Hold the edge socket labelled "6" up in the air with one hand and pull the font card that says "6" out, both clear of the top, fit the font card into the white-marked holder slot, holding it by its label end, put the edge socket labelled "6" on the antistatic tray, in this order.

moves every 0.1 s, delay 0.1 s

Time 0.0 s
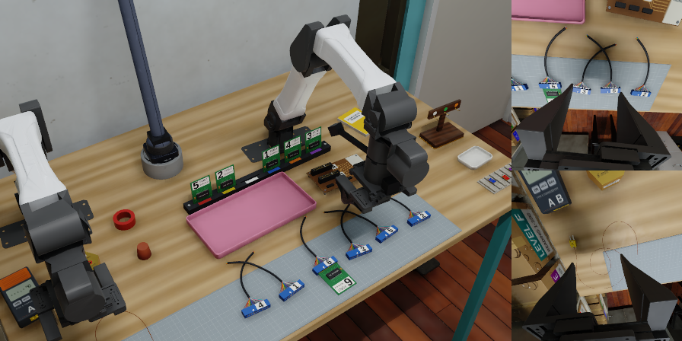C542 R422714398499600502588500547075 L553715469499600502588500548075

hold
L495503493499499499500
L488507481497497496500
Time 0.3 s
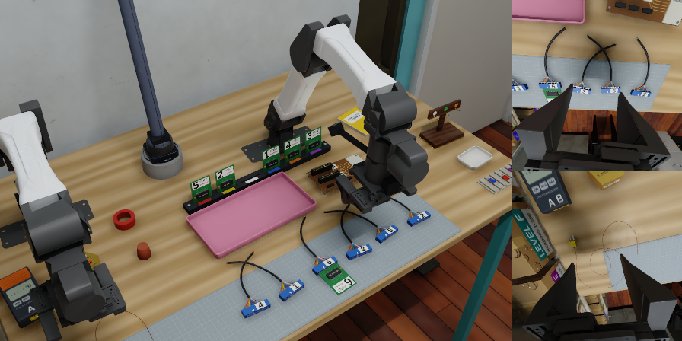C542 R422714398499600502588500547075 L553715469499600502588500547075

L478513467494495494500
L466518456492493493500
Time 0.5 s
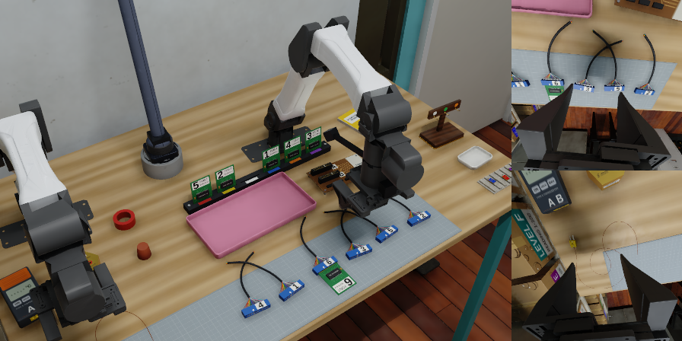C542 R422714398499600502588500547075 L550717464502600498587499550075

L460522454490492494500
L461524458490493495500
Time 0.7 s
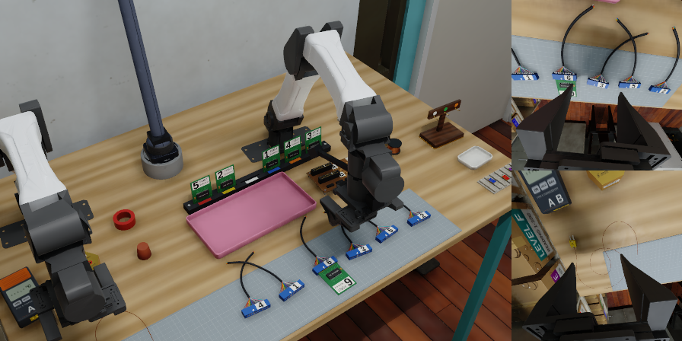C542 R422714398499600502588500547075 L543720454507599492584498554075

L471524472493495497500
L484525486497497499500
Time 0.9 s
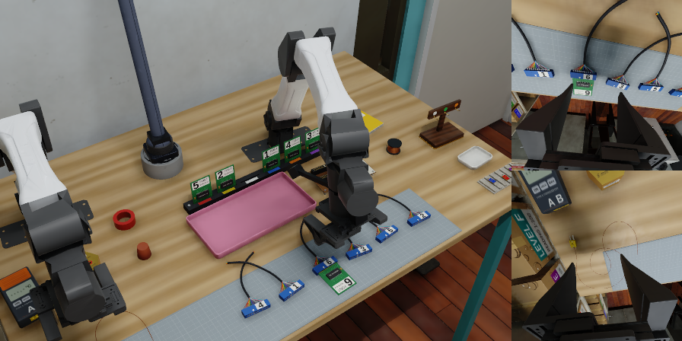C542 R422714398499600502588500547075 L537724448510599487582499557075

L492520496
L497512500
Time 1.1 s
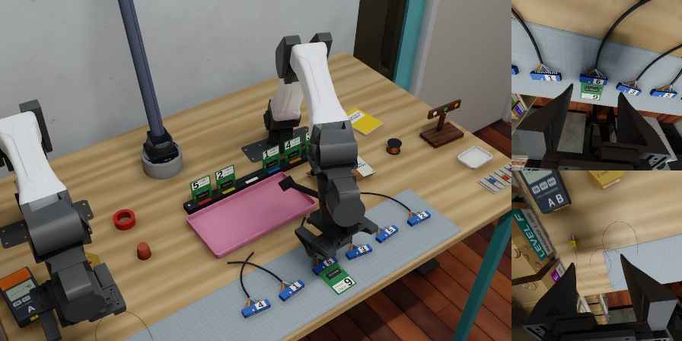C542 R422714398499600502588500547075 L533729444511598484581501559075

L500505500
hold
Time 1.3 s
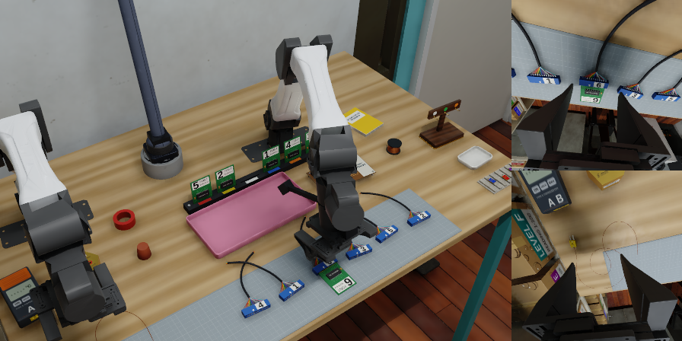C542 R422714398499600502588500547075 L533730444511598484581501559075

hold
L501508498499499500500
L502517493498497500500
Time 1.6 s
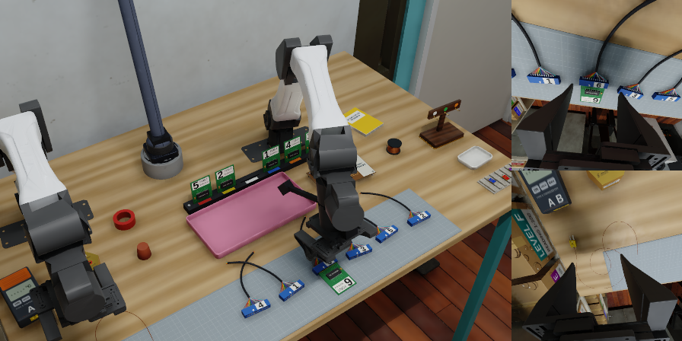C542 R422714398499600502588500547075 L533731444511598483580501559075

L500523493
L500524496500498500500
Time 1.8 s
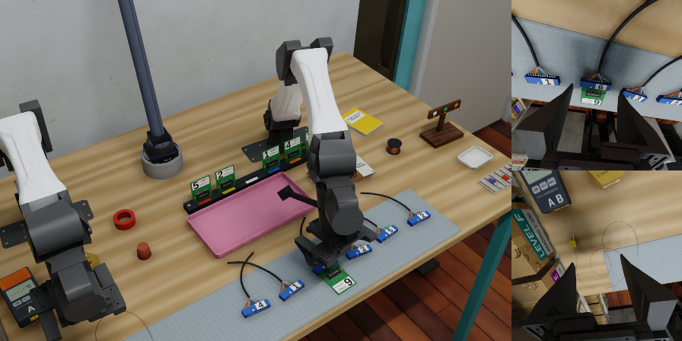C542 R422714398499600502588500547075 L533734442512598482579502561075

L501518500
L500511500
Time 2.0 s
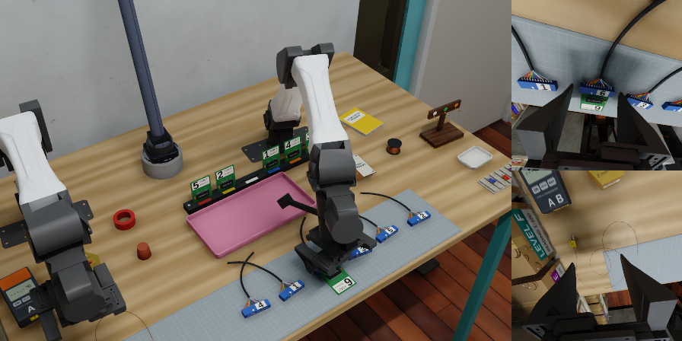C542 R422714398499600502588500547075 L533738442512598482579502562075

hold
L500504500500500500460
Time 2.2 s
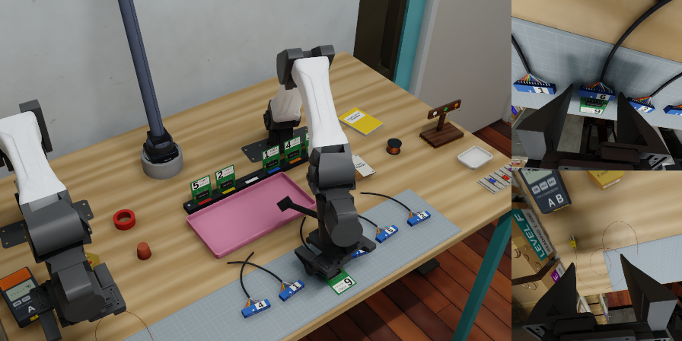C542 R422714398499600502588500547075 L534739442512598482579502562075

L500504500500500500460
L500504501500500500460
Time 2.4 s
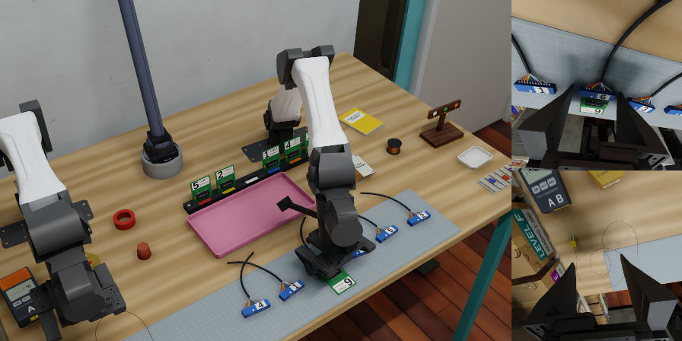C542 R422714398499600502588500547075 L533739441511598481579503562061

L501504503501500499460
L501504503502500499490
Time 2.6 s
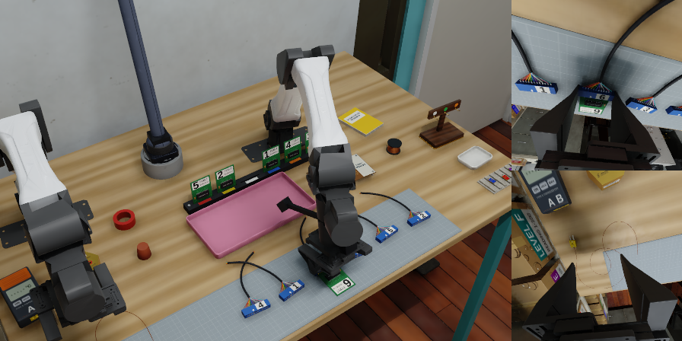C542 R422714398499600502588500547075 L533739441511597480579503561055

L502504503502499500490
L502504503502499500490
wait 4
R500500500500500500460 L502489502
R501500501500499500460 L501474503502501500500
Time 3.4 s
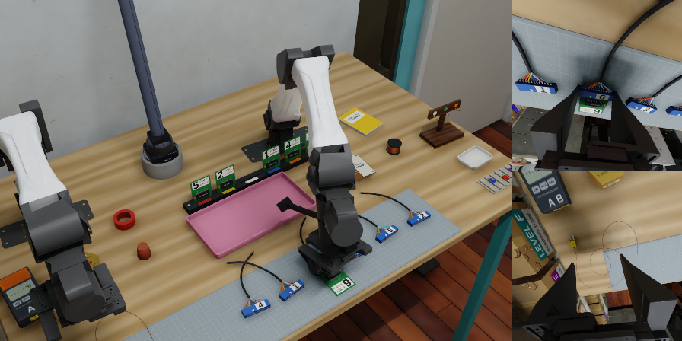C542 R422714398499600502588500547075 L533739441511597481579503562055

R506498504498492498462 L498459507501507501500
R514496508496483496500 L495452513500514503500
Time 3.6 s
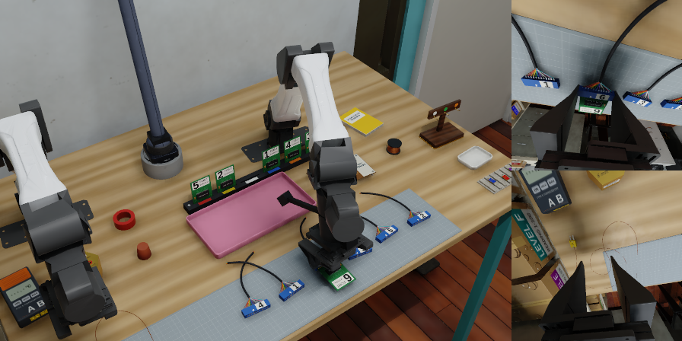C542 R423714398500600502587500548036 L533734442510598483579502561055

R523493513494472495500 L490460518499522506500
R529491517492465493500 L487473520498528507500
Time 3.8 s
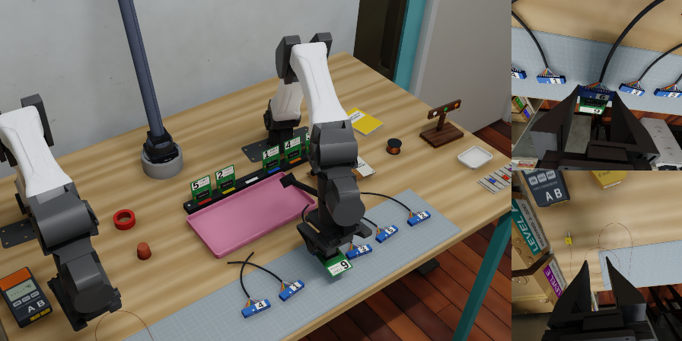C542 R426713400502600499580499560030 L532725445506598482586504551055

R532491519491462492500 L486484521497530508500
R532491520490461492500 L486488521496531508500
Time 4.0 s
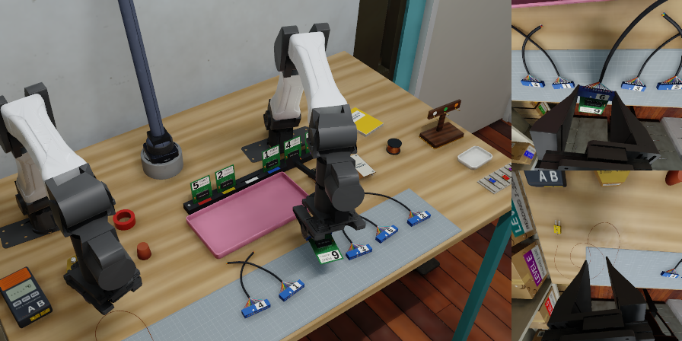C542 R432712404508600495562499578030 L529721449497598481594510533055

R532491522489461493500 L485489520495531508500
R531491525489461493500 L486489519494530508500
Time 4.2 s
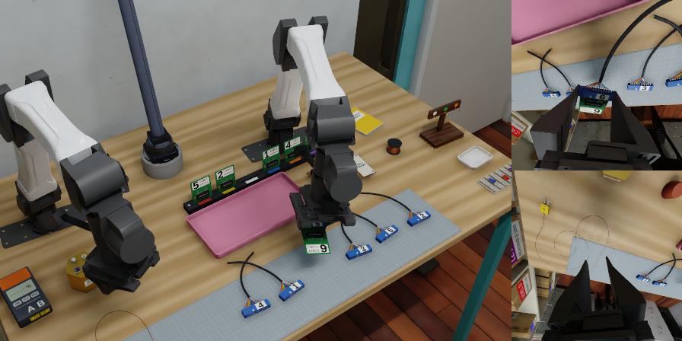C542 R438710408515598491540502592030 L526719453487597480598516512055

R530492526489461493500 L485490518493530509500
R529492527489461493500 L484490517491530509500
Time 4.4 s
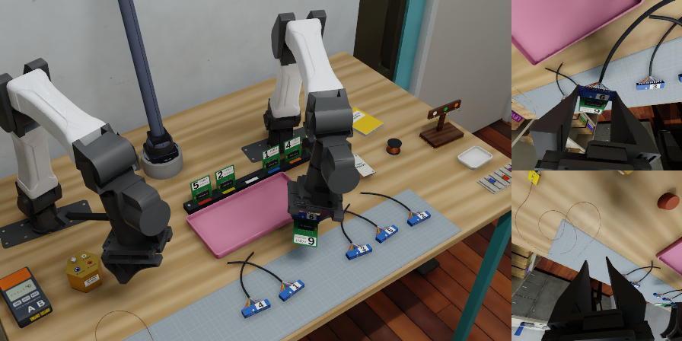C542 R444708413523597489514508599030 L523717457478595480597521491055

R529491529488461492500 L484491517489530509500
R529490530487461492500 L484491516488529508500
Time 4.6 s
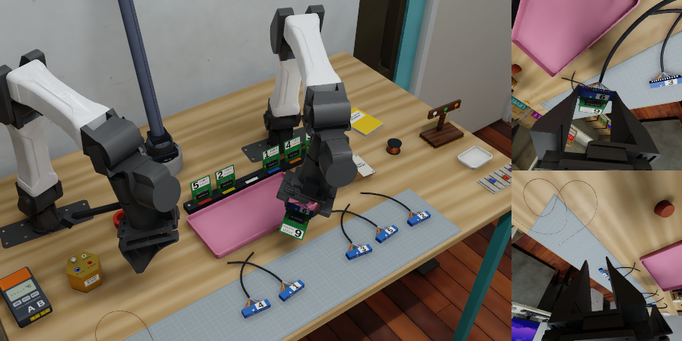C542 R450707418530595489488515598030 L520716460468592480592526470055

R529489532487462491500 L483491515486528508500
R528488534486462491500 L483491515485527509500
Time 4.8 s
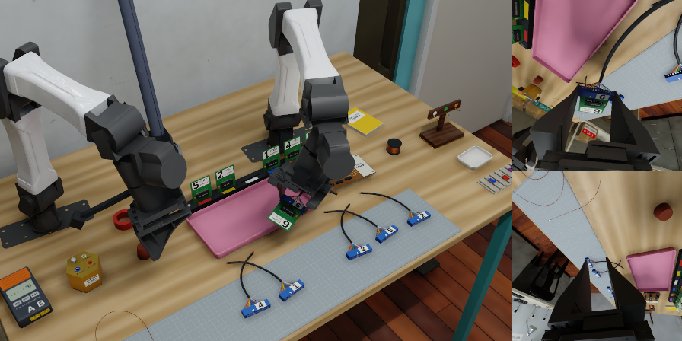C542 R456705424539592490465525590030 L517714463459589480583527450055

R526487537486462491500 L482492514484526509500
R525487540486462490500 L481492512483526509500
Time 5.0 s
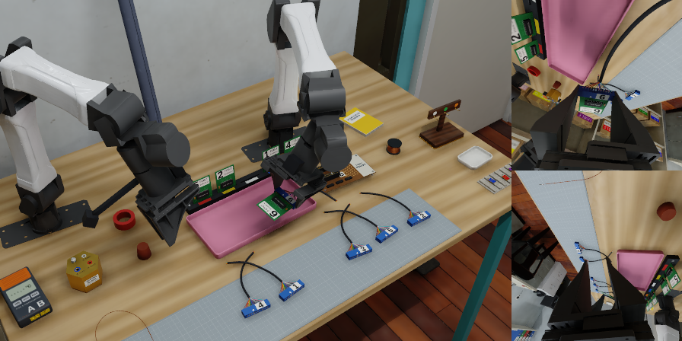C542 R461702431547588492445536576030 L513713466450584479570526433055

R523487543485463490500 L481491511481525509500
R520485546484463489500 L480490511479524509500
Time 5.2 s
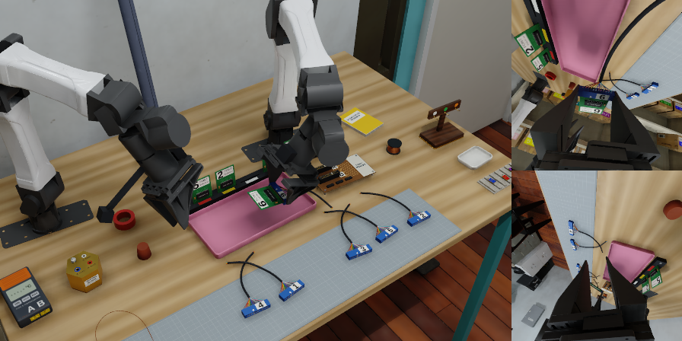C542 R466700439554584497431546556030 L509711468442579480556521420055

R516484548484464488500 L480489511478523509500
R513484547485465487500 L480487510478521509500
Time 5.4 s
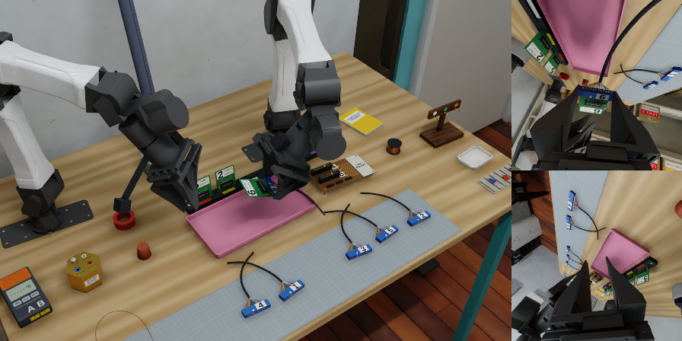C542 R470697448560580502424557532030 L505710470434572479541511409055

R509486546486467487500 L480487508478519508500
R507487543487470488500 L481487507479517508500
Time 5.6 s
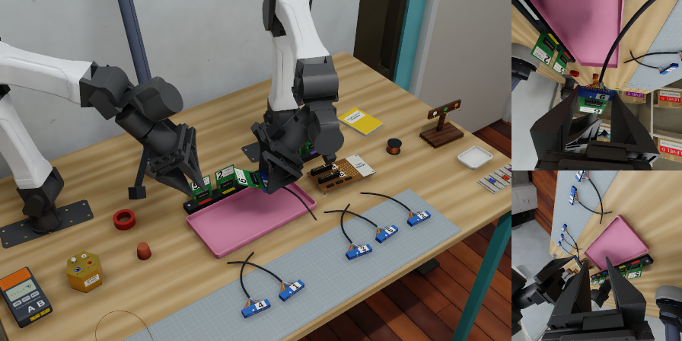C542 R472694457566575509425565508030 L501707472427565479527499404055

R504489535489476490500 L486489505483513506500
R502491526492483493500 L488492504488509505500
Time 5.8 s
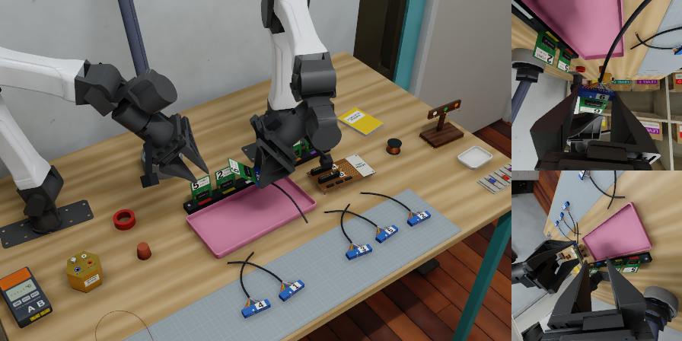C542 R473691465569570516431571488030 L498705473422559479516487402055

R500495515496491496500 L494495502493504503500
hold
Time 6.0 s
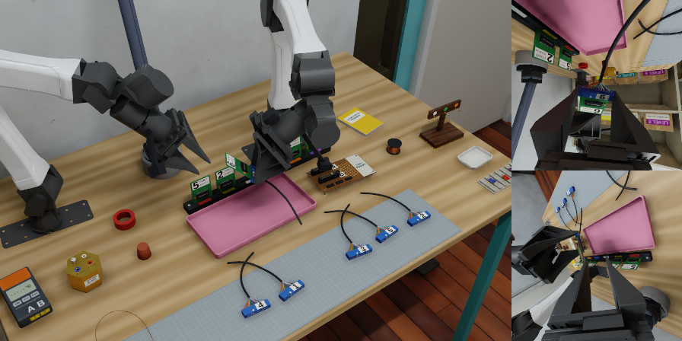C542 R473690469570569519434573480030 L497704474420556479512482402055

hold
hold
R501499503500499499500
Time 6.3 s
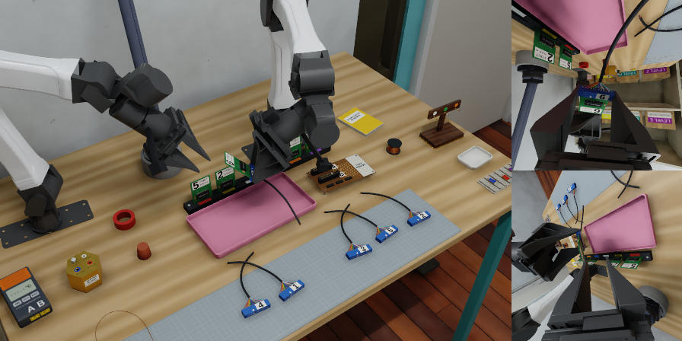C542 R473690470570568520436573477030 L496704474419555479512480403055

R509498507502499496500
R518497510504500493500
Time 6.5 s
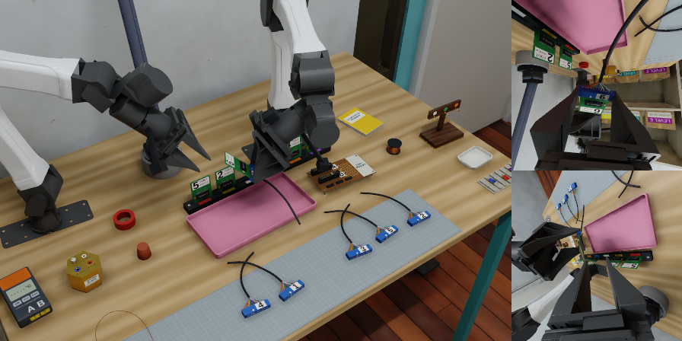C542 R474689471571568520436574477030 L496704474419555479512480403055

R526499513506500492500
R529502515506500493500
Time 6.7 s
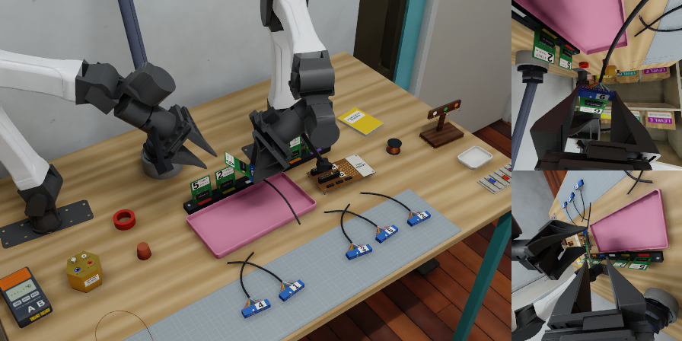C542 R478688473575563522441578480030 L496704474419555479512480403055

R525507512504500495500
R518510509
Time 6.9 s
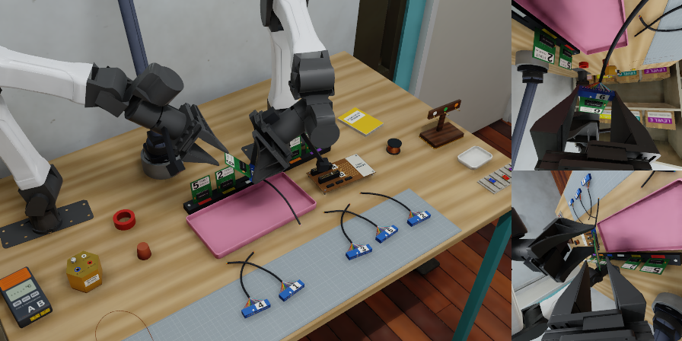C542 R484689476578558524444581483030 L496704474419555479512480403055

R510509504
R505506502
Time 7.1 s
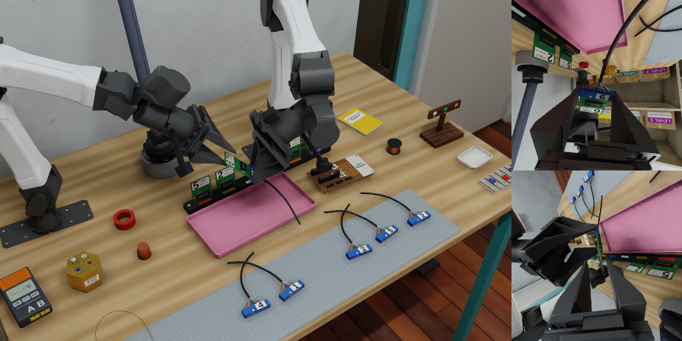C542 R486690477578557525446582483030 L496704474419555479512480403055

hold
hold
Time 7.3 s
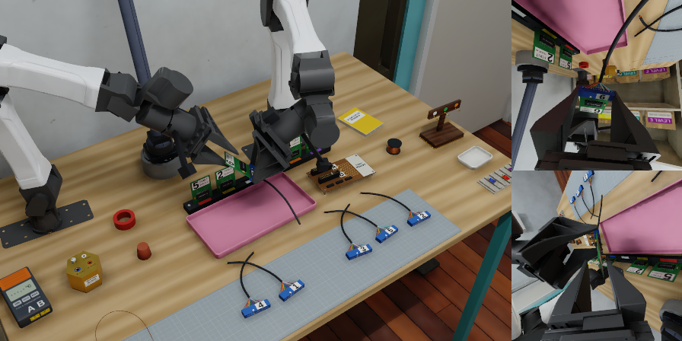C542 R487691477578557525446582483030 L496704474419555479512480403055

R501502500500500501470
hold
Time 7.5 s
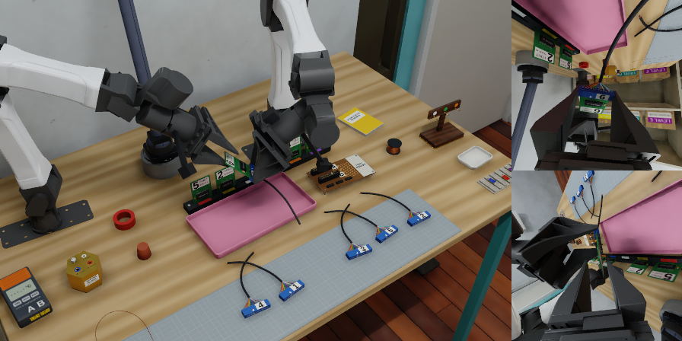C542 R487691477578557525446582483028 L496704474419555479512480403055

hold
hold
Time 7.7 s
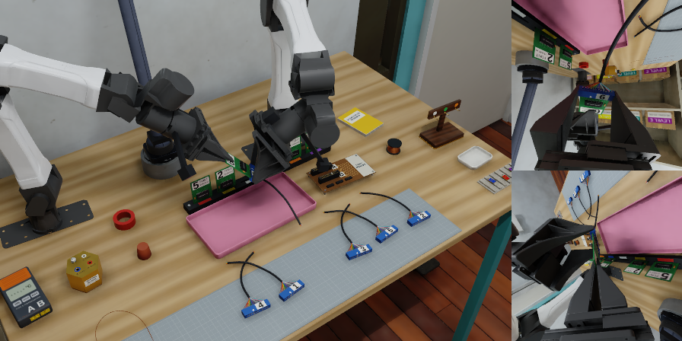C542 R487692477577559525444581484001 L496704474419555479512480403055

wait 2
R502493502500499497500 L505504499500499497500
R502489502500499496500 L512511499501499493500
R502485501499499495500 L517516500502498489500
R501482502499499494500 L522519500503498487500
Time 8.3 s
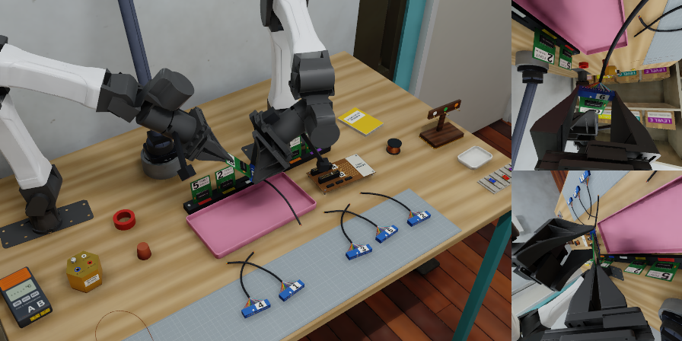C542 R487692477577558525444581484001 L497704474420556479512480403055

R501479502 L526522501504497485500
R501476503500498493500 L529525501505497483500
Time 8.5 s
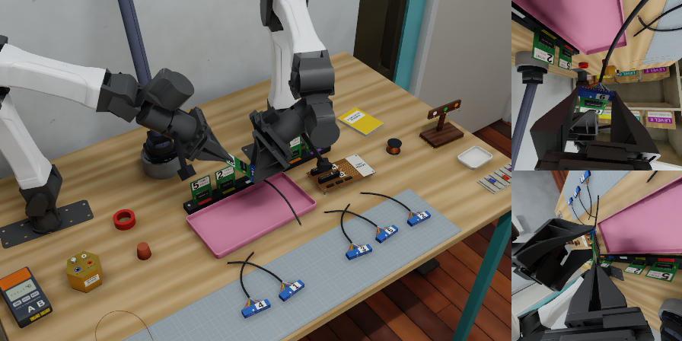C542 R487692477578558525444581484001 L497704474420556478512479403055

R501474503 L533528501505496481500
R500473504500498492500 L537531501506496479500
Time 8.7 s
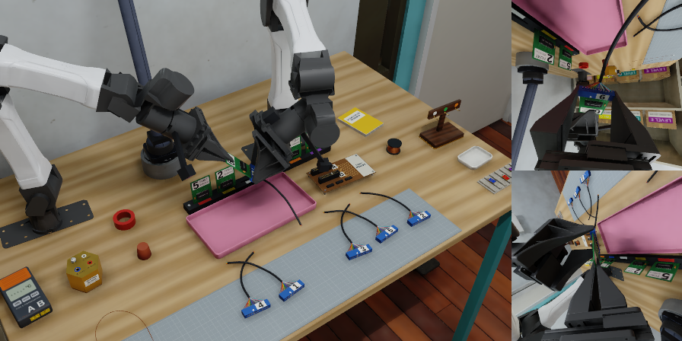C542 R487692477578558525444581484001 L497705474421557478512479403055

R500471503 L539533502506495477500
R500469503500498491500 L541534502507495477500
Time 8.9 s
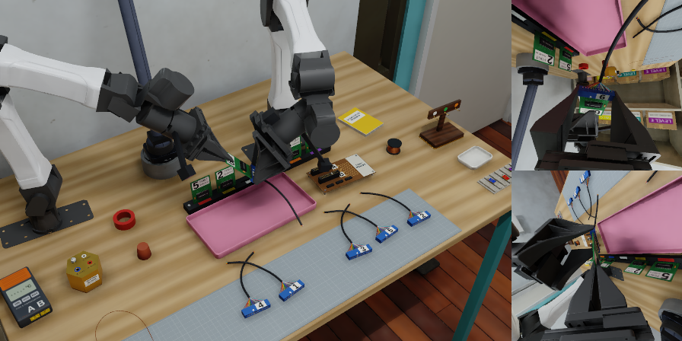C542 R487692477578558525444581484001 L498705474421558478511479403055

L540533502507495478500
hold
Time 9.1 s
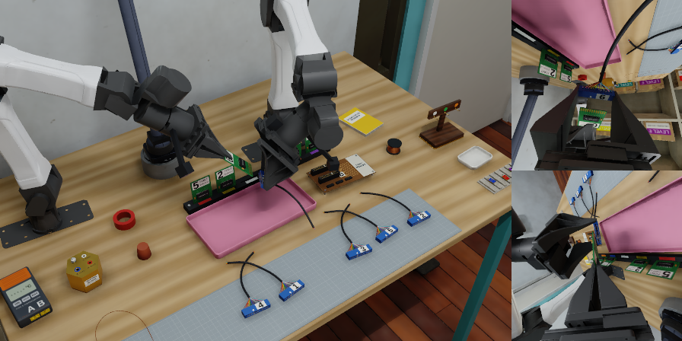C542 R486690477578557525445582484001 L503709474428566478512481403055

hold
hold
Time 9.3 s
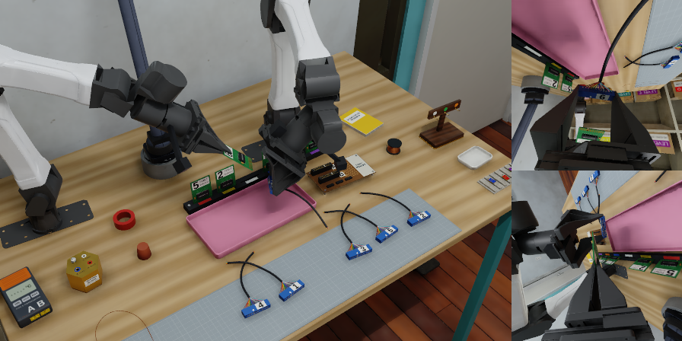C542 R486687477580554525448584484001 L508713474434572479512483402055

hold
hold
R508491505504501501500 L515502500502499493500
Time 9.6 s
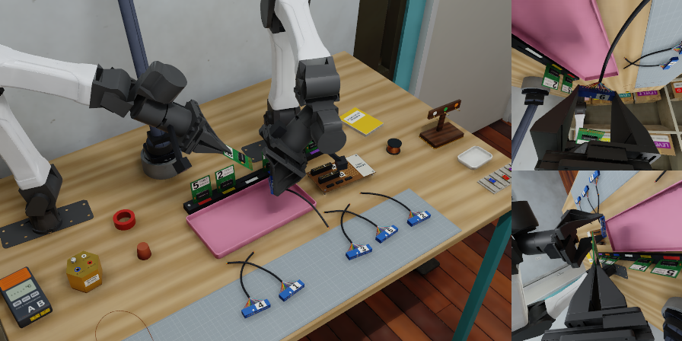C542 R486687477580554525448584484001 L508713474434573479512483402055

R514493506509505505500 L529503501504497488500
R518498508513509511500 L543503502507495483500
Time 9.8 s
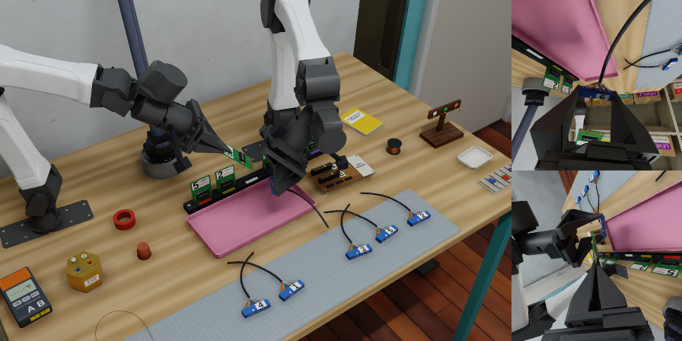C542 R486686477580555525447584486001 L509714475437575480512484402055

R519505509516513516500 L552502504510493480500
R519509510517515519500 L553499506511494480500
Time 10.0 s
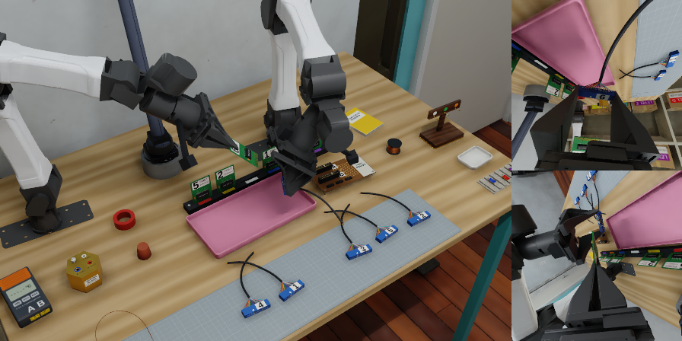C542 R490685479578557526442581496001 L517714475446582482514487402055

R517512511517517519500 L547497509510495483500
R515514512516518520500 L536496509508496487500
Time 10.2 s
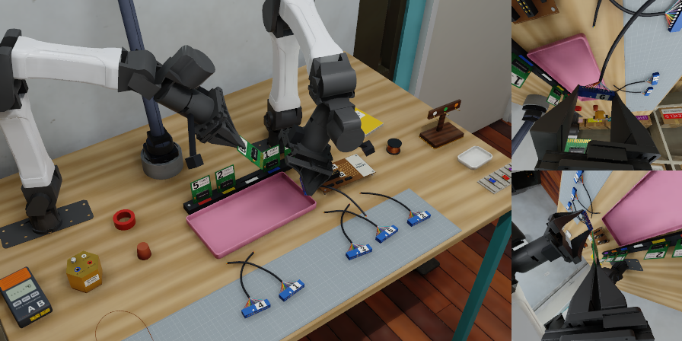C542 R494687481573564525432573511001 L528715476458590486517493402055

R513515513514519520500 L525496506506497491500
R511516514513520519500 L514498503503499495500
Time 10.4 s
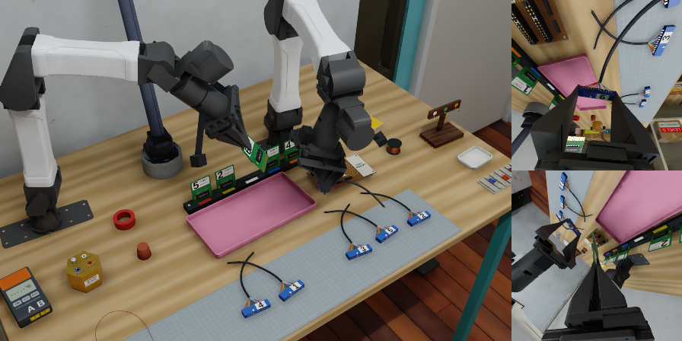C542 R497689483566571524425561528001 L535714478468594490519497402055

R508518516512521519500 L506499501
R506519517511522519500
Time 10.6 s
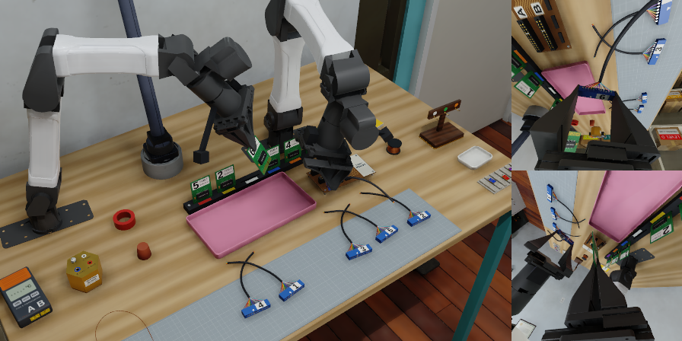C542 R499691485561576523423551539001 L538713479471595492520498402055

R504520517510522519500
R501521518509523519500
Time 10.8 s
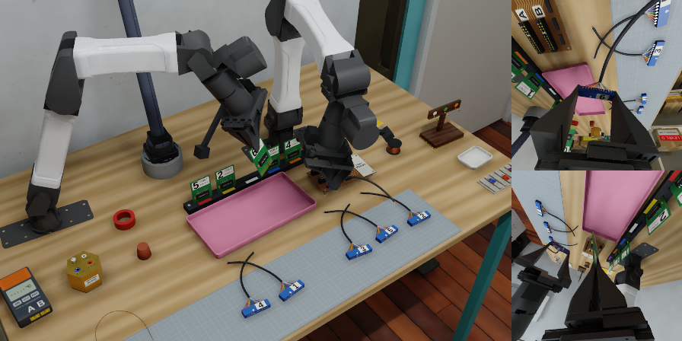C542 R500696489553583520425534557001 L538713479472596493520498402055

R499523519507523518500
R496527523505521516500
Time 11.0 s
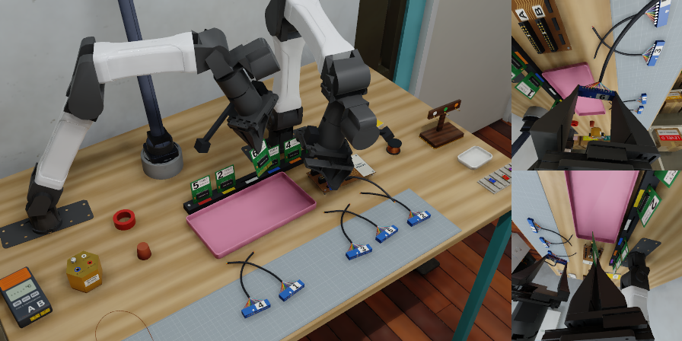C542 R501699492545587518431520570001 L539713479472596493520498402055

R493529526504518514500
R491525524502511509500
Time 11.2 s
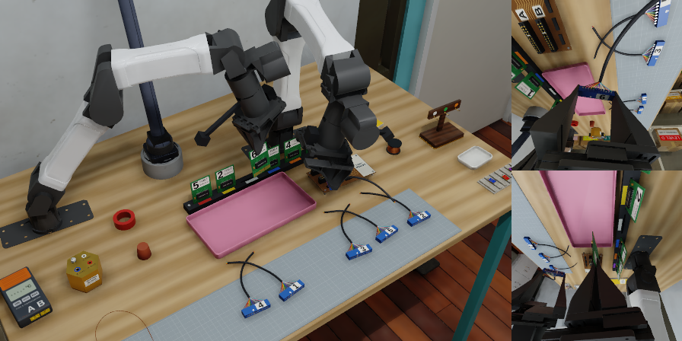C542 R501703496539590516439512578001 L539713479472596493520498402055

R493519518
R496511510
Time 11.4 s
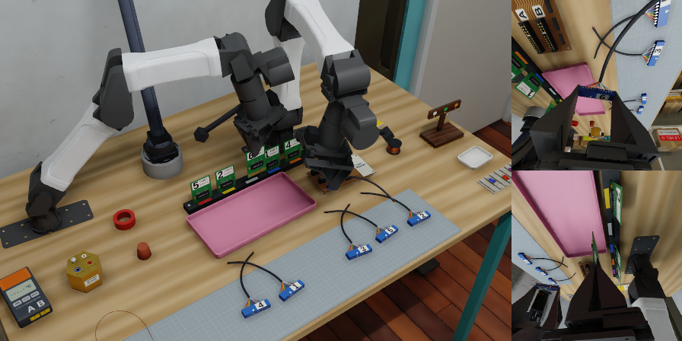C542 R498710502532594515448505585001 L539713479472596493520498402055

hold
hold
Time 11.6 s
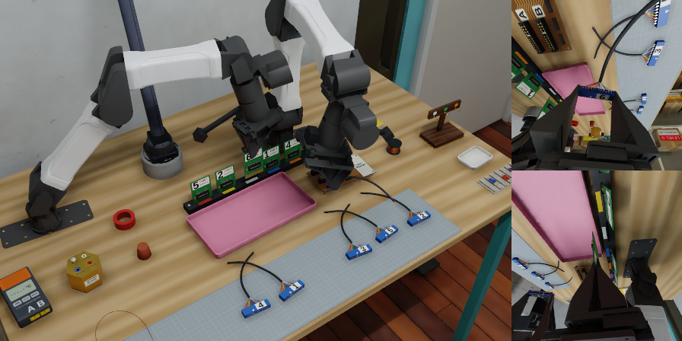C542 R497713504531594514448504585001 L539713479472596493520498402055

hold
R500503503505500498500
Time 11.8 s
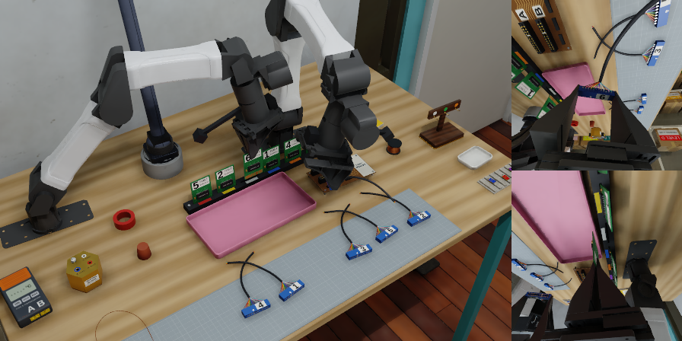C542 R497713504531594514448504585001 L539713479472596493520498402055

R499508506510499497500
R498512510
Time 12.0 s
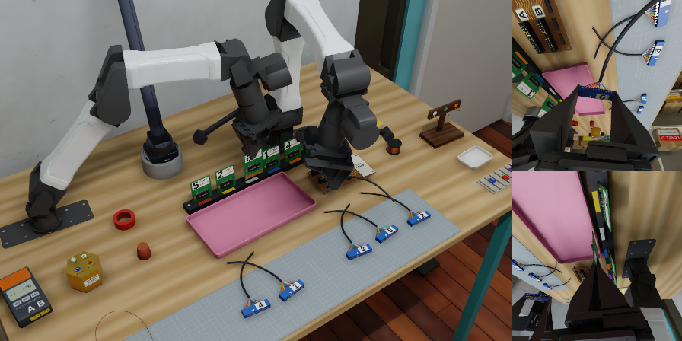C542 R497714505532593518448501585001 L538713479472596493520498402055

R499512510504499499500
R500513506
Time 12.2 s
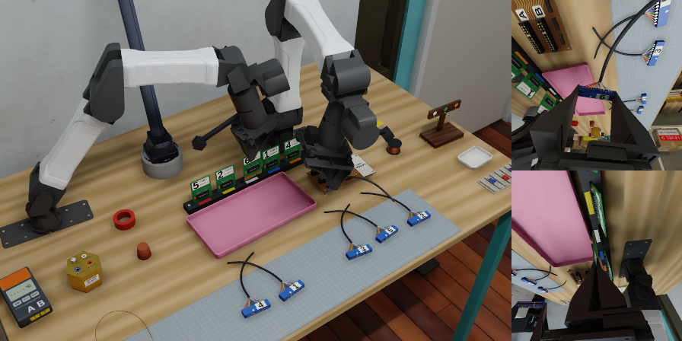C542 R497717507532592523447498585001 L539713479472596493520498402055

R498513504
R496509504500500501500
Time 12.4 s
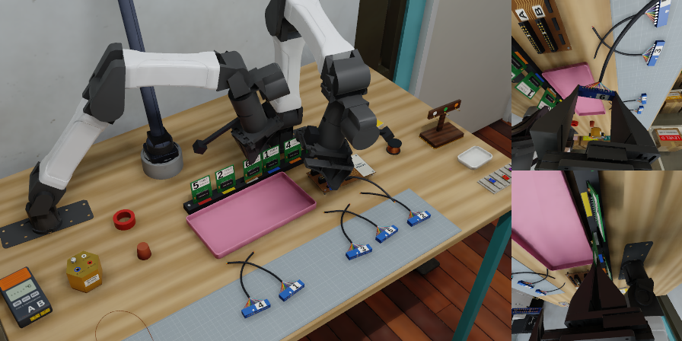C542 R497720508532592523447497585001 L539713479472596493520498402055

R494509505500500502500
R492508509501500503500
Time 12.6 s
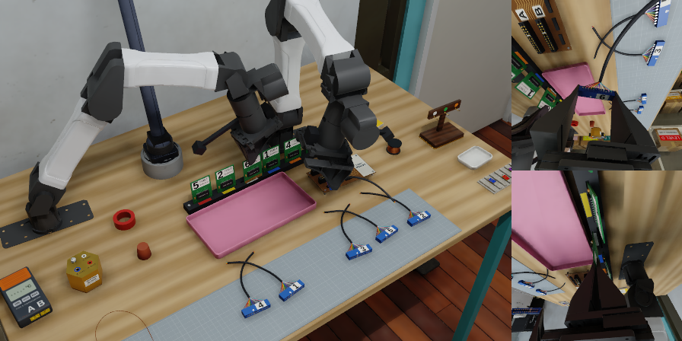C542 R497720508533592523447498585001 L539713479472596493520498402055

R489509512502499504500
R488509514502499505500
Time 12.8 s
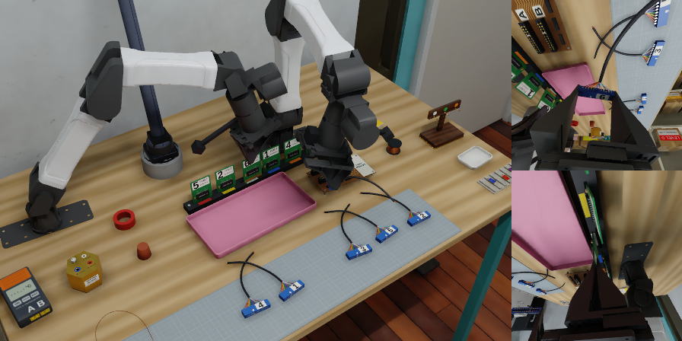C542 R496720509534591523447498585001 L539713479472596493520498402055

R486510515502499506500
R484511511502499507500
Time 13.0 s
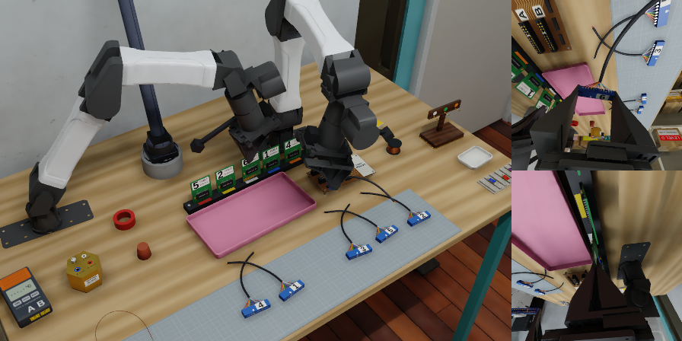C542 R495720511533591524447497585001 L539713479472596493520498402055

R483512505501499507500
R480515496499500508500
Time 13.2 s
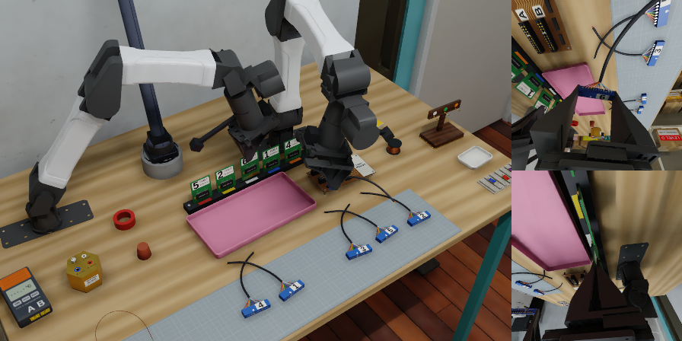C542 R495720511533591523447497585001 L539713479472596493520498402055

R479518488497501510500
R485517491497501510500
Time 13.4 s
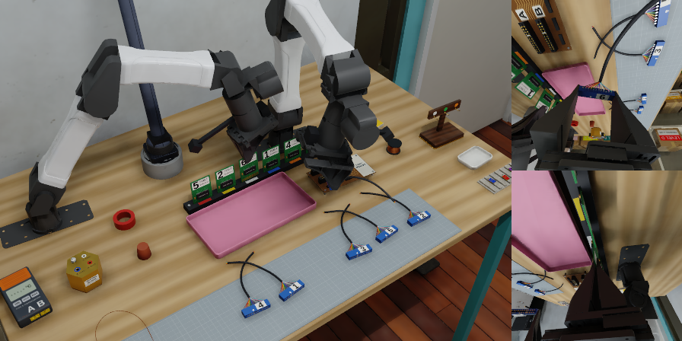C542 R494721510533592522448498585001 L539713479472596493520498402055

R490514496496501510500
R492512498496499510500
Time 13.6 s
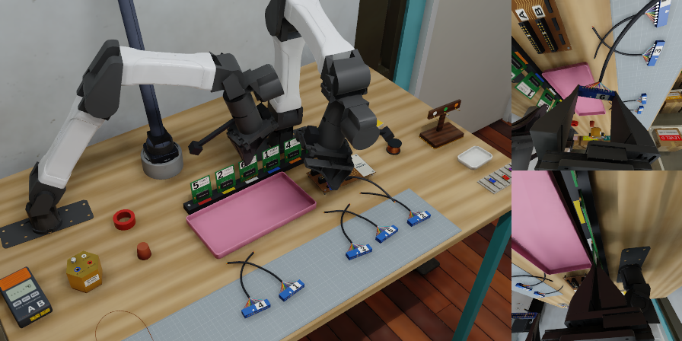C542 R494723510532592522448498585001 L539713479472596493520498402055

R495511497497498508500
R496509498
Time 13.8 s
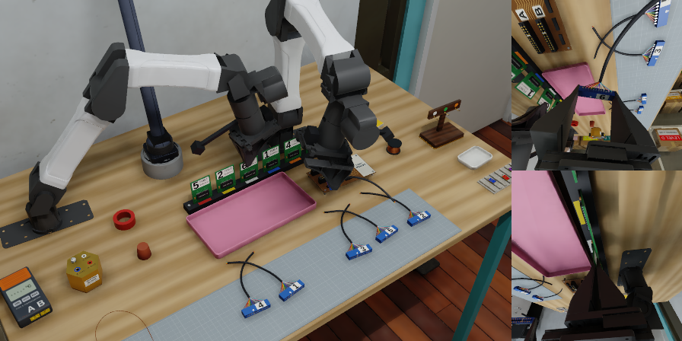C542 R495724510529594521447497585001 L539713479472596493520498402055

R496508498498501505500
R497508498
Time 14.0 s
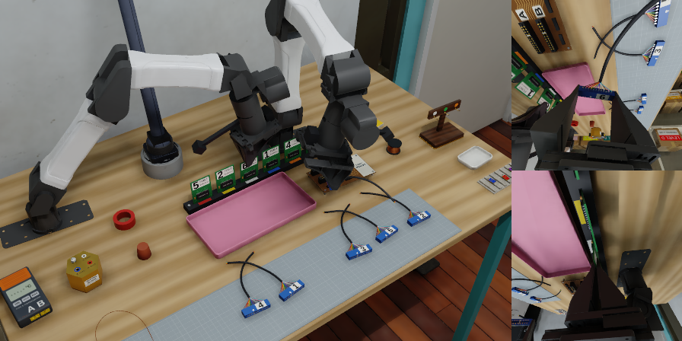C542 R495724510527594521446497584001 L539713479472596493520498402055

R496508498
hold
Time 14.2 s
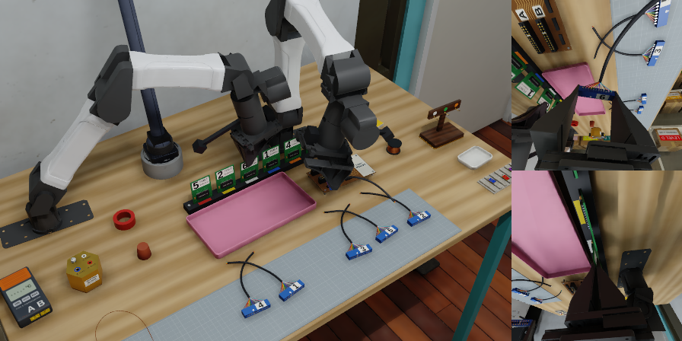C542 R495724510527594520447497585001 L539713479472596493520498402055

hold
R497505500499500502510
R499501500500500501525
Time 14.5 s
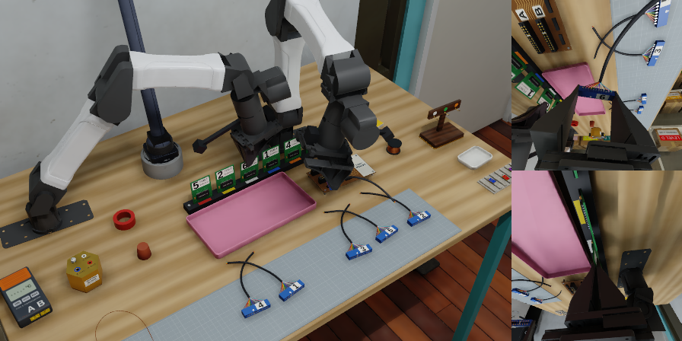C542 R495724510527594520447497585001 L539713479472596493520498402055

hold
hold
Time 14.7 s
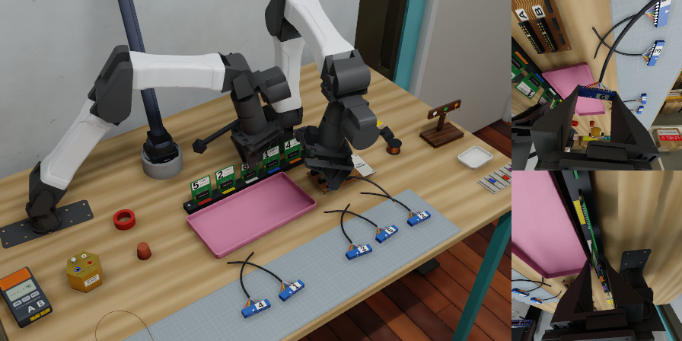C542 R495723510527594520447497585026 L539713479472596493520498402055

R499502501500500500500
hold
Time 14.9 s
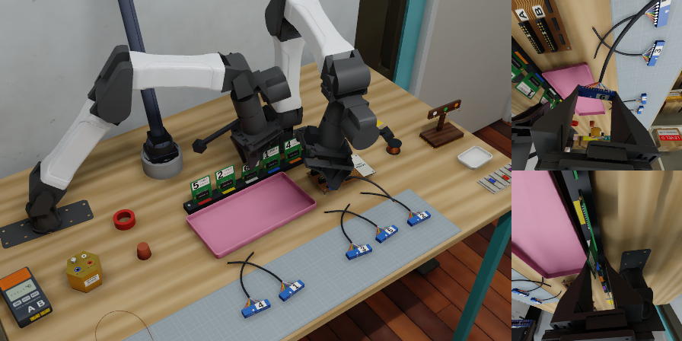C542 R495723510527594520447497585026 L539713479472596493520498402055

hold
hold
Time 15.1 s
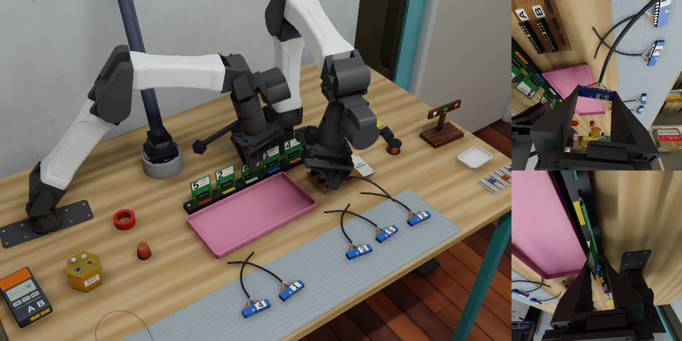C542 R495724510527594520447497585026 L539713479472596493520498402055

R497487498
R493475493
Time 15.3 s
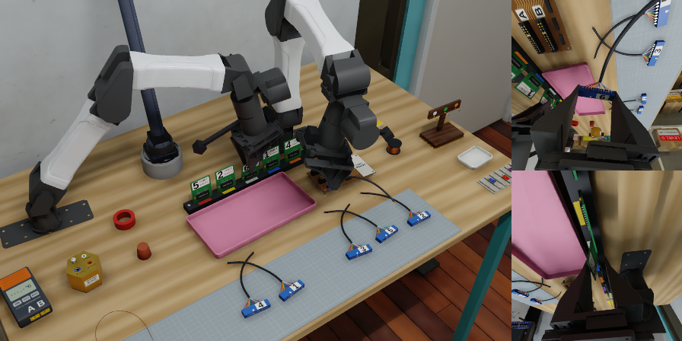C542 R495724510527594520447497585026 L539713479472596493520498402055

R488467482500500500500
R483467469
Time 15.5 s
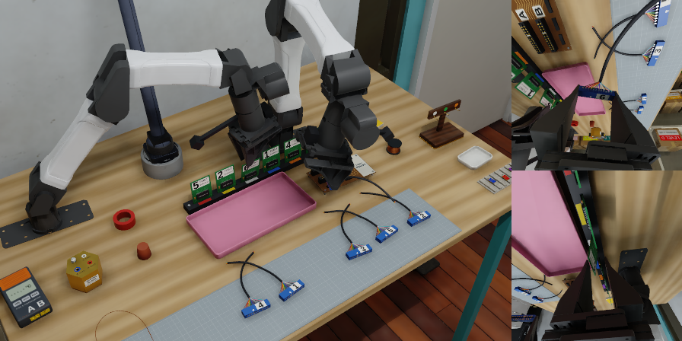C542 R493719508526594520447496585026 L539713479472596493520498402055

R478472455
R472480448500500500500 L499500499500499500500
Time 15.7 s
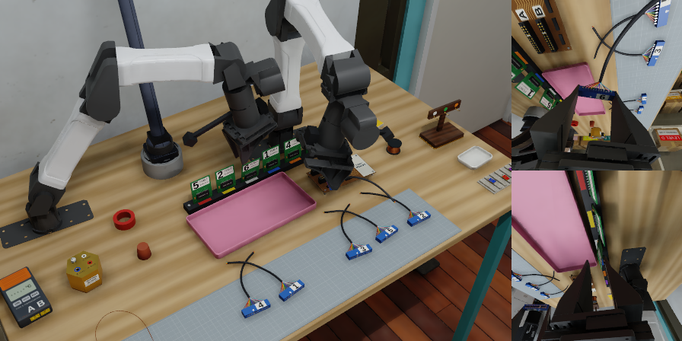C542 R491714503526594520447496585026 L539713479472596493520498402055

R466486448 L489502496500496499500
R461489451 L475504493501491498500
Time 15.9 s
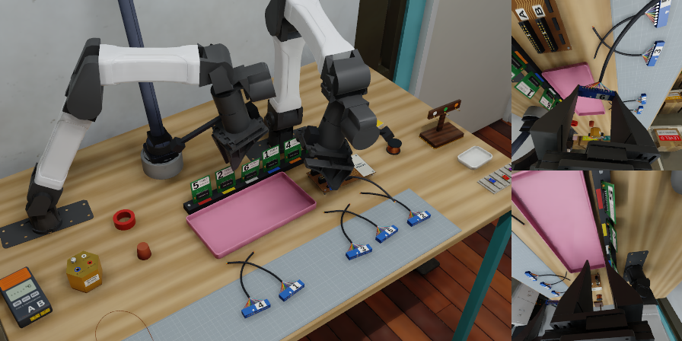C542 R485709490526594520448497585026 L538713479472596492521498402055

R457492455 L457506491501487497500
R455495459 L446507492500483497500
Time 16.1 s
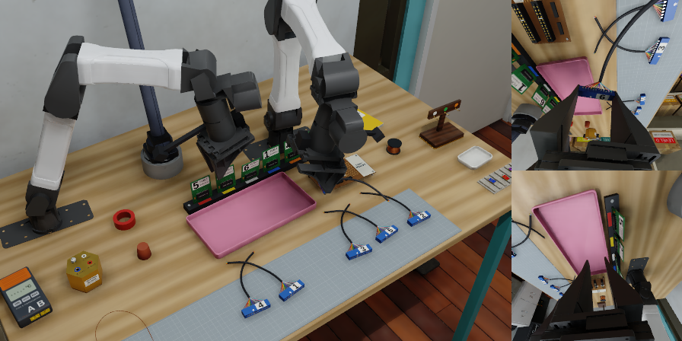C542 R477708480526595520448497585026 L532714477474596491528499404055

R455498465 L440507497498482499500
R458500472 L439508501498482501500
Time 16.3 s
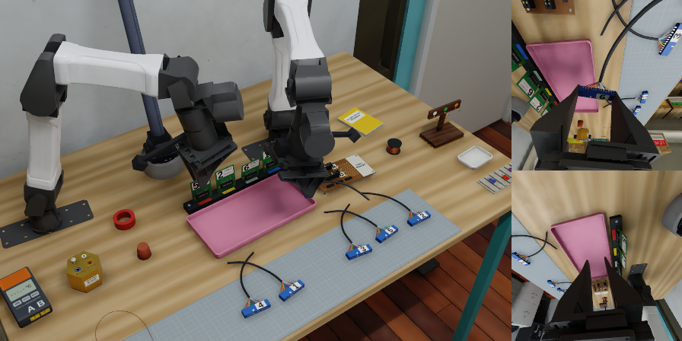C542 R468707472526595520447497585026 L521716475477596488539498408055

R466501480 L441512505498483503500
R475501486 L446519506498484504500
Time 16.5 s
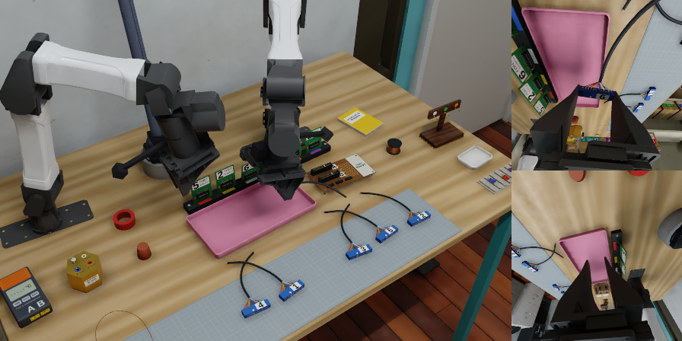C542 R460707467526595520447496585026 L509718475477596483550497413055

R486500493 L462531507498489503500
L479541505499494502500
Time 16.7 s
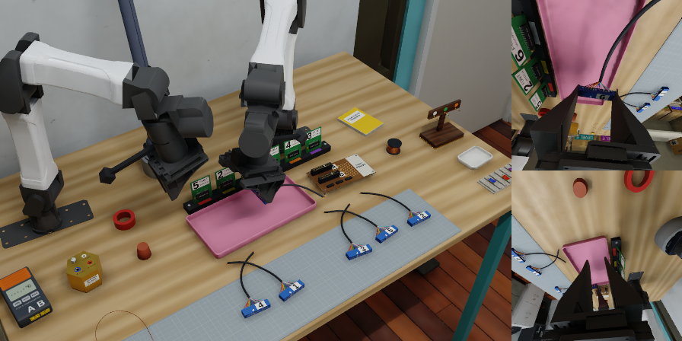C542 R457707465526595520447496585026 L500721476476595480557497418055

R498500499500500499500 L492540503
L498532501500499500500
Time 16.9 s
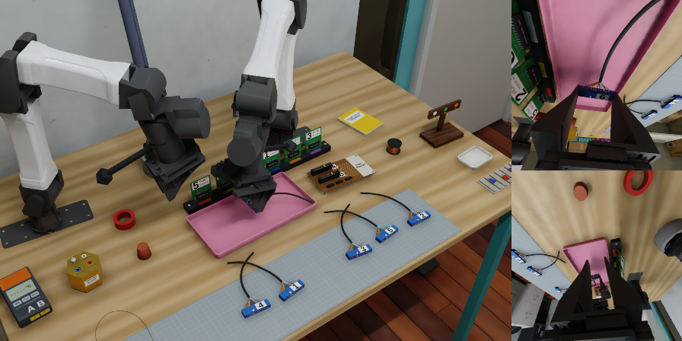C542 R455707464526595520447497585026 L495728477475595478561498421055

L500522501
R500499501 L501517502
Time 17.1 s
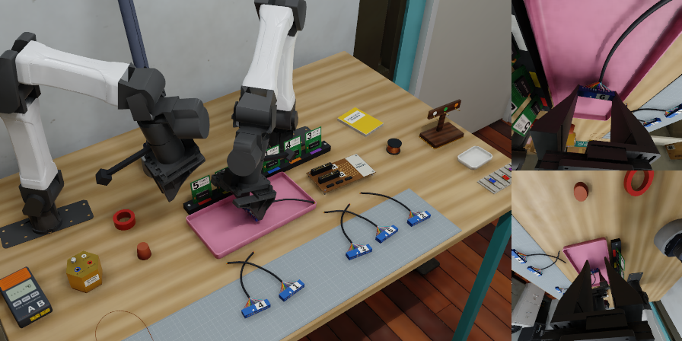C542 R455707464526595520447497585026 L495736477475594478562498421055

hold
L500505501
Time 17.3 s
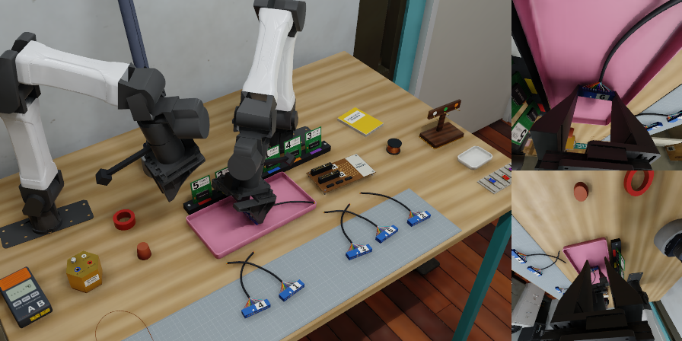C542 R455707464526595520447497585026 L495738477475594478562498421055

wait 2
L500503501500500500513
L500501500
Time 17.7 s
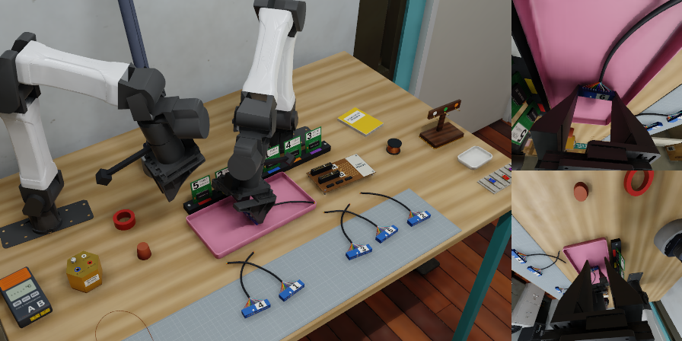C542 R455707464526595520447497585026 L495738477475594478562498421055

hold
L499500501
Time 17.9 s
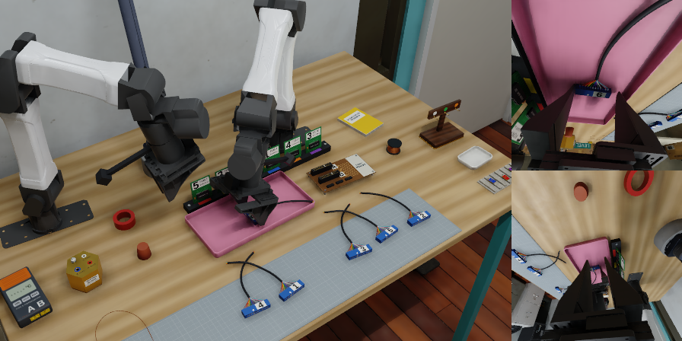C542 R455707464526595520447497585026 L495738476475594477562497421068

L499490500
L499476498
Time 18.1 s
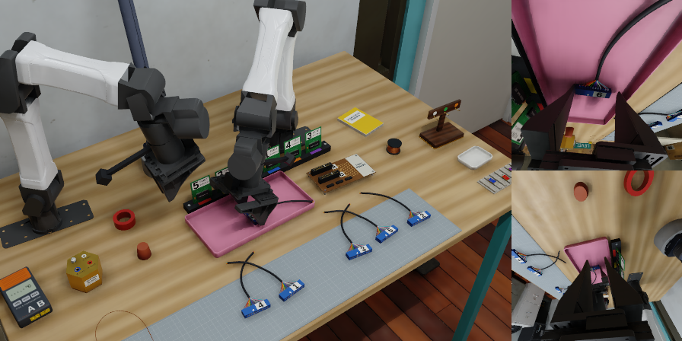C542 R455707464526595520447497585026 L495738477475594477562497421068

L498462498
L498456499
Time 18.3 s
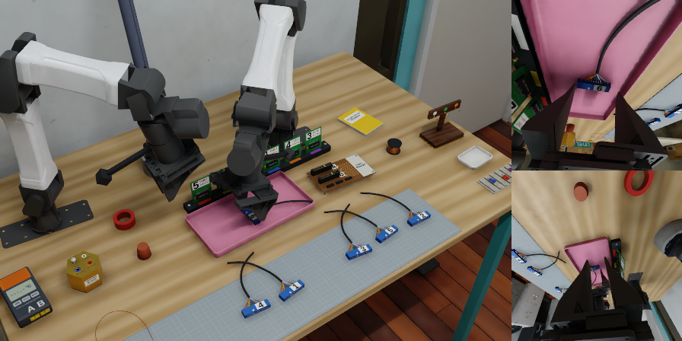C542 R455707464526595520447497585026 L495732476475594478562498421068

L499461502
L500471503
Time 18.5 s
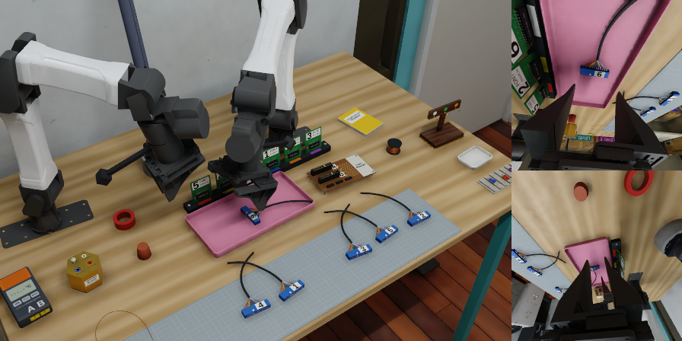C542 R455707464526595520447497585026 L494724476475594478562498421068

L500485503
L499493501
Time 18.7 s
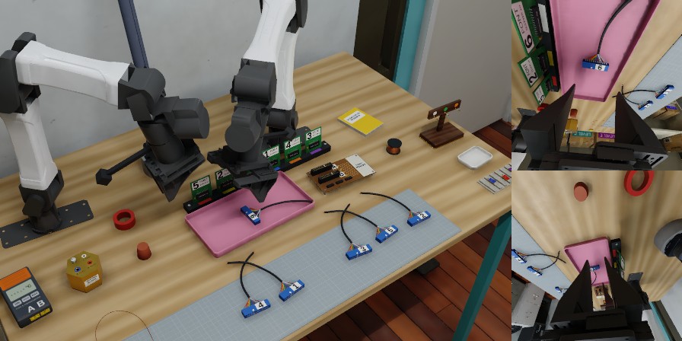C542 R455707464526595520447497585026 L495719477475594478562498421068

hold
hold
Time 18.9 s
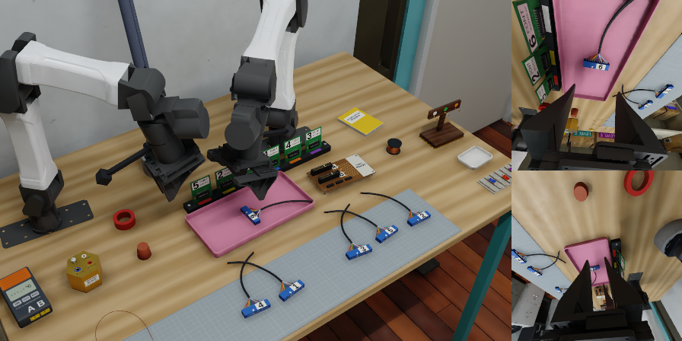C542 R455707464526595520447497585026 L495719477475594478562498421068

hold
hold
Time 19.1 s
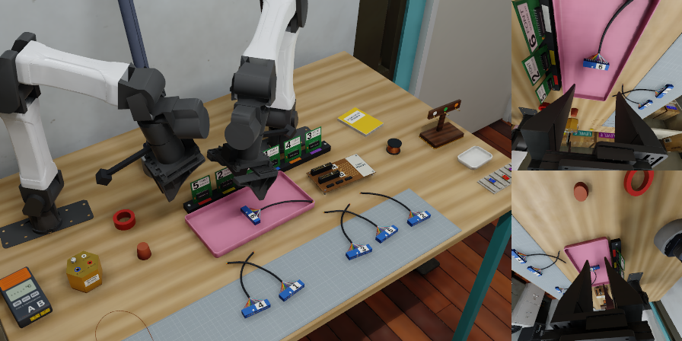C542 R455707464526595520447497585026 L495719477475594478562498421068

hold
hold
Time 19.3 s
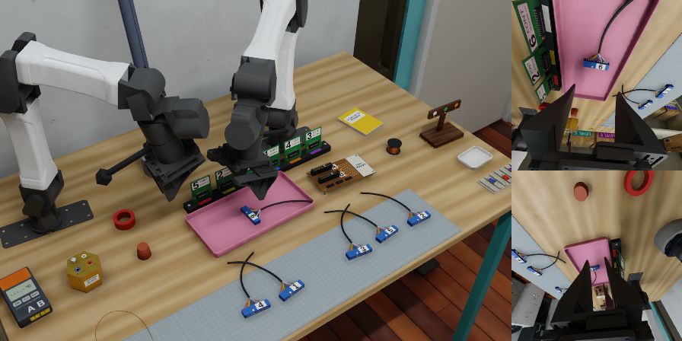C542 R455707464526595520447497585026 L495719477475594478562498421068

hold
hold
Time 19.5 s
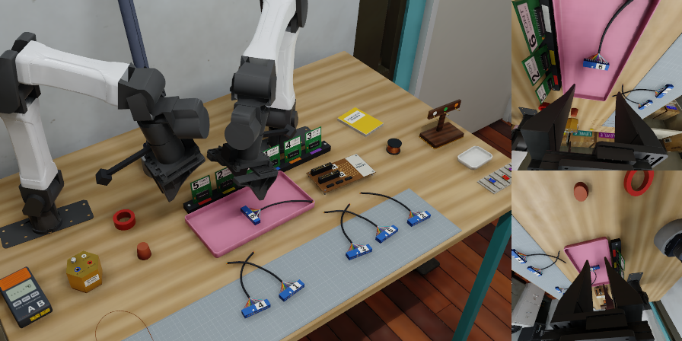C542 R455707464526595520447497585026 L495719477475594478562498421068

done
